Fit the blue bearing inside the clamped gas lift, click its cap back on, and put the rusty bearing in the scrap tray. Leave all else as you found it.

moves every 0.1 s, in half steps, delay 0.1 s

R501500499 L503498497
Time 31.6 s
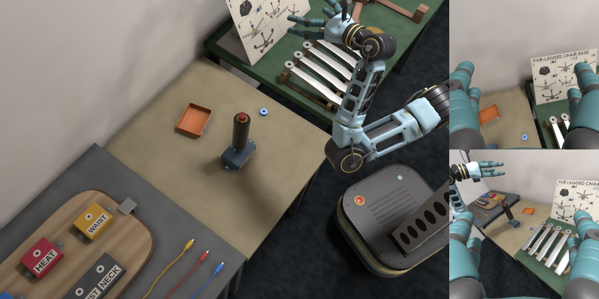C561 R678720522404523484491528596112t519434631i519566631m481566631r481434631e770772542 L563720474437525574577506563112t519566631i519434631m481434631r481566631e591771396

B500502501
B501508505
B501516510
B502524516
R493498493 L492504494 B502532521
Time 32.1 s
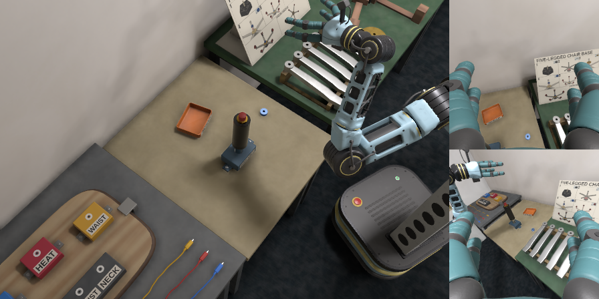C561 R675720521404522483489528595112t519434631i519566631m481566631r481434631e766772542 L561719472436525573576507565112t519566631i519434631m481434631r481566631e588771393

B502539526
B502546530
B502551533
B503557537
B503561540
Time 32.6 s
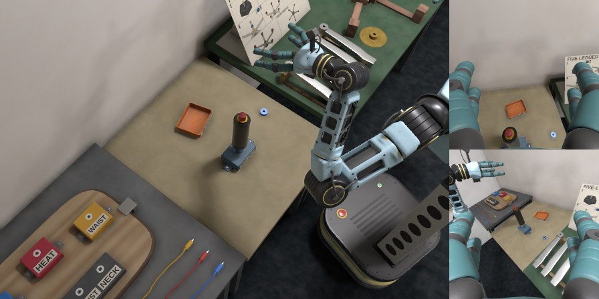C561 R645720505407522472479528594112t519434631i519566631m481566631r481434631e737772536 L536719443429525565569506572112t519566631i519434631m481434631r481566631e574771372

B503564542
B502566543
B503568544
B503569545
B503568545
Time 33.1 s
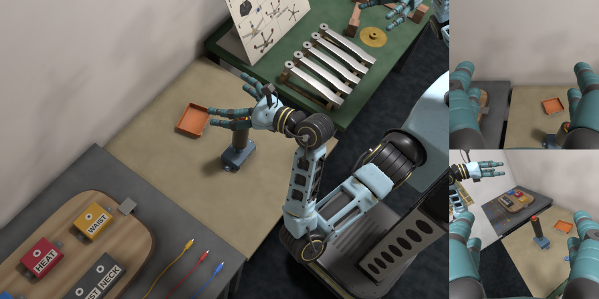C561 R605720477412523458465528589112t519434631i519566631m481566631r481434631e692772523 L507719399420525554557506582112t519566631i519434631m481434631r481566631e557771336

B502567544
B502564542
B503561539
B503556537
B503551533
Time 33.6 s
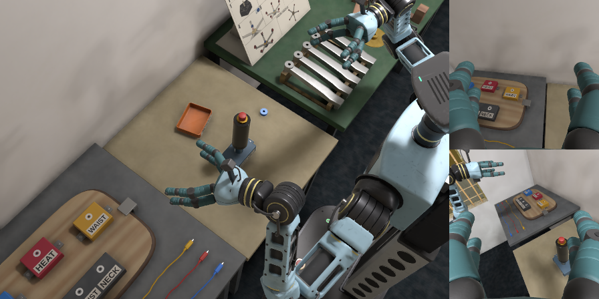C561 R573720446419523447453528584112t519434631i519566631m481566631r481434631e649772502 L487720356413526542545506589112t519566631i519434631m481434631r481566631e544771296

B502544529
B502538525
B502531521
B501524516
B501515510
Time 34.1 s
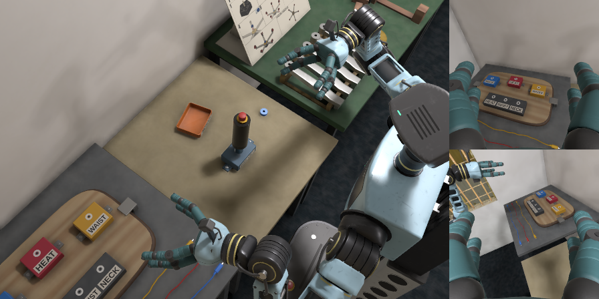C561 R553720422424523439445528578112t519434631i519566631m481566631r481434631e623772485 L477720323409525533535506593112t519566631i519434631m481434631r481566631e540771269

B500507504
hold
L505496506
hold
hold
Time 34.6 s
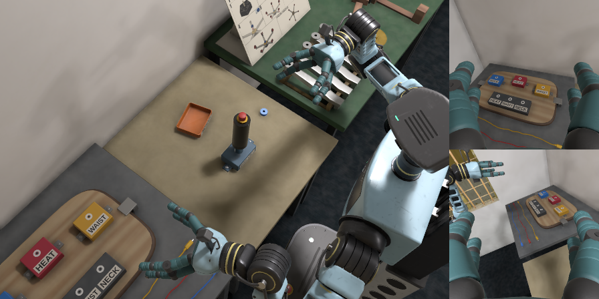C561 R550720418425522437443528577112t519434631i519566631m481566631r481434631e619772481 L476719318408525531534506594112t519566631i519434631m481434631r481566631e539771264

hold
hold
hold
hold
R503500500
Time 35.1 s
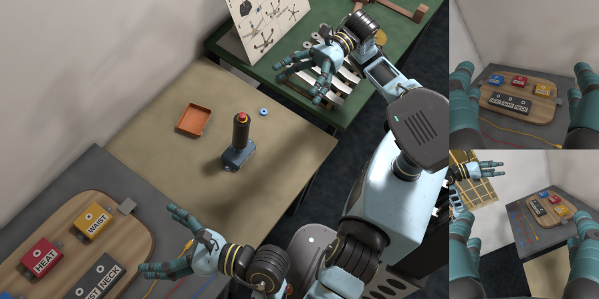C561 R550720417426523437443528577112t519434631i519566631m481566631r481434631e619772481 L476720318408525531534506594112t519566631i519434631m481434631r481566631e539771264

R499502496503500497500
R492506488506498492500
R484512482510496484500e478462506
R475522477516496475500e473446508
R466530477523500469500e472422511
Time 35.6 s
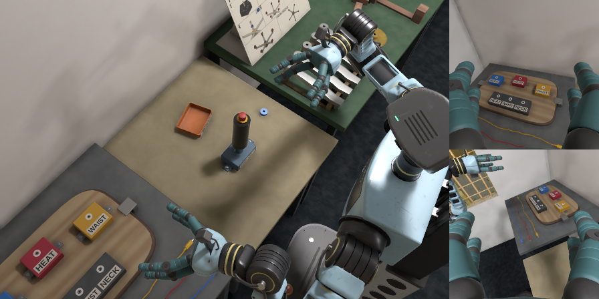C561 R548721415428529437444528578112t519434631i519566631m481566631r481434631e617770482 L476720318408525531534506594112t519566631i519434631m481434631r481566631e539771264

R459538480531506462500e467404508
R457546493537512457500e471386504
R454550511540520454500e482380500 Le500500500
R457548536543530454500e493374495
R461540561542540457500e505374490
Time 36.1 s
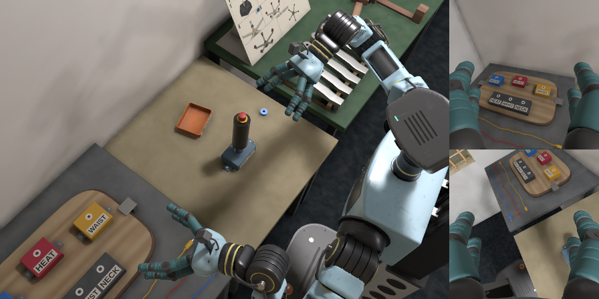C561 R539731414438561452456524587112t519434631i519566631m481566631r481434631e611750483 L475720318408525531534506594112t519566631i519434631m481434631r481566631e539771264

R469528583541546461500e515382487
R480514595537550467500e522392483
R490504597531548475500e527408482
R497494591527544482500e527424482
R501490574519534488500e522446486
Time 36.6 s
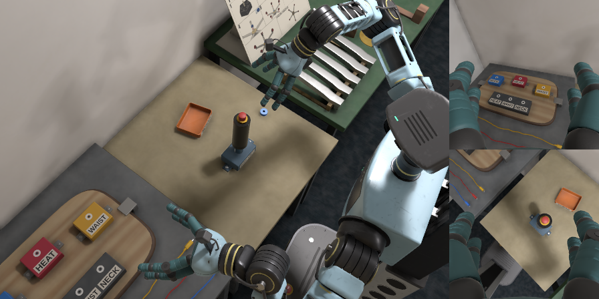C561 R533736431447584489490507599112t519434631i519566631m481566631r481434631e614727481 L475720318408525531534506594112t519566631i519434631m481434631r481566631e539771265

R504490550512524492500e515466490
R504494526
hold
hold
hold
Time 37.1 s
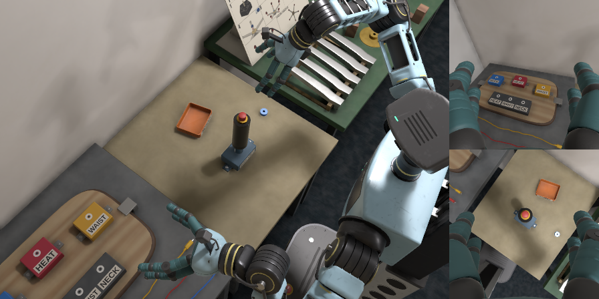C561 R533735439450587502504500600112t519434631i519566631m481566631r481434631e617720479 L475720318408526531534506594112t519566631i519434631m481434631r481566631e539771264

hold
hold
R506498500
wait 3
R504502502 L503500500
R504510502e500510500 L503510500e500510500
R504526502e500526500 L503526500e500526500
R503546500e500544500 L503544500e501546501
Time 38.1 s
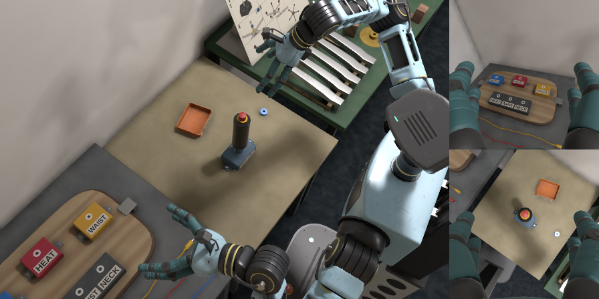C561 R534736439450587502504500600112t519434631i519566631m481566631r481434631e617720479 L475720318408526531534506594112t519566631i519434631m481434631r481566631e539772265

R503560500e500556503 L503560500e503562503
R503566500e500560503 L503564500e503566503
R503562500e500560503 L504562502e501564501
R503558500e500558500 L504556502e500556500
R503550500e499554499 L504550502e499550499
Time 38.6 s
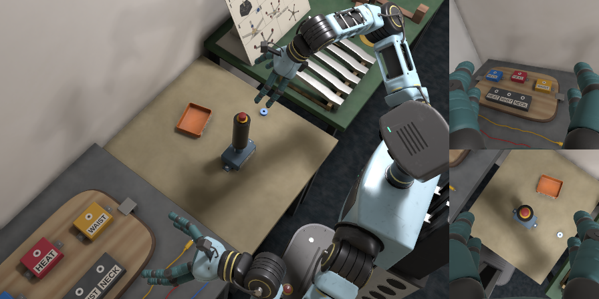C561 R534748439450587502504500600112t519434631i519566631m481566631r481434631e617731479 L475733318408525531534506594112t519566631i519434631m481434631r481566631e540784265

R503538500e496546496 L503536500e496536496
Le496518496
hold
hold
hold
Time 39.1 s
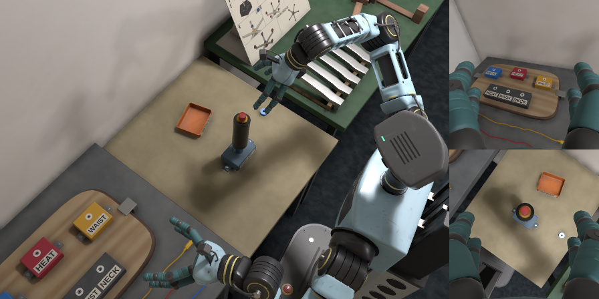C561 R534754439450587502504500600112t519434631i519566631m481566631r481434631e617739479 L475739318408525531534506594112t519566631i519434631m481434631r481566631e539790264

R490518501501500492500t500505500i500495500m500495500r500505500
R474538504500500482500 L503500500
R459560505499500469500t500505500
R452574503498500462500t500504500i500496500m500496500r500504500
R454586503500500457500t500505500i500496500m500496500r500504500
R462592502500500457500t500502500i500498500m500498500r500502500
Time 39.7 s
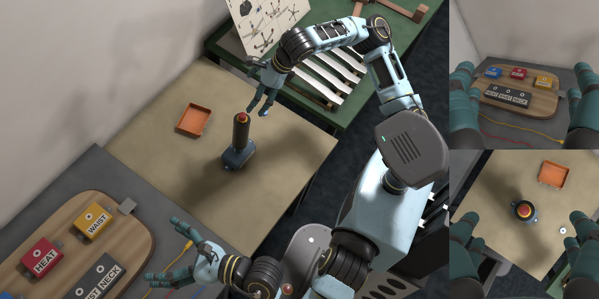C561 R528762440463593501504500600104t519440631i519560631m481560631r481440631e609740476 L475739318408526531534506594112t519566631i519434631m481434631r481566631e539790264

R470596502500500457500t500508501i500487502m500487502r500513502
R480596502498500459500t500501500i500498500m500498500r500502500
R489590502499500466500t500509501i500486502m500486502r500514502e449526473
R496580501500500473500t500497499i500504498m500504498r500496498
R501562501
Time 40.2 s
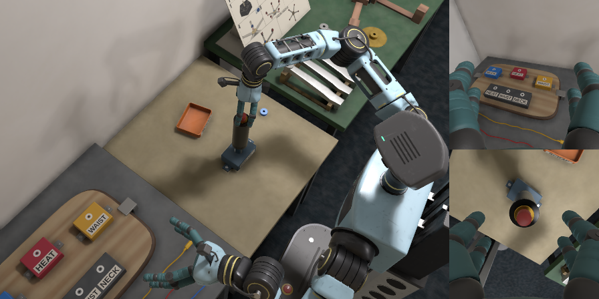C561 R522782440493600500504500600088t519447632i519552633m481552633r481448633e594745469 L475739318408526531534506594112t519566631i519434631m481434631r481566631e539790265

R503544500i500507498m500507498r500493498
R503524500
hold
hold
hold
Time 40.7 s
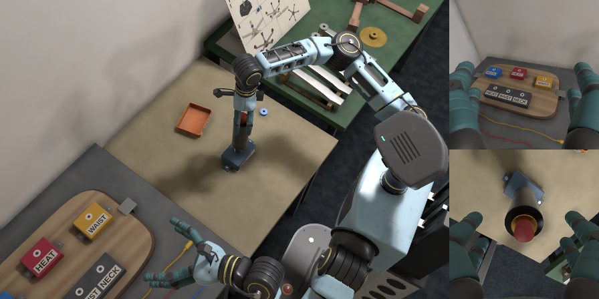C561 R522791440500600500504500600095t519444631i519556631m481556631r481444631e592748468 L475739318408525531534506594112t519566631i519434631m481434631r481566631e539790265

R501520501t500506500i500494500m500494500r500506500
R501542501t500512500i500488500m500488500r500512500
R501566501t500512500i500488500m500488500r500512500
R501578501t500512500i500488500m500488500r500512500
R503576500t500512500i500488500m500488500r500512500
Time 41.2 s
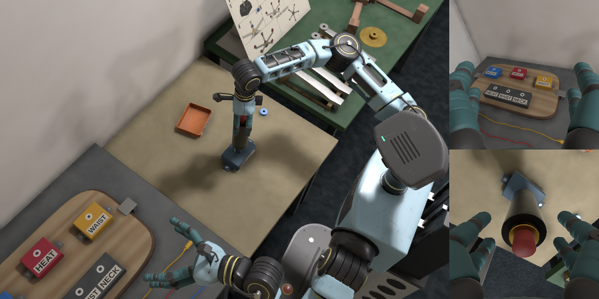C561 R521798440500600501504499600074t519455631i519545631m481545631r481455631e592751469 L475739318409526531534506594112t519566631i519434631m481434631r481566631e539790265

R503566500t500512500i500488500m500488500r500512500e500524506
R503548500t500512500i500488500m500488500r500512500
R503532500t500512500i500488500m500488500r500512500
R503518500t500512500i500488500m500488500r500512500
Rt500501500i500495500m500495500r500505500
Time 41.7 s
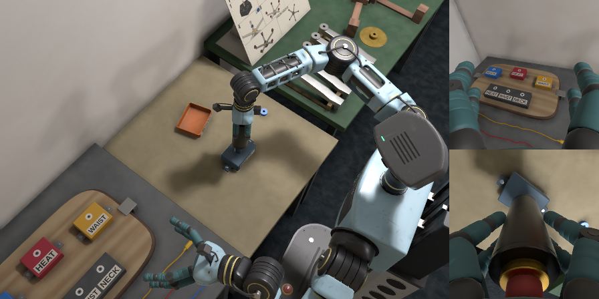C561 R521810440500600500504500600039t519473631i519529631m481529631r481471631e592756471 L475739318409526531534506594112t519566631i519434631m481434631r481566631e539791265

Rt500510496i500483495m500483495r500516495
Rt500522491i500467486m500466485r500533486
Rt500531486i500457476m500455475r500543476
Rt499529487m500457476
hold
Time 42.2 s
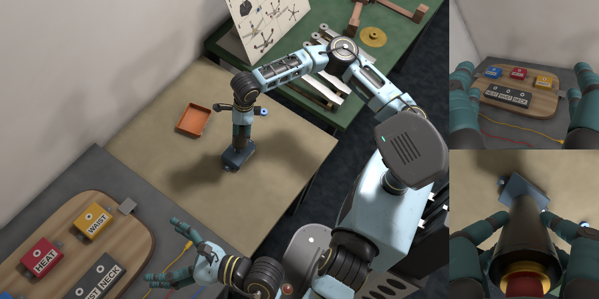C561 R521810440500600500504500600033t520476630i519525630m481526631r481475631e592756471 L476739318408525531534506594112t519566631i519434631m481434631r481566631e539790265

hold
Rt498527488
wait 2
R504504502
R504498502
R503492500
R503486500
R503480500
R503474500
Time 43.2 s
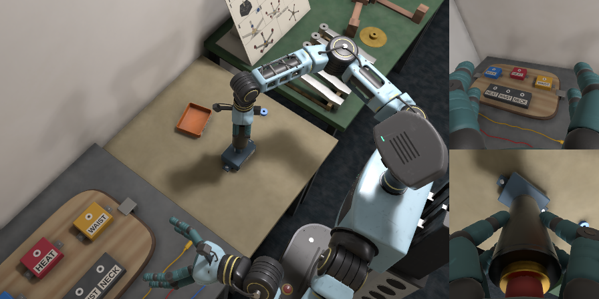C561 R521809440500600500504500600031t520477630i519525630m481526631r481475631e592756471 L475739318409526531534506594112t519566631i519434631m481434631r481566631e539790264

R503466500
R506462500
R503462500
R503448500
R503432500
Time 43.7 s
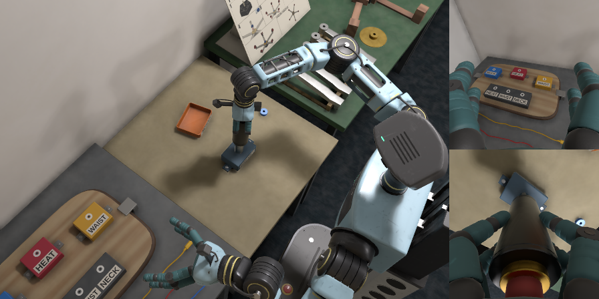C561 R521803440500600500504500600031t520477630i519525630m481526631r481475631e592754470 L475739318408526531534506594112t519566631i519434631m481434631r481566631e539790265

R503420500
R503422500e498466486
R503438500e499470487
R503454500
R504472502
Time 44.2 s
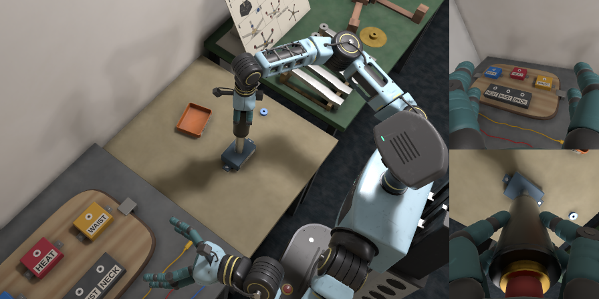C561 R521789440500600500504500600031t520477630i519525630m481526631r481475631e592748468 L475739318408525531534506594112t519566631i519434631m481434631r481566631e539791265

hold
hold
R503496500
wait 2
R501492499
R501484499
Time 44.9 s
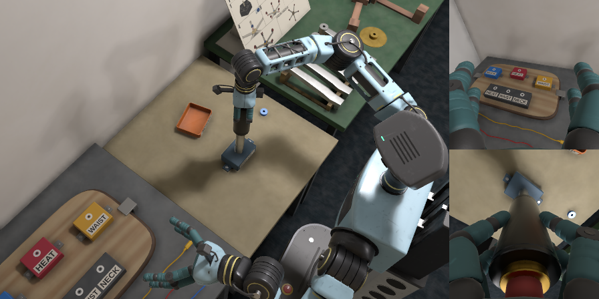C561 R521787440500600500504500600031t520477630i519525630m481526631r481475631e592747467 L475739318408526531534506594112t519566631i519434631m481434631r481566631e539791265

R501462499
R503438500
R503410500
R504392499e494454466
R508378488e496436453
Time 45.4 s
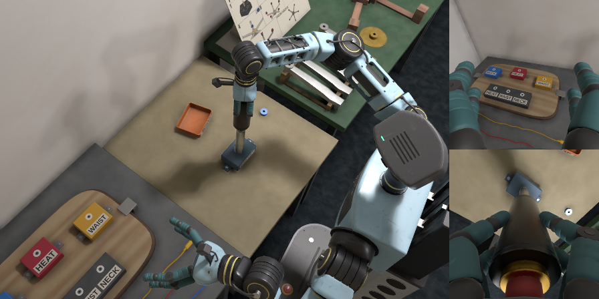C561 R521777440500600500504500600031t520477630i519525630m481526631r481475631e591743465 L475739318408526531534506594112t519566631i519434631m481434631r481566631e539791265

R513378470e501424443
R525398435e506428447
R536432404e507446457
R542484388e506470476
R544532389e502492493
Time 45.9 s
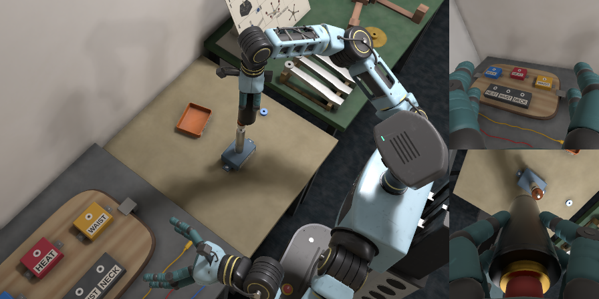C561 R525757429500600500504500600031t520477630i519525630m481526631r481475631e591730456 L475739317408525531534506594112t519566631i519434631m481434631r481566631e539791265

R535578410e498514510
R528610435e494528521
R518630460e490540528
R514640477e488546529
R511642488e484560530
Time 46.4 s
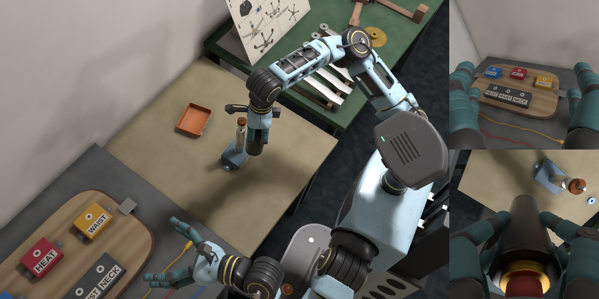C561 R530775413500600501504499600031t520477630i519525630m481526631r481475631e591732457 L475739318409526531534506594112t519566631i519434631m481434631r481566631e539790264

R509644495
R506644498
R506642500
R506638500
R506632500e484552506
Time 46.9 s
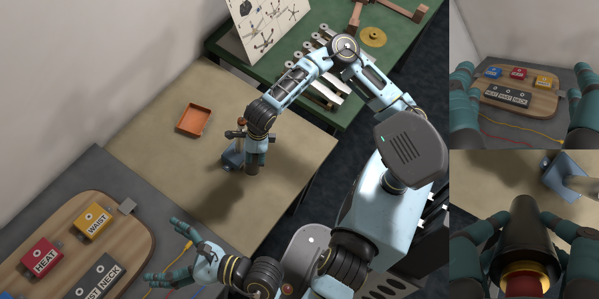C561 R530805412500600501504499600031t520477630i519525630m481526631r481475631e588744462 L475739318409526531534506594112t519566631i519434631m481434631r481566631e539790264

R506616500
R504596499
R504570499
R503548500
R504526502
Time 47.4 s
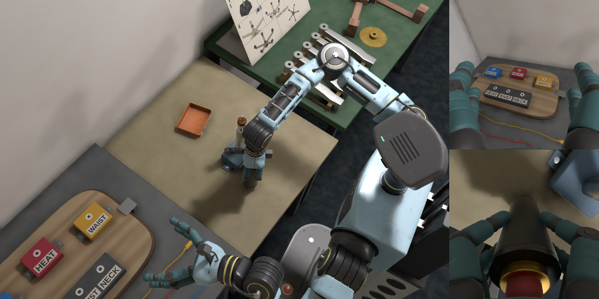C561 R530827412500600501504499600031t520477630i519525630m481526631r481475631e585754463 L475739318409526531534506594112t519566631i519434631m481434631r481566631e539790264

hold
hold
R503496500
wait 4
R503500500
R503504500
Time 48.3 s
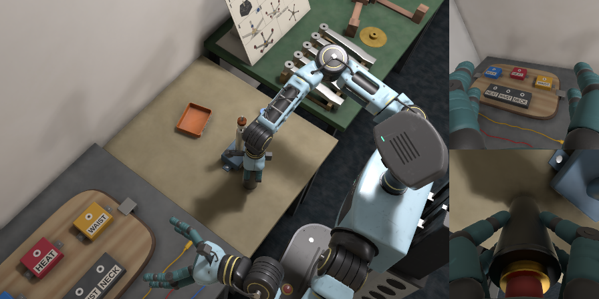C561 R531830412500600500504500600031t520477630i519525630m481526631r481475631e584756463 L475739318408526531534506594112t519566631i519434631m481434631r481566631e539790264

R503508500
R501510501
R503510500
R503510500
R503496500
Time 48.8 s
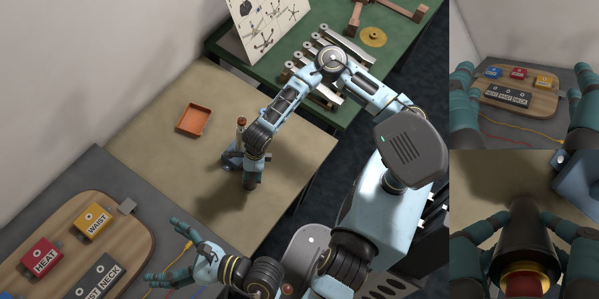C561 R530832412500600500504500600031t520477630i519525630m481526631r481475631e584757463 L475739318408525531534506594112t519566631i519434631m481434631r481566631e539790264

hold
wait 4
R503498500t499521491i500466483m500464483r500535483
R503502500t499508498i500486496m500485496r500514496
Rt500499500i500501500m500501500r500499500
Rt499497500i500503500m500503500r500497500
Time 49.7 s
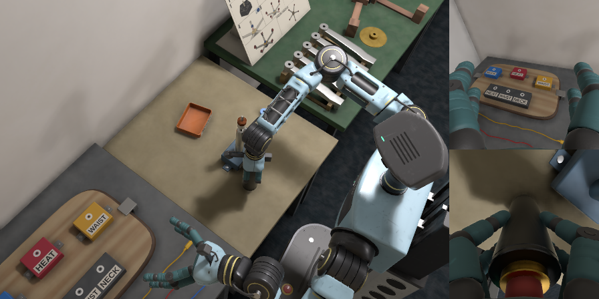C561 R530832412500600500504500600031t521477629i519525630m481526631r481474631e584757463 L475739318408525531534506594112t519566631i519434631m481434631r481566631e539790264

Rt499495500i500504500m500504500r500496500
Rt499488501i500511500m500510500r500490500
Rt499487501i500512500m500511500r500489500
Rt499492501i500508500m500506500r500493500
Ri500502500r500498500
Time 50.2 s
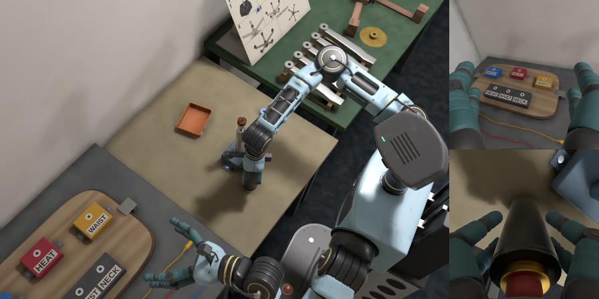C561 R531832412500600500504500600053t519465631i519535631m481536631r481465631e584757463 L475739318408525531534506594112t519566631i519434631m481434631r481566631e539790264

R504488502t499505500i500493500m500494500r500506500
R504466502t500515497i500477496m500478496r500522496
R501432501t500505499i500492499m500492499r500508499
R501400501t500498501i500503501m500502501r500498501
R501378501500500506500i500508501m500508501r500493501e521444503
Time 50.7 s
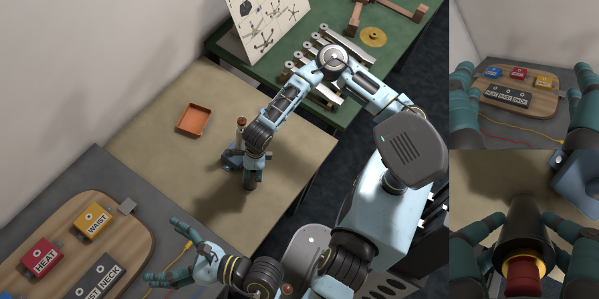C561 R531827412500600500504500600038t519472630i519526630m481527630r481473630e585755464 L475739318409526531534506594112t519566631i519434631m481434631r481566631e539790264

R504368502499498517500i500507501m500506501r500494501
R502366506500496530500i500503500m500502500r500497500
R502368514499496538500r500499500
R495372528500494543500i500499500
R489380542500494545500r500501500
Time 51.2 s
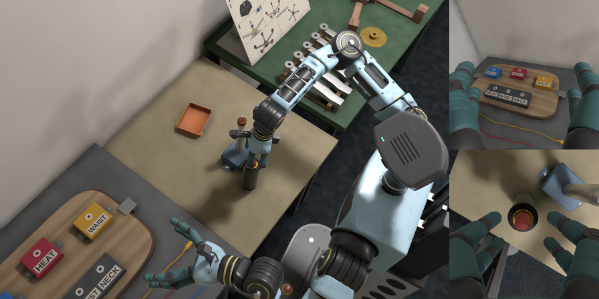C561 R530801413486599500502500600052t519466631i519534631m481534631r481466631e593743467 L475739318408525531534506594112t519566631i519434631m481434631r481566631e539790264

R478398565500494545500e574480541
R468426587500494545500
R461458604500496545500
R458488612500496545500
R464514598500496540500
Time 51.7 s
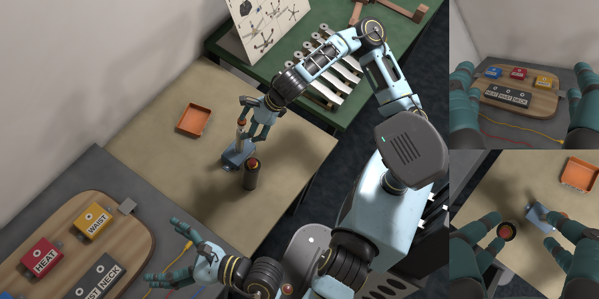C561 R524782426455589498498501600051t519466631i519533631m481533631r481466631e608741476 L475739318409525531534506594112t519566631i519434631m481434631r481566631e539790264

R476538569501496528500
R489548536500498518500
R498546513
R501534504
hold
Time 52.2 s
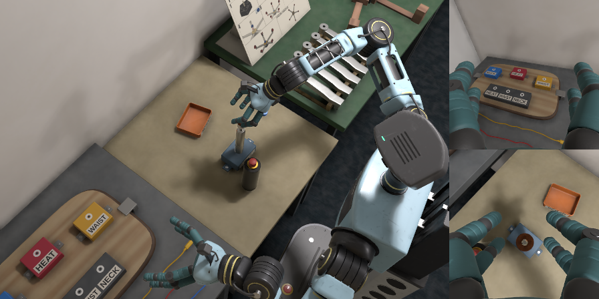C561 R519788440439579497495500600051t519466631i519533631m481533631r481467631e617749483 L475739318409526531534506594112t519566631i519434631m481434631r481566631e539791264

hold
hold
hold
R501516499t500506500i500494500m500494500r500506500e500498500
R504530499t500512500i500488500m500488500r500512500
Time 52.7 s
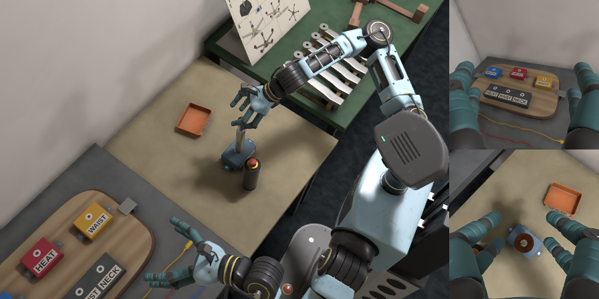C561 R519790440438579497496500600051t519466631i519533631m481533631r481467631e617751483 L475739318408525531534506594112t519566631i519434631m481434631r481566631e539790264

R504530499t500512500i500488500m500488500r500512500
R503518500t500513500i500488500m500488500r500512500
Rt500503499i500497499m500497499r500503499
R503502500t500505498i500493498m500493498r500507498
Rt500506497i500490496m500489496r500511496
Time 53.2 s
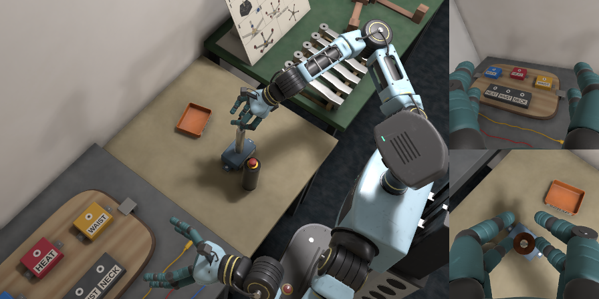C561 R519794440438579497496500600022t519481631i519520631m481521631r481479631e617751483 L475739318408525531534506594112t519566631i519434631m481434631r481566631e539790264

Rt500507498i500489497m500488496r500512496
hold
Ri500497499
hold
R503494500
R503476500
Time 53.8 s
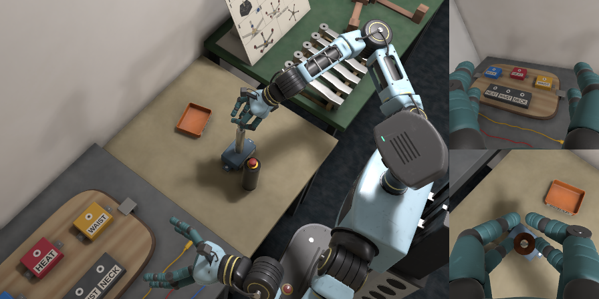C561 R519795440438579497496500600005t519488629i519509627m481520630r481481630e617751483 L475739318408526531534506594112t519566631i519434631m481434631r481566631e539790264

R503452500
R503430500
R498416504500502500500
R480406520500506500500
R459400539500510500500e473462478
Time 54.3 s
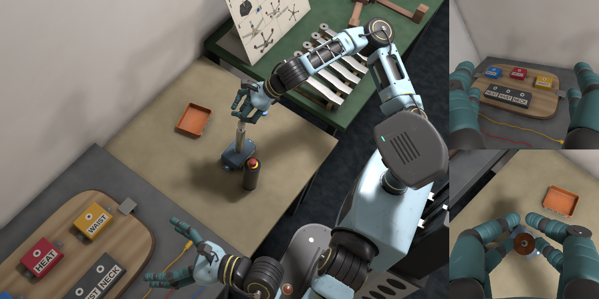C561 R518783440438579498496500600005t519488629i519509627m481520630r481481630e617748482 L476739318408525531534506594112t519566631i519434631m481434631r481566631e539791264

R433416560500512500500e458468473
R415436575501512501500e448478471
R402464589501512501500e438494469
R398486593501512501500e430504466
R399510594501512501500e427514463
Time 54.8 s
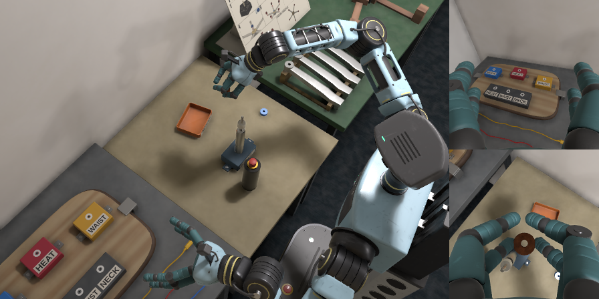C561 R503769454439579502504500600005t519488629i519509627m481520630r481481630e608743477 L475739318408526531534506594112t519566631i519434631m481434631r481566631e539790265

R402532592501514501500e425524460
R413562582503514503500e431536465
R423588570501514504500e439546471
R444614552503512503500e454554482
R462630539503512503500e468558491
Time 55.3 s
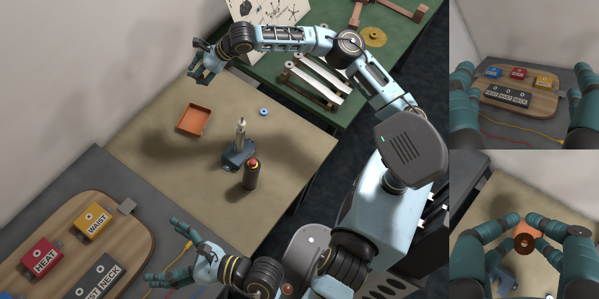C561 R485777470440579507512500599005t519488629i519509627m481520630r481481630e594748470 L475739318408526531534506594112t519566631i519434631m481434631r481566631e539790264

R480640523501512501500e480558499
R491644514501514501500e489558502
R498646504501514501500e491558502
R503646500501512501500e489558499
R504644499501512501500e490560495
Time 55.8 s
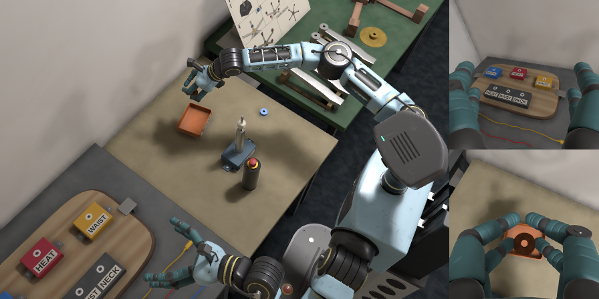C561 R479808475440579513522500598005t519488629i519509627m481520630r481481630e589759469 L475739318408525531534506594112t519566631i519434631m481434631r481566631e539791265

R504638499500510500500e487560488
R504622499500510500500e483556483
R504602499500508500500e487546482
R504576499e488532484
R506554500e492526488
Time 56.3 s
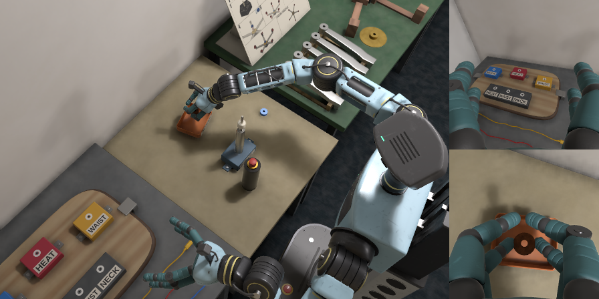C561 R479834475441579518528500596005t519488629i519509627m481520630r481481630e586771467 L475739318408526531534506594112t519566631i519434631m481434631r481566631e539790264

R503530500500502500500
R503512500
hold
hold
hold
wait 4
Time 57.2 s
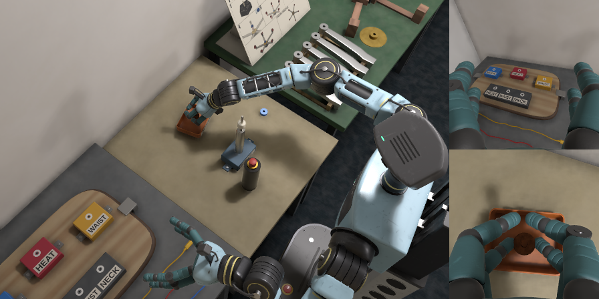C561 R479839475441579518529500596005t519488629i519509627m481520630r481481630e585774465 L475739318408525531534506594112t519566631i519434631m481434631r481566631e539791265

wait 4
R504514499
R506528498
R507540496
R507540496
R507532496
R506522498
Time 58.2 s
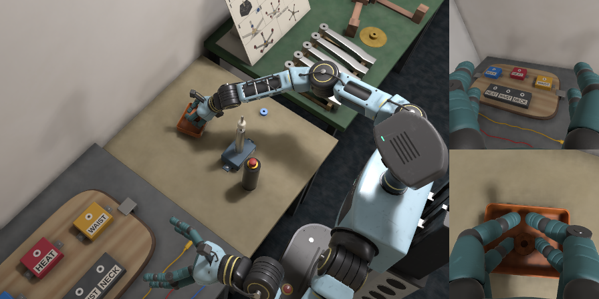C561 R480845475441579518529500596005t519488629i519509627m481520630r481481630e585777465 L475739318408526531534506594112t519566631i519434631m481434631r481566631e539791265

hold
hold
R504502502
hold
hold
hold
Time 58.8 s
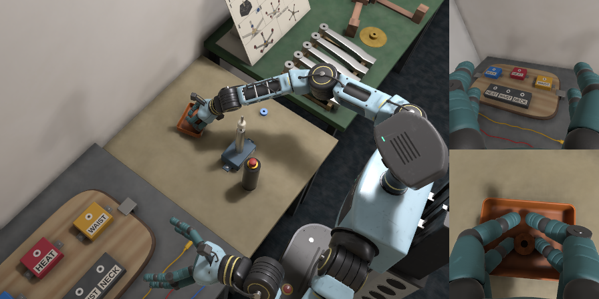C561 R480847474441579518529500596005t519488629i519509627m481519630r481481630e585778464 L475739317408525531534506594112t519566631i519434631m481434631r481566631e539791265

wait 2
Rt500499500
R503500500t500495501i500506502m500495498r500505498
Rt500485502i500516503m500506500r500494500
R503494500t500480503i500523504m500513501r500487501
R503470500t500484501m500514501r500485501
R507442502i500512501m500513501r500486501
R527414506500502503500t500497500m500505500r500494500e529442539
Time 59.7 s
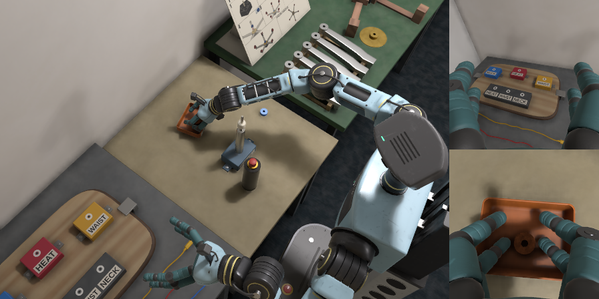C561 R480846474441579518529500596042t519470631i519528631m481529631r481471631e585778465 L475739318409526531534506594112t519566631i519434631m481434631r481566631e539791265

R553400512500504503500r500499500e553430557
R588412518500506503500
R616434523
R633460527500506500500
R641478530500506500500
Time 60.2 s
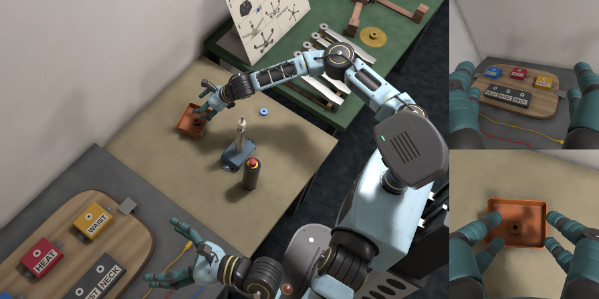C561 R492829477440578520532500595050t519467631i519533631m481534631r481466631e598766476 L475739318408525531534506594112t519566631i519434631m481434631r481566631e539791265

R644492530500506500500e630488551
R646500529500506500500e634496540
R646508529500506500500e637502528
R644518527500506500500
R636536527500506500500
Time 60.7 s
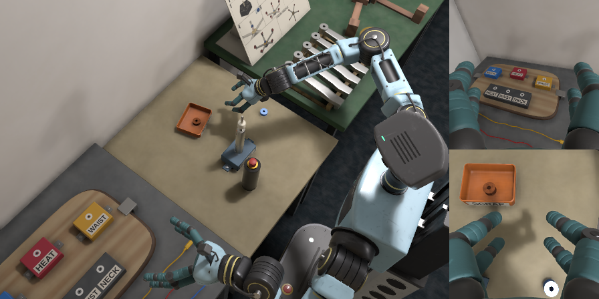C561 R521827483440577523536499593050t519467631i519533631m481534631r481466631e625763487 L476739318409525531534506594112t519566631i519434631m481434631r481566631e539791265

R622552523499506501500
R588568515
R553574509499504499500
R524566503
R510552502
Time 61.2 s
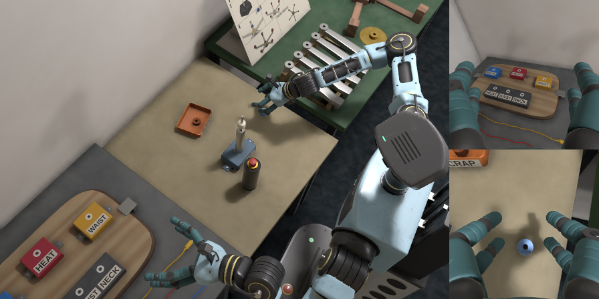C561 R543837487440576525539500592050t519467631i519533631m481534631r481466631e645769487 L476738318408525531534506594112t519566631i519434631m481434631r481566631e539790264

R504530499500500500500
hold
hold
hold
hold
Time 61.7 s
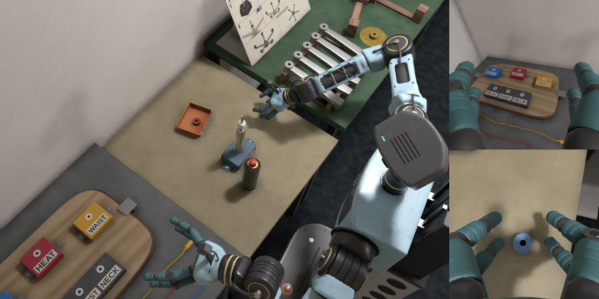C561 R544844487441577525539500592050t519467631i519533631m481534631r481466631e644770487 L476739318408525531534506594112t519566631i519434631m481434631r481566631e539790264

hold
hold
R500498500
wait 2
R500514497t500512500i500488500m500488500r500512500
R499526496
R499528496t500512500i500488500m500488500r500512500
Ri500489500m500488500r500512500
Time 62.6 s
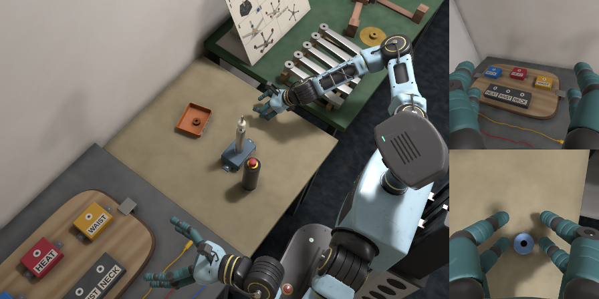C561 R543847487441577525539500592032t519477631i519525631m481525631r481475631e643771487 L476739318408525531534506594112t519566631i519434631m481434631r481566631e539790264

R501506499t500506500i500494500m500495500r500505500
Rt500505500i500494500m500498500
Rt500503499i500497498m500495498r500505498
Rt500504498i500493497m500490497r500510497
Rt500506497i500490496m500486495r500514495
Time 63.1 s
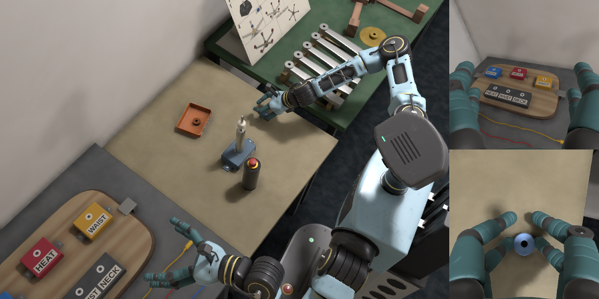C561 R543848487441577525539500592014t519485631i519515630m481520631r481480631e642772488 L476739318408525531534506594112t519566631i519434631m481434631r481566631e539790264

Rr500514495
hold
R503496500
R503476500
R501448501
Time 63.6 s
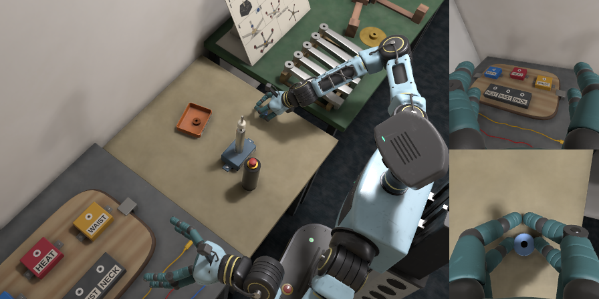C561 R543848487441577525539500592000t519490628i519506627m481519631r481481631e642772488 L475739318408525531534506594112t519566631i519434631m481434631r481566631e539790264

R501410501500496500500
R501384499500490500500
R500366500500486500500
R500362500500484500500
R500360500500482500500
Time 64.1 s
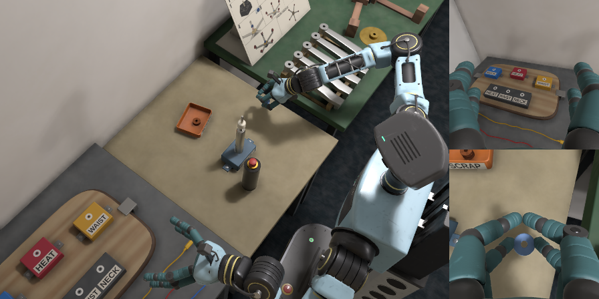C561 R543828487440577523535500594000t519490628i519506627m481519631r481481631e649768487 L476739318408525531534506594112t519566631i519434631m481434631r481566631e539790264

R501360499500482500500
R500360497500482500500
R498360491500484500500
R491362481500484500500e487464501
R484368466500484500500e471462504
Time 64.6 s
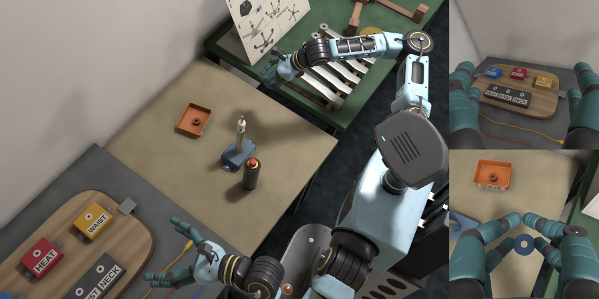C561 R543799486438577515523500597000t519490628i519506627m481519631r481481631e653764486 L476739318408525531534506594112t519566631i519434631m481434631r481566631e539790264

R472378447500484500500e456456504
R463394428500484500500e442454503
R453420408500484500500e432452501
R447444395500484500500e425450497
R442470383499484501500
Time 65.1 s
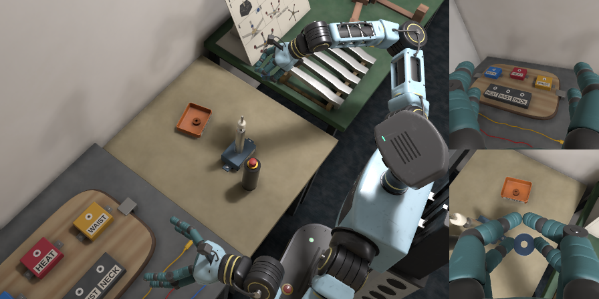C561 R536777473437577508512500599000t519490628i519506627m481519631r481481631e644755486 L476739318408525531534506594112t519566631i519434631m481434631r481566631e539790264

R441488379499484501500
R442504380499484501500
R445516386500484503500
R452526403500486503500
R461534422499488501500e441490485
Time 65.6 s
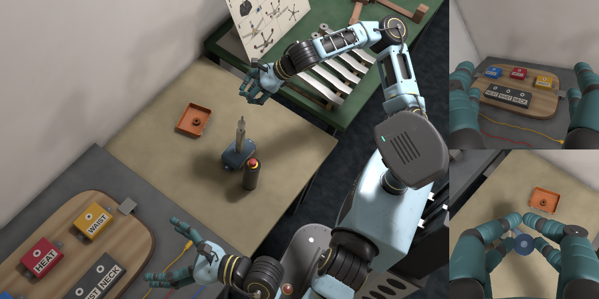C561 R523776449436577501501500600000t519490628i519506627m481519631r481481631e626747484 L475739318408526531534506594112t519566631i519434631m481434631r481566631e539790264

R476538449499490501500
R489534472
R498522489
R503510497500498500500
R503504500
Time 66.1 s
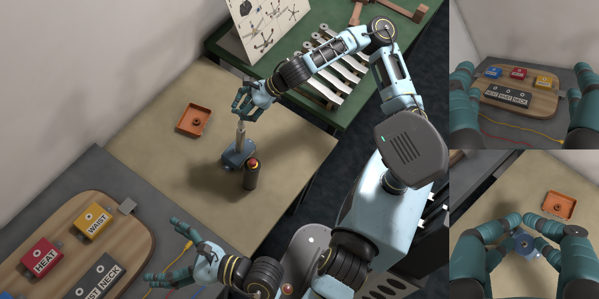C561 R518782440436576498496500600000t519490628i519506627m481519631r481481631e618747482 L475739318408526531534506594112t519566631i519434631m481434631r481566631e539790265

hold
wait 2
R503504503
R503510503
R503514503
R501516501
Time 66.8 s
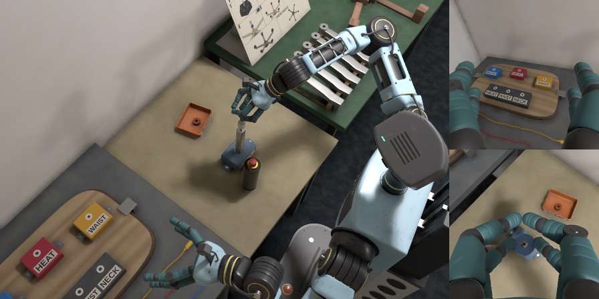C561 R518784440436577497496500600000t519490628i519506627m481519631r481481631e618747482 L475739318408525531534506594112t519566631i519434631m481434631r481566631e539791265

R503520500
R503526500
R503534500
R503538500
R503536500
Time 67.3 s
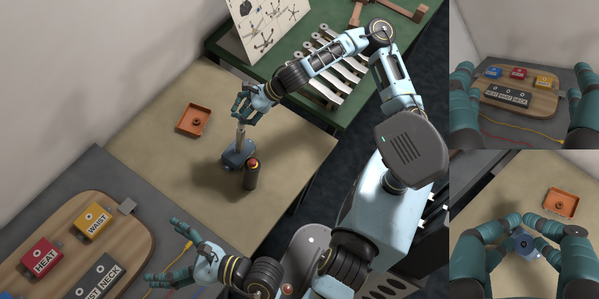C561 R518788440436577497496500600000t519490628i519506627m481519631r481481631e618749483 L475739318408525531534506594112t519566631i519434631m481434631r481566631e539791265

R504530502
R503518500
hold
hold
hold
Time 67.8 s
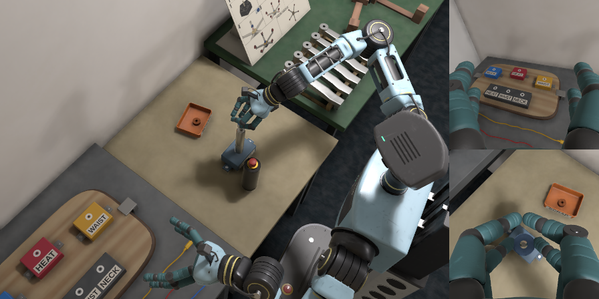C561 R518794440436577497496500600000t519490628i519506627m481519631r481481631e618752484 L475739318408525531534506594112t519566631i519434631m481434631r481566631e539790265

hold
Rt500499500i500501500m500488496
R503498500t500489503i500512503m500499499r500502499
Rt500469505i500533506m500521502r500480502
R501492501t500458503i500546504m500535501r500465501
R501474501t500465500i500540501m500535500r500465500
R504450499m500522498r500477498e499478493
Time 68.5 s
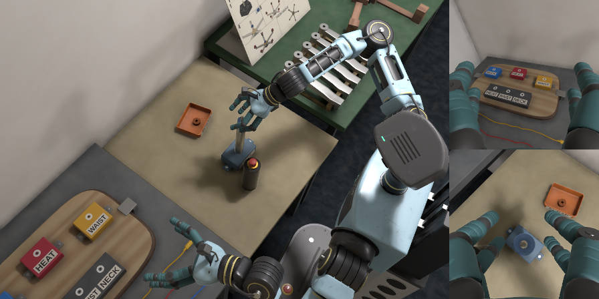C561 R518794440436577497496500600067t519456633i519539633m481541633r481459633e618751484 L475739318408526531534506594112t519566631i519434631m481434631r481566631e539791265

R509434486501500492500t500493498i500511498m500510498e491464487
R515430471501502483500e476456479
R525448443500504470500e455450467
R533472423501504462500e442450458
R538496407500504457500
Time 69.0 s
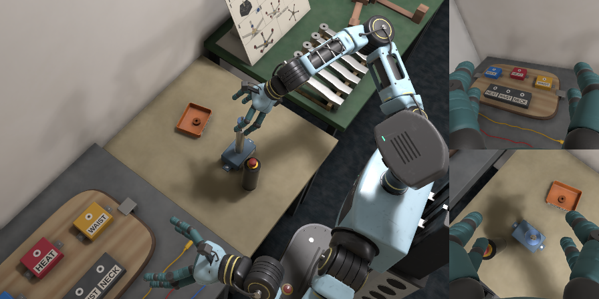C561 R521782435444583498497500600096t519444631i519556631m481556631r481444631e615745481 L476739318408525531534506594112t519566631i519434631m481434631r481566631e539790265

R541514405500504455500
R538536413500506455500
R533556426500506455500
R525576443500506455500
R518588460500504455500
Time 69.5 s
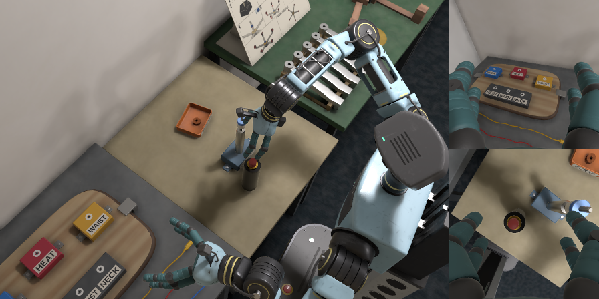C561 R528788417473596500501500600096t519444631i519556631m481556631r481444631e600738470 L475739317408526531534506594112t519566631i519434631m481434631r481566631e539790265

R513590475501504459500e441530464
R507582486499504466500e452532470
R503564495499502477500e467526481
R504546499499502487500
hold
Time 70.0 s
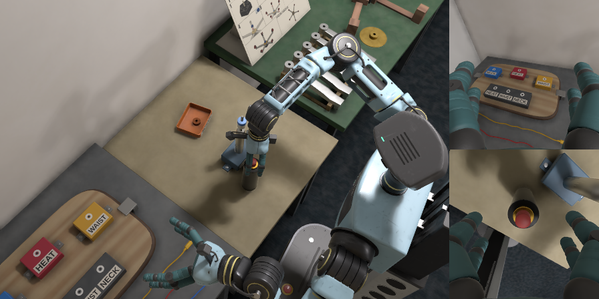C561 R530805412499600500504500600096t519444631i519556631m481556631r481444631e589744463 L475739318408526531534506594112t519566631i519434631m481434631r481566631e539790264

R504512502
R503502500
hold
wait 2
R500524500t500512500i500488500m500488500r500511500
R500554500
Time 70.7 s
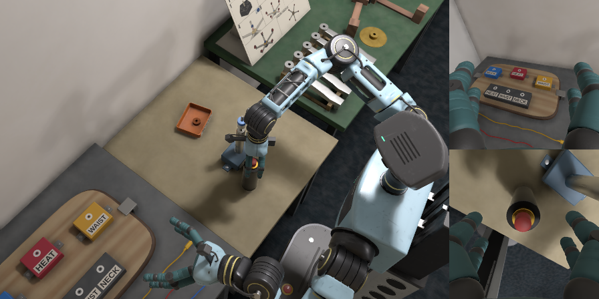C561 R531807412500600500504500600096t519444631i519556631m481556631r481444631e588745463 L475739318408526531534506594112t519566631i519434631m481434631r481566631e539790265

R501584499t500512500i500489500m500489500r500511500
R501600499t500512500i500489500m500489500r500511500
R503600500t500512500i500489500m500489500r500511500
R503588500t500512500i500489500m500489500r500511500e487538498
R503564500t500512500i500489500m500489500r500511500e492524497
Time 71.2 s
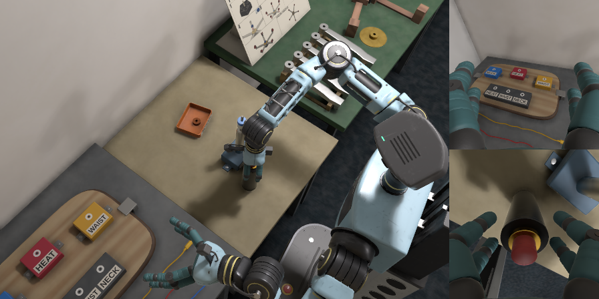C561 R530823412500600501504499600061t519463631i519540631m481540631r481459631e585753463 L475739318409526531534506594112t519566631i519434631m481434631r481566631e539790265

R503544500t500512500i500488500m500488500r500512500
R503522500t500511500i500488500m500488500r500512500
R504510502t500501500
Rt500511496i500484495m500481494r500516495
Rt500523490i500467485m500465484r500531486
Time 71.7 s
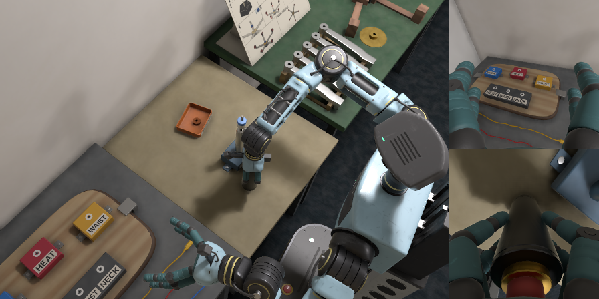C561 R530832412500600500504500600036t519475632i519528632m481529632r481473632e584756462 L476739317408525531534506594112t519566631i519434631m481434631r481566631e539790264

Rt500531485i500457475m500455474r500542476
R503504500
hold
hold
Rt498528487
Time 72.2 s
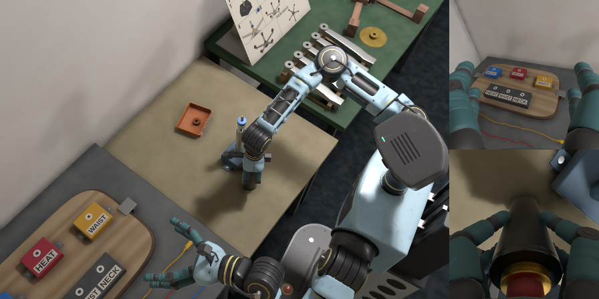C561 R530832412500600500504500600032t520477630i519525631m481526631r481475631e584756462 L476739318408525531534506594112t519566631i519434631m481434631r481566631e539790264

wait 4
R503500503
R503480503
R501452504
R498414513
R496386520
R494368527e524446506
R492364531e524446503
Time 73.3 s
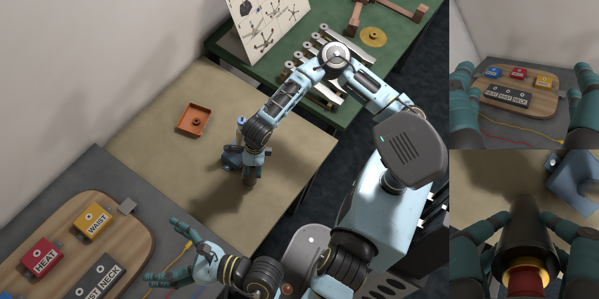C561 R530824413500600500504500600031t520477630i519525631m481526631r481475631e586752464 L475739318409526531534506594112t519566631i519434631m481434631r481566631e539790264

R492362534e521450500
R491364535e520452496
R492364536e516454491
R491366535e512456487
R492368536e508458482
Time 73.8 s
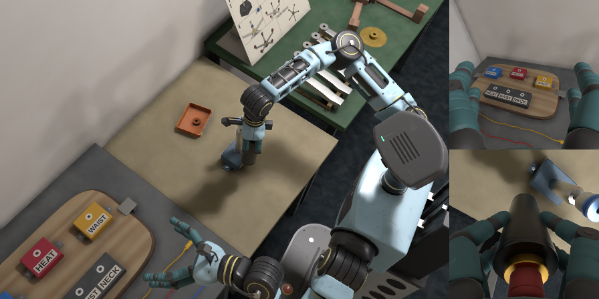C561 R527794420500600500504500600031t520478630i519525631m481526631r481475631e591742464 L475739318408525531534506594112t519566631i519434631m481434631r481566631e539790264

R492376534e504462478
R494390532e503466476
R494408527e500472476
R496436522e500480482
R498462515
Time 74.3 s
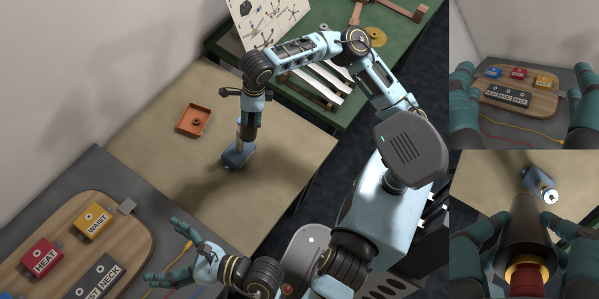C561 R525770427500600500504500600031t520478630i519525631m481526631r481475631e592734460 L475739318408526531534506594112t519566631i519434631m481434631r481566631e539790265

R501482510
R502492506
hold
Ri501459476m501457475r501541477
Ri501459476m501457475r501541477
Ri501459476m501457475r501541477
Ri501459476m501457475r501541477
Ri501459476m501457475r501541477
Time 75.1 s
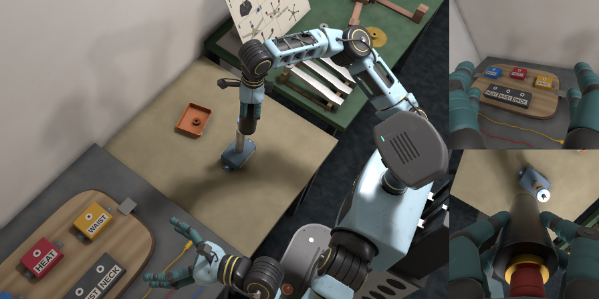C561 R525766429500600500504500600031t520478630i519525631m481526631r481475631e592732459 L475739318408526531534506594112t519566631i519434631m481434631r481566631e539790265

R506498500i502459476m501457475r502541477
Ri502459476m502456475r502541477
Ri502459476m502456475r502541477
Ri502459476m502456475r502541477
Ri502459476m502456475r502541477
Ri502459476m502456474r502541477
Ri502459476m502456474r502541477
R506498498i502459476m502456474r502541477
R507504493i502459476m502456474r502541477
R511522485i502459476m502456474r502541477
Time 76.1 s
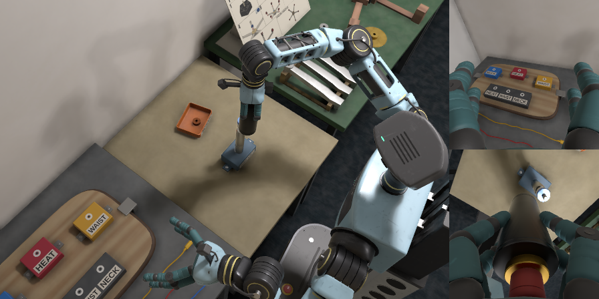C561 R525766429500600500504500600031t520478630i519525631m481526631r481475631e592732459 L475739318408526531534506594112t519566631i519434631m481434631r481566631e539790265

R511548477i502459476m502456474r502541477
R513580470i502459476m502456474r502541477
R515606463t498527488i502459476m502456475r502541477
R518622460i502459476m502456475r502541477e492538518
R518628460i502459476m502456474r502541477e488540513
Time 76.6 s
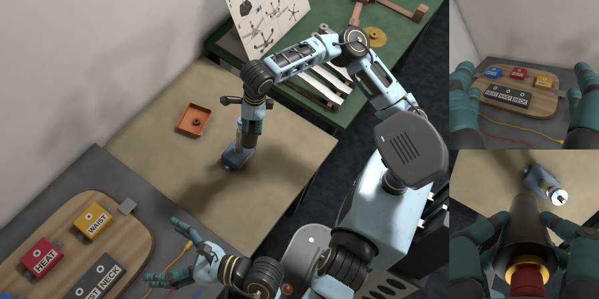C561 R527781424500600501504499600031t520477630i519525631m481526631r481475631e592736462 L475739318409526531534506594112t519566631i519434631m481434631r481566631e539790265

R520632459i502459476m502456474r502541477e484540509
R518632460i502459476m502456474r502541477e480544504
R517630461i502459476m502456474r502541477e477548501
R515624466i502459476m502456474r502541477e476548497
R513612472i502459476m502456474r502541477e478546496
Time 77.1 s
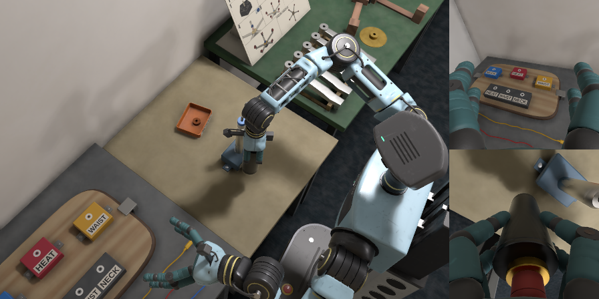C561 R530809415500600501504499600031t520477630i519525631m481526631r481475631e589745464 L475739318409526531534506594112t519566631i519434631m481434631r481566631e539790265

R511594482i502459476m502456474r502541477e482538495
R508572491i502459476m502456474r502541477e486532496
R506552498i502459476m502456474r502541477e490526498
R504534502i502459476m502456474r503541477e494516500
Ri503459476m502456474r503541477e496508498
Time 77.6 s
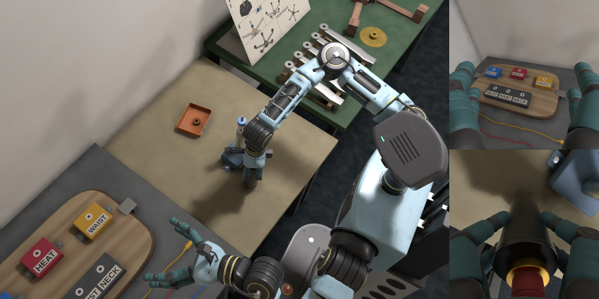C561 R531827412500600501504499600031t520477630i519525631m481526631r481475631e585753463 L475739318409526531534506594112t519566631i519434631m481434631r481566631e539790264

R503504500i503459476m502456474r503541477
Ri503459476m503456474r503541477
Ri503459476m503456474r503541477
Ri503459476m503456474r503541477
Ri503459476m503456474r503541477
Ri503459476m503456474r503541477
Ri503459476m503456474r503541477
R501494501i503459476m503456474r503541477
Ri503459476m503456474r503541477
Ri503459476m503456474r503541477
Ri503459476m503456474r503541477
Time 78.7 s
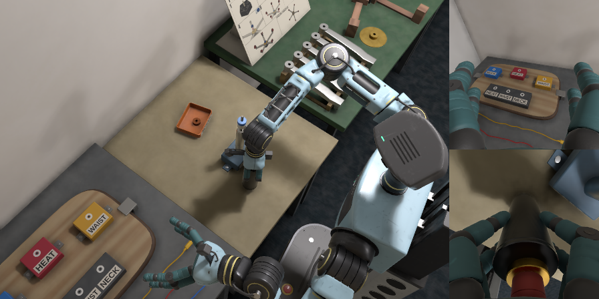C561 R531828412500600500504500600031t520477630i519525631m481526631r481475631e585754463 L475739318408526531534506594112t519566631i519434631m481434631r481566631e539790265

Ri503459476m503456474r503541477
Ri503459476m503456474r503541477
Ri503459476m503456474r503541477
R503500500i503459476m503456474r503541477
R503504500i503459476m503456474r503541477
R503508500i503459476m503456474r503541477
R503510500i503459476m503456474r503541477
R503510500i503459476m503456474r503541477
R503510500i503459476m503456474r503541477
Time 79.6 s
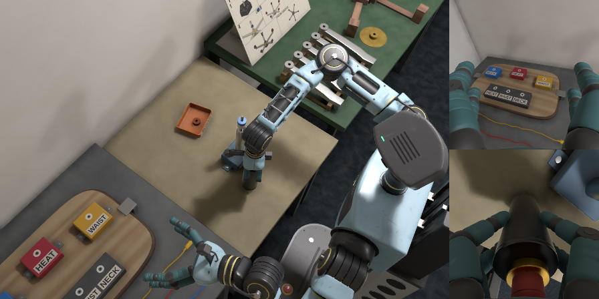C561 R531830412500600500504500600031t520477630i519525631m481526631r481475631e584755463 L475739318408526531534506594112t519566631i519434631m481434631r481566631e539790265

R503496500i503459476m503456474r503541477
Ri503459476m503456474r503541477
Ri503459476m503457474r503541477
Ri503459476m503457474r504541477
Ri504459476m503456474r504541477
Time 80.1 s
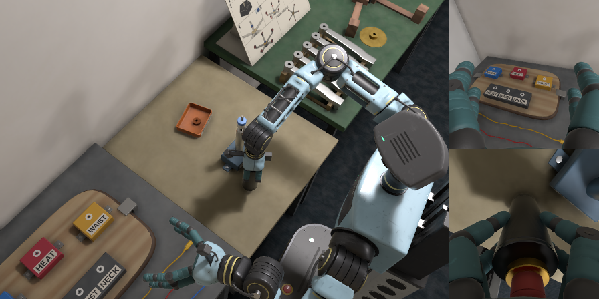C561 R531830412500600501504499600031t520477630i519525631m481526631r481475631e584755463 L475739318408526531534506594112t519566631i519434631m481434631r481566631e539790265

Ri504459476m503456474r504541477
R503500500t499518493i502471487m502469486r503529487
Rt500504499i501493498m501492498r501507498
Rt500499500i500502500m500502500r500499500
Rt500497500i500503500m500503500r500497500
Rt499493500i500506500m500506500r500494500
Rt499487500i500511500m500511500r500489500
Ri500511500
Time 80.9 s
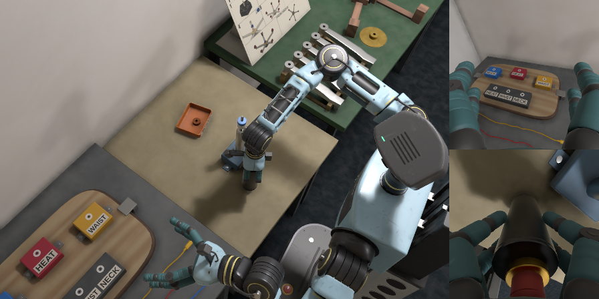C561 R531830412500600500504500600040t520473630i519529631m481530631r481471631e584755463 L475739318408525531534506594112t519566631i519434631m481434631r481566631e539790265

Rt499494501i500506500m500505500r500494500
Ri500501500r500498500
R501492501m500499500
R501478501
R501462501
R504448502
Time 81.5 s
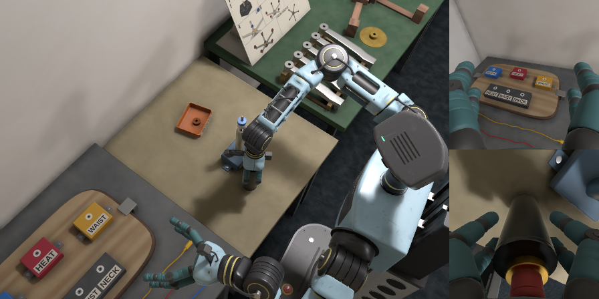C561 R530829412500600500504500600058t518463631i519537631m481538631r481463631e584755463 L475739318408526531534506594112t519566631i519434631m481434631r481566631e539790265

R504440502
R503438503
R501446501
R501458501
R501472499
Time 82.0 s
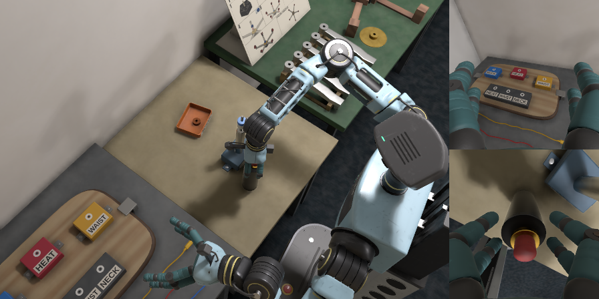C561 R531818412500600500504500600058t518463631i519537631m481538631r481463631e586750464 L475739318408525531534506594112t519566631i519434631m481434631r481566631e539790265

hold
hold
hold
hold
R508500503t500508500i500492500m500492500r500508500
R515500505t500512500i500488500m500488500r500512500
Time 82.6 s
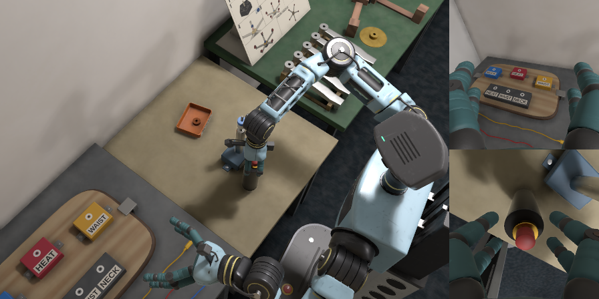C561 R530814412500600500504500600058t518463631i519537631m481537631r481463631e586749463 L475739318408525531534506594112t519566631i519434631m481434631r481566631e539790265

Rt500512500i500488500m500488500r500512500
Rt500512500i500488500m500488500r500512500
R506498500t500513500i500488500m500488500r500512500
Rt500506500i500489500m500489500r500511500
Rt500505500i500495500m500495500r500505500
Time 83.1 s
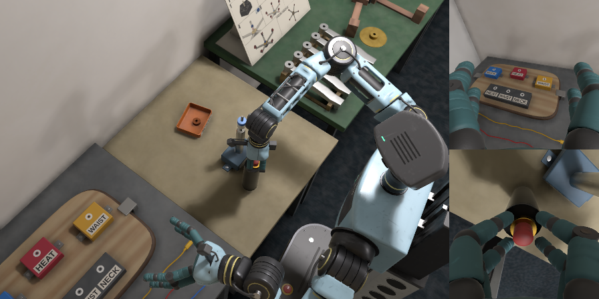C561 R532814413500600500504500600021t518483631i519520631m481520631r481480631e587749464 L475739318408525531534506594112t519566631i519434631m481434631r481566631e539790265

Rt500502499m500498499
Rt500506498i500495498m500494498r500505498
Rt500501500i500499500m500499500r500501500
Rt500503500i500495499m500495499r500505499
Rt500503499i500495498m500495498r500505498
Ri500494498m500495498r500506498
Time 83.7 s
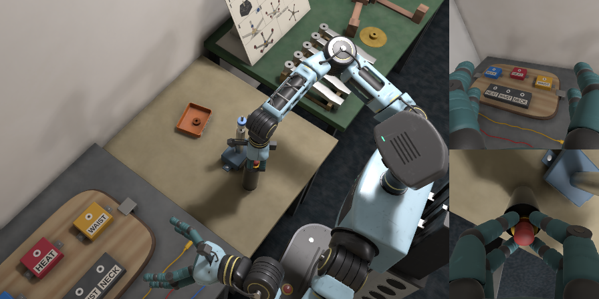C561 R532814413500600500504500600009t518488631i519513630m481513630r481487630e587749464 L475739318408525531534506594112t519566631i519434631m481434631r481566631e539790265

Ri500497499m500497499r500503499
Rt500499500i500500501m500500501
Ri500502501m500501501r500499501
Rt500498501m500502501r500498501
Ri500502501m500502501r500497501
Ri500502501m500503501
Rr500498501
Rt500499501
Ri500501500
Rt500499500
hold
R499500501
R494500500
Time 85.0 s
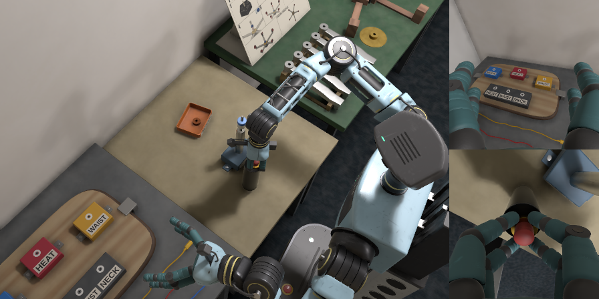C561 R532814413500600500504500600009t518487631i519512630m481513630r481488630e587749464 L475739318408525531534506594112t519566631i519434631m481434631r481566631e539790265

R492500499
Rt500501500i500499500m500499500r500501500
Rt500502500i500498500m500498500r500502500
hold
Rt500501500i500499500m500499500
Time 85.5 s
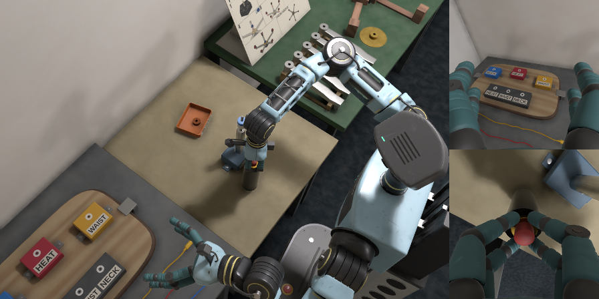C561 R531814412500600500504500600007t518488631i519511630m481512630r481489631e587749464 L475739318408525531534506594112t519566631i519434631m481434631r481566631e539790265

Rr500500499
Rt500499500i500501500m500501500r500499500
R503498500t500493501i500507501m500506501r500493501
Rt500483501i500518501m500517501r500483501
Rt500477501i500524501m500523501r500476501
Rt500482500i500520500m500520500r500480500
Rt500490499
R501496501e499492496
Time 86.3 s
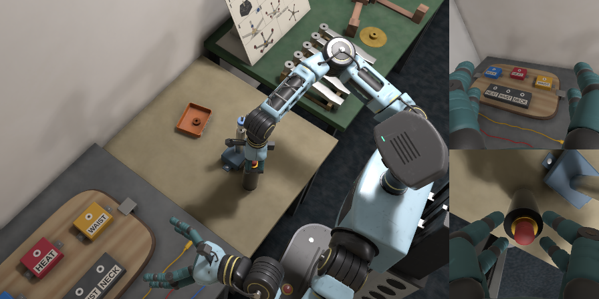C561 R531814412500600500504500600049t518467632i519532632m481531632r481468632e587749464 L475739318408526531534506594112t519566631i519434631m481434631r481566631e539790265

hold
hold
R503500500
hold
hold
hold
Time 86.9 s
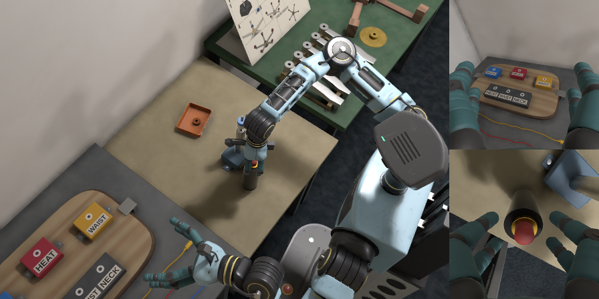C561 R531814412500600500504500600058t518463631i519537631m481537631r481463631e587748463 L475739318408525531534506594112t519566631i519434631m481434631r481566631e539790265

R506518500
R506540500
R506564500
R503576500
R503576500
R503564500
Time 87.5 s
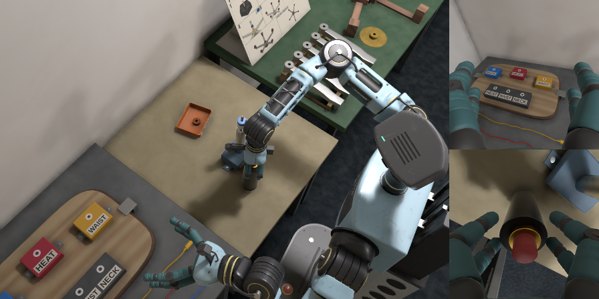C561 R531822412500600501504499600058t518463631i519537631m481537631r481463631e586752463 L475739318408526531534506594112t519566631i519434631m481434631r481566631e539790265

R504540502
R504520502
hold
hold
hold
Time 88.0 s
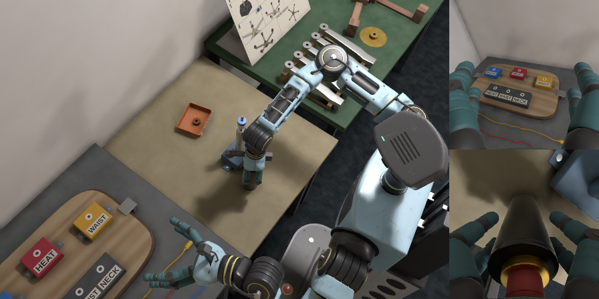C561 R531831412500600500504500600058t518463631i519537631m481537631r481463631e584756463 L475739318408525531534506594112t519566631i519434631m481434631r481566631e539790265

R501506499t500506500i500494500m500494500r500506500
R501510499t500512500i500488500m500488500r500512500
R501510499t500512500i500488500m500488500r500512500
Rt500512500i500488500m500488500r500512500
R503506503t500505499i500492498m500492498r500508498
R503506503t500516494i500474490m500475490r500524491
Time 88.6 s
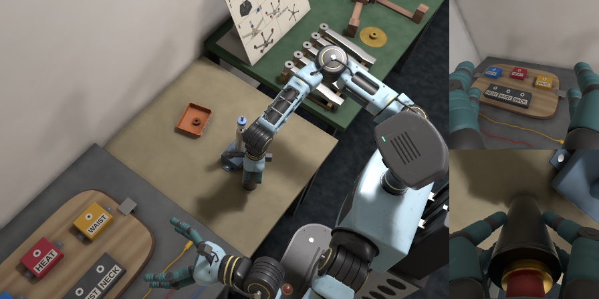C561 R531832412500600500504500600038t519474632i519528632m481527632r481474632e584757463 L476739317408525531534506594112t519566631i519434631m481434631r481566631e539790265

Rt500527488i500459479m500460479r500539480
Rt500529486i500457475m500457476r500542476
Rm500458476
Rt499527488
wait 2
R501484501e501488499
R501458504e506478500
R498422510t498524490i500460479m500461479r500538480e514462504
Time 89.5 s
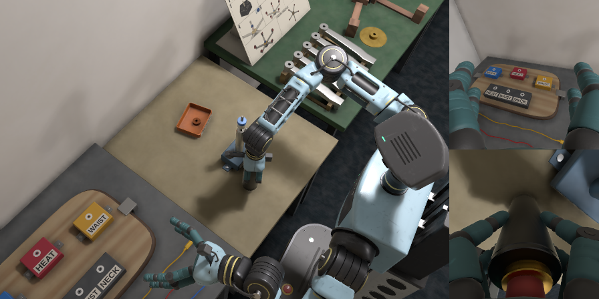C561 R531832412500600501504499600033t520476630i519525631m481525631r481476631e584757463 L475739318408525531534506594112t519566631i519434631m481434631r481566631e539790265

R497390518t498525489i500459478m500460478r500539478e518454505
R496370525t498526488i500458476m500458476r500541476e522450507
R492364531e522450504
R489362533e521450500
R488364535e519452494
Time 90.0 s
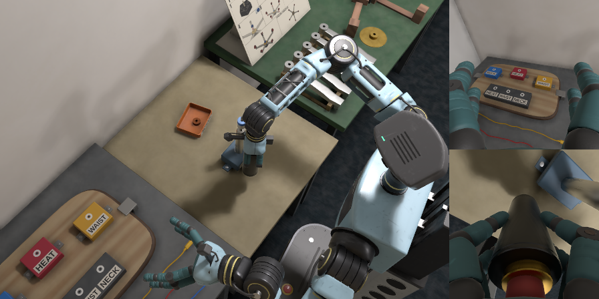C561 R529809417500600500504500600033t519476630i519525631m481525631r481476631e588748465 L475739318408525531534506594112t519566631i519434631m481434631r481566631e539790265

R489362536e516454491
R491364535e512456487
R491366535e508458482
R491372535e506460476
R491386532e502464475
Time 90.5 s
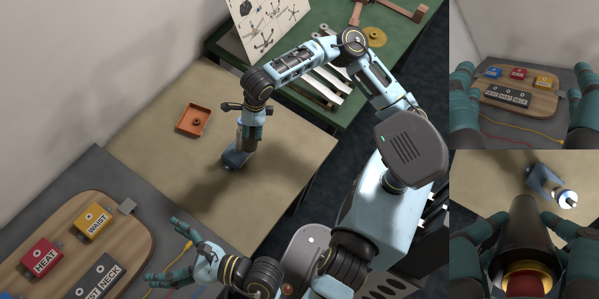C561 R527782424500600500504500600033t519476630i519525631m481525631r481476631e592738463 L475739318408525531534506594112t519566631i519434631m481434631r481566631e539791265

R493406528e499472474
R494436521e497480481
R498462515e498490489
R501482510e498496494
Re499498496
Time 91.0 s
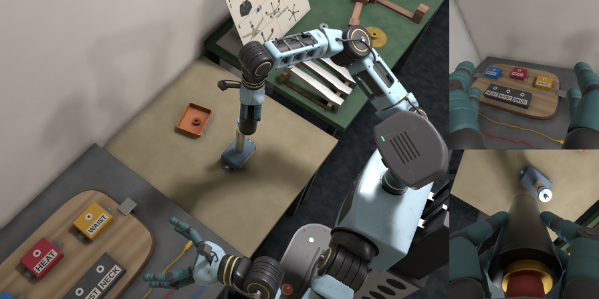C561 R525766429500600500504500600033t519476630i519525631m481525631r481476631e592733459 L475739318408525531534506594112t519566631i519434631m481434631r481566631e539790265

hold
hold
R503496500
hold
R499496511
R494496529
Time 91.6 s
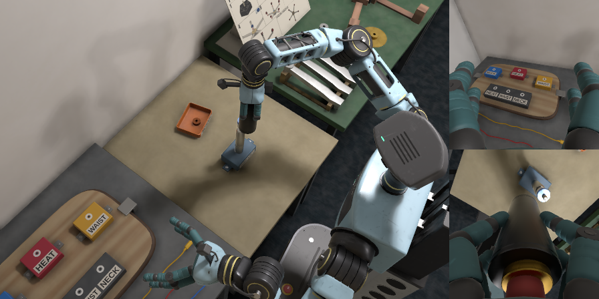C561 R525766429500600500504500600033t519476630i519525631m481525631r481476631e592732459 L475739318408526531534506594112t519566631i519434631m481434631r481566631e539790265

R489498547
R485502561t499526489i501458476m501458476r501541477
R488516556i501458476m501458476r501541477
R492532539i501458476m501458476r501541477
R499542520i501458476m501458476r501541476
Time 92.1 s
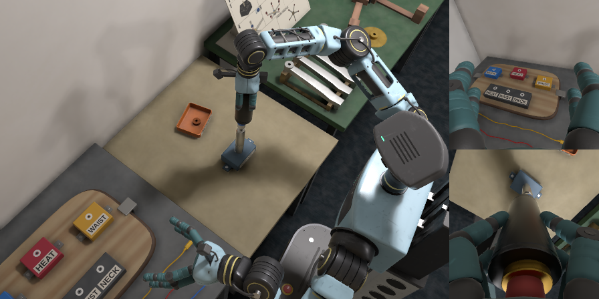C561 R522768439500600500504500600033t520476630i519525631m481525631r481476631e592734460 L475739318409526531534506594112t519566631i519434631m481434631r481566631e539790265

R501538507i501458476m501458476r501541476
R504532502i501458476m501458476r501541476
R504524499i502458476m502458476r502541476
R504516499i502458476m502458476r502541476
R504508502i502458476m502458476r502541476
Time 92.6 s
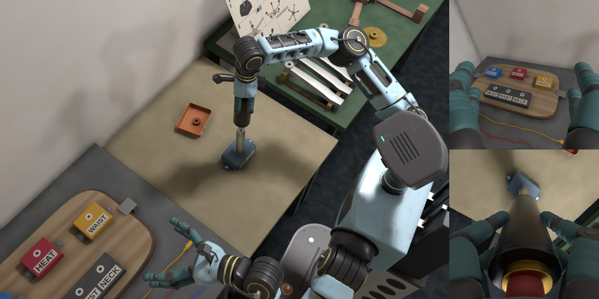C561 R521775440500600500504500600033t520476630i519525631m481525631r481476631e592738463 L475739318409526531534506594112t519566631i519434631m481434631r481566631e539791265

Ri502458476m502458476r502541476
Ri502458476m502458476r502541476
Ri502458476m502458476r502541476
Ri502458476m502458476r502541476
R503498500i502458476m502458476r502541476
R503514500t498526489i502458475m502458475r502541476e501502501
R504534499i502458475m502458475r502541476e501508507
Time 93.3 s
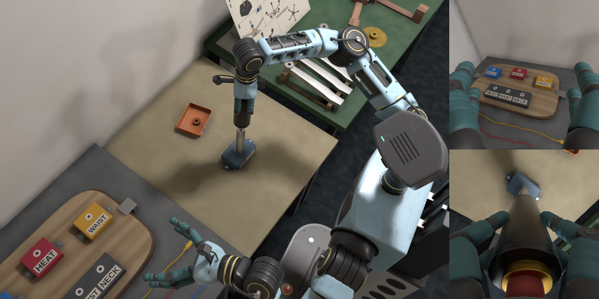C561 R521777441500600500504500600033t520476630i519525631m481525631r481476631e592739464 L475739318408526531534506594112t519566631i519434631m481434631r481566631e539791265

R504556499i502458475m502458475r502541476e501518513
R504570499i502458476m502458476r502541476e500526516
R504580502i502458476m502458476r502541476e499532517
R504582502i502458476m502458476r502541476e498532515
R504576499i502458476m502458475r502541476e498530513
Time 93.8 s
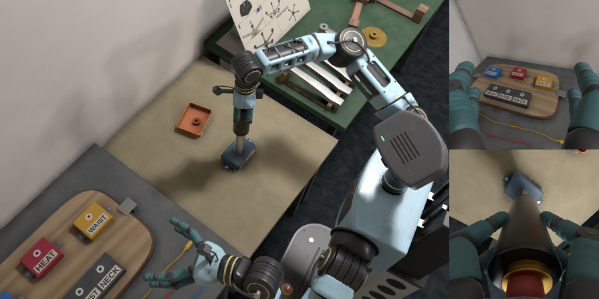C561 R521790440500600501504499600033t519476630i519525631m481525631r481476631e593742466 L475739318409526531534506594112t519566631i519434631m481434631r481566631e539791265

R504568499i502458476m502458475r502541476e498526510
R504552499i502458476m502458475r502541476
R503536500i502458476m502458475r502541476
R504520499i502458476m502458475r502541476
Ri502458476m502458475r502541476
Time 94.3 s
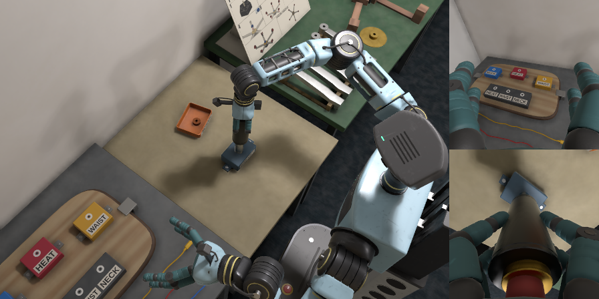C561 R521802440500600500504500600033t519476630i519525631m481525631r481476631e592747469 L475739318409526531534506594112t519566631i519434631m481434631r481566631e539791265

Ri502458476m502458475r502541476
Ri502458476m502458475r502541476
Ri502458476m502458475r502541476
Ri502458476m502458475r502541476
R503498500i502458476m502458475r502541476
R503502500i502458476m502458475r502541476
R503506500i503458476m502458475r503541476
R504510502i503458476m503458475r503541476
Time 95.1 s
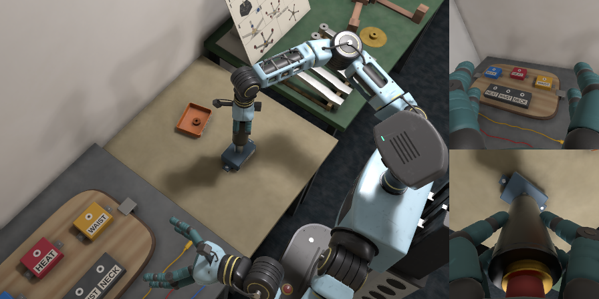C561 R521804440500600500504500600033t519476630i519525631m481525631r481476631e592748469 L475739318408526531534506594112t519566631i519434631m481434631r481566631e539791265

R504510502i503458475m503458475r503541476
R504512502i503458475m503458475r503541476
R503512500i503458476m503458476r503541476
R501514501i503458476m503458476r503541476
R501512501i503458476m503458476r503541476
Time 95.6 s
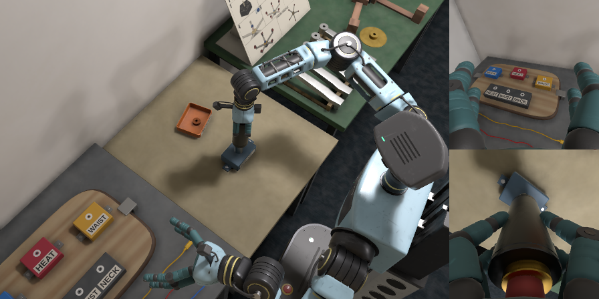C561 R521807440500600501504499600033t519476630i519525631m481525631r481475631e592749469 L475739317408525531534506594112t519566631i519434631m481434631r481566631e539791265

R504510502i503458476m503458475r503541476
R503512500i503458476m503458475r503541476
R503510500i503458476m503458476r503541476
R503510500i503458476m503458476r503541476
R503514500t498526490i503458476m503458475r503541476
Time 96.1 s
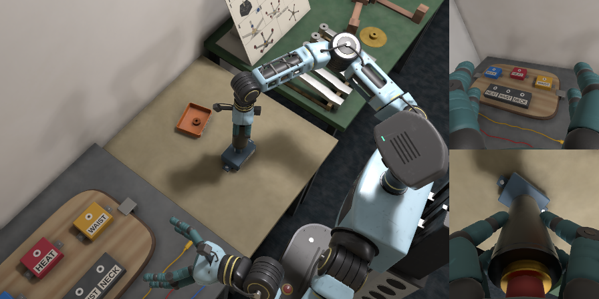C561 R521809440499600501504499600033t519476630i519525631m481525631r481476631e592751470 L476739318408525531534506594112t519566631i519434631m481434631r481566631e539791265

R503518500i503458476m503458475r503541476
R501524501i503458476m503458475r503541476
R503526503i503458476m503458475r503541476
R501530501t500527487m500458476
R501532501
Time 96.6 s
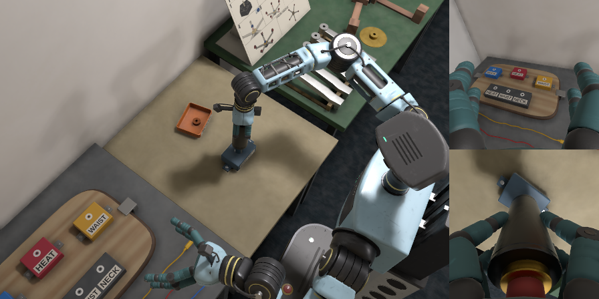C561 R521810440499600500504500600033t519476630i519525631m481525631r481475631e592751470 L476739317408525531534506594112t519566631i519434631m481434631r481566631e539791265

R501498501
hold
R500500503500500500500
R501500501
hold
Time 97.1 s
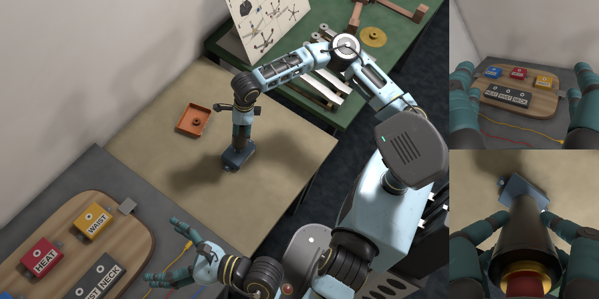C561 R521810440499600501504499600033t520476629i519525631m481525631r481476631e592751470 L475739318409526531534506594112t519566631i519434631m481434631r481566631e539791265

hold
R503498500
R503494500
R503494500499500499500
hold
R503492500
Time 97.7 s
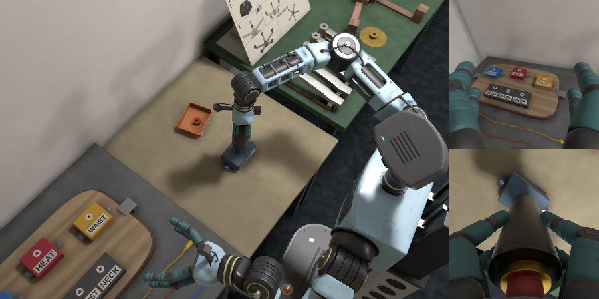C561 R521810440499600500504500600033t520476629i519525631m481525631r481476631e592751470 L475739318409526531534506594112t519566631i519434631m481434631r481566631e539790265

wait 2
R503498500t499514495i500476491m500477491r500523491
R503502500t500499500i500501500m500499500r500501500
Rt500498500i500502500m500502500r500498500
Rt500496500i500504500m500504500r500496500
Rt499490501i500509500m500510500r500490500
Rt499488501i500510500m500511500r500488500
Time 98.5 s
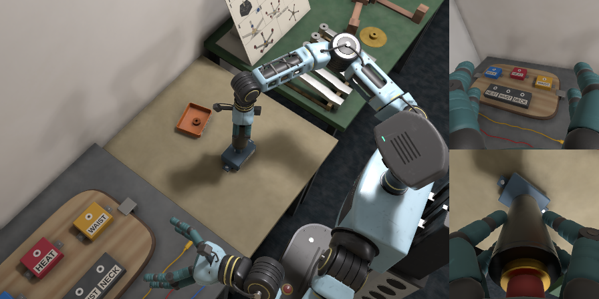C561 R521809440499600500504500600041t521472629i519529631m481529631r481472631e592751470 L476739317408525531534506594112t519566631i519434631m481434631r481566631e539791265

Rt498492501i500507500m500508500r500492500
Ri500503500m500503500
R503490500t499490501i500510500m500510500r500490500
R503464500t500489500i500511500m500511500r500489500
R503430500t500491500
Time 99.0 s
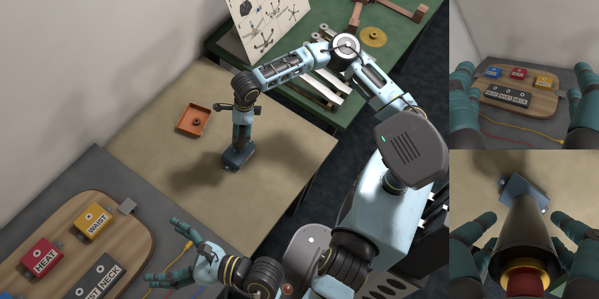C561 R521809440500600500504500600067t519458631i519541631m481541631r481459631e592751470 L475739318408526531534506594112t519566631i519434631m481434631r481566631e539791265

R503396500e500458484
R508382501501500507500m500502500e513450491
R514386501500500518500e532452506
R531404502501500531500e563460529
R552424502502500541500e589476549
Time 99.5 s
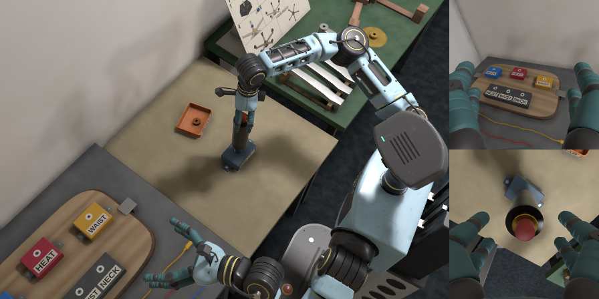C561 R522788440494600500504500600079t519452631i519548631m481548631r481452631e595744469 L475739317408525531534506594112t519566631i519434631m481434631r481566631e539791265

R572446500502500544500e608492559
R584462498500500545500e617504557
R580476496500500540500
R564484497501500531500
R543492497500500518500
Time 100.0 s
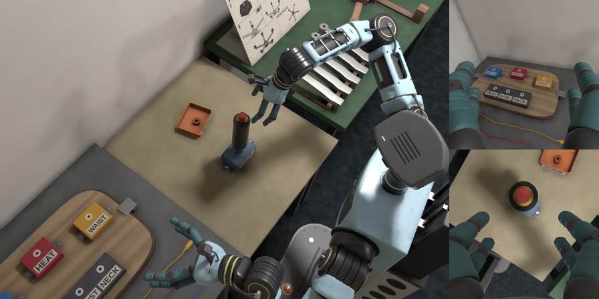C561 R535778440463593502504500600079t519452631i519548631m481548631r481452631e616741480 L476739318409525531534506594112t519566631i519434631m481434631r481566631e539791265

R523496499499500508500
hold
hold
hold
hold
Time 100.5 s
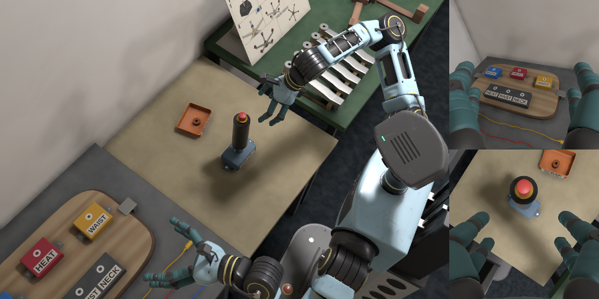C561 R539777440458591502504500600079t519452631i519548631m481548631r481452631e623743482 L475739318408526531534506594112t519566631i519434631m481434631r481566631e539791265

hold
hold
hold
hold
hold
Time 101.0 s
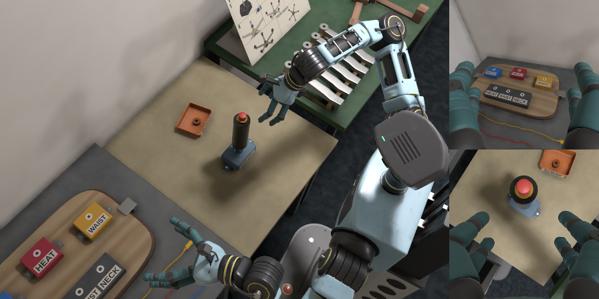C561 R539777440458591502504500600079t519452631i519548631m481548631r481452631e623743482 L475739318408525531534506594112t519566631i519434631m481434631r481566631e539791265

done
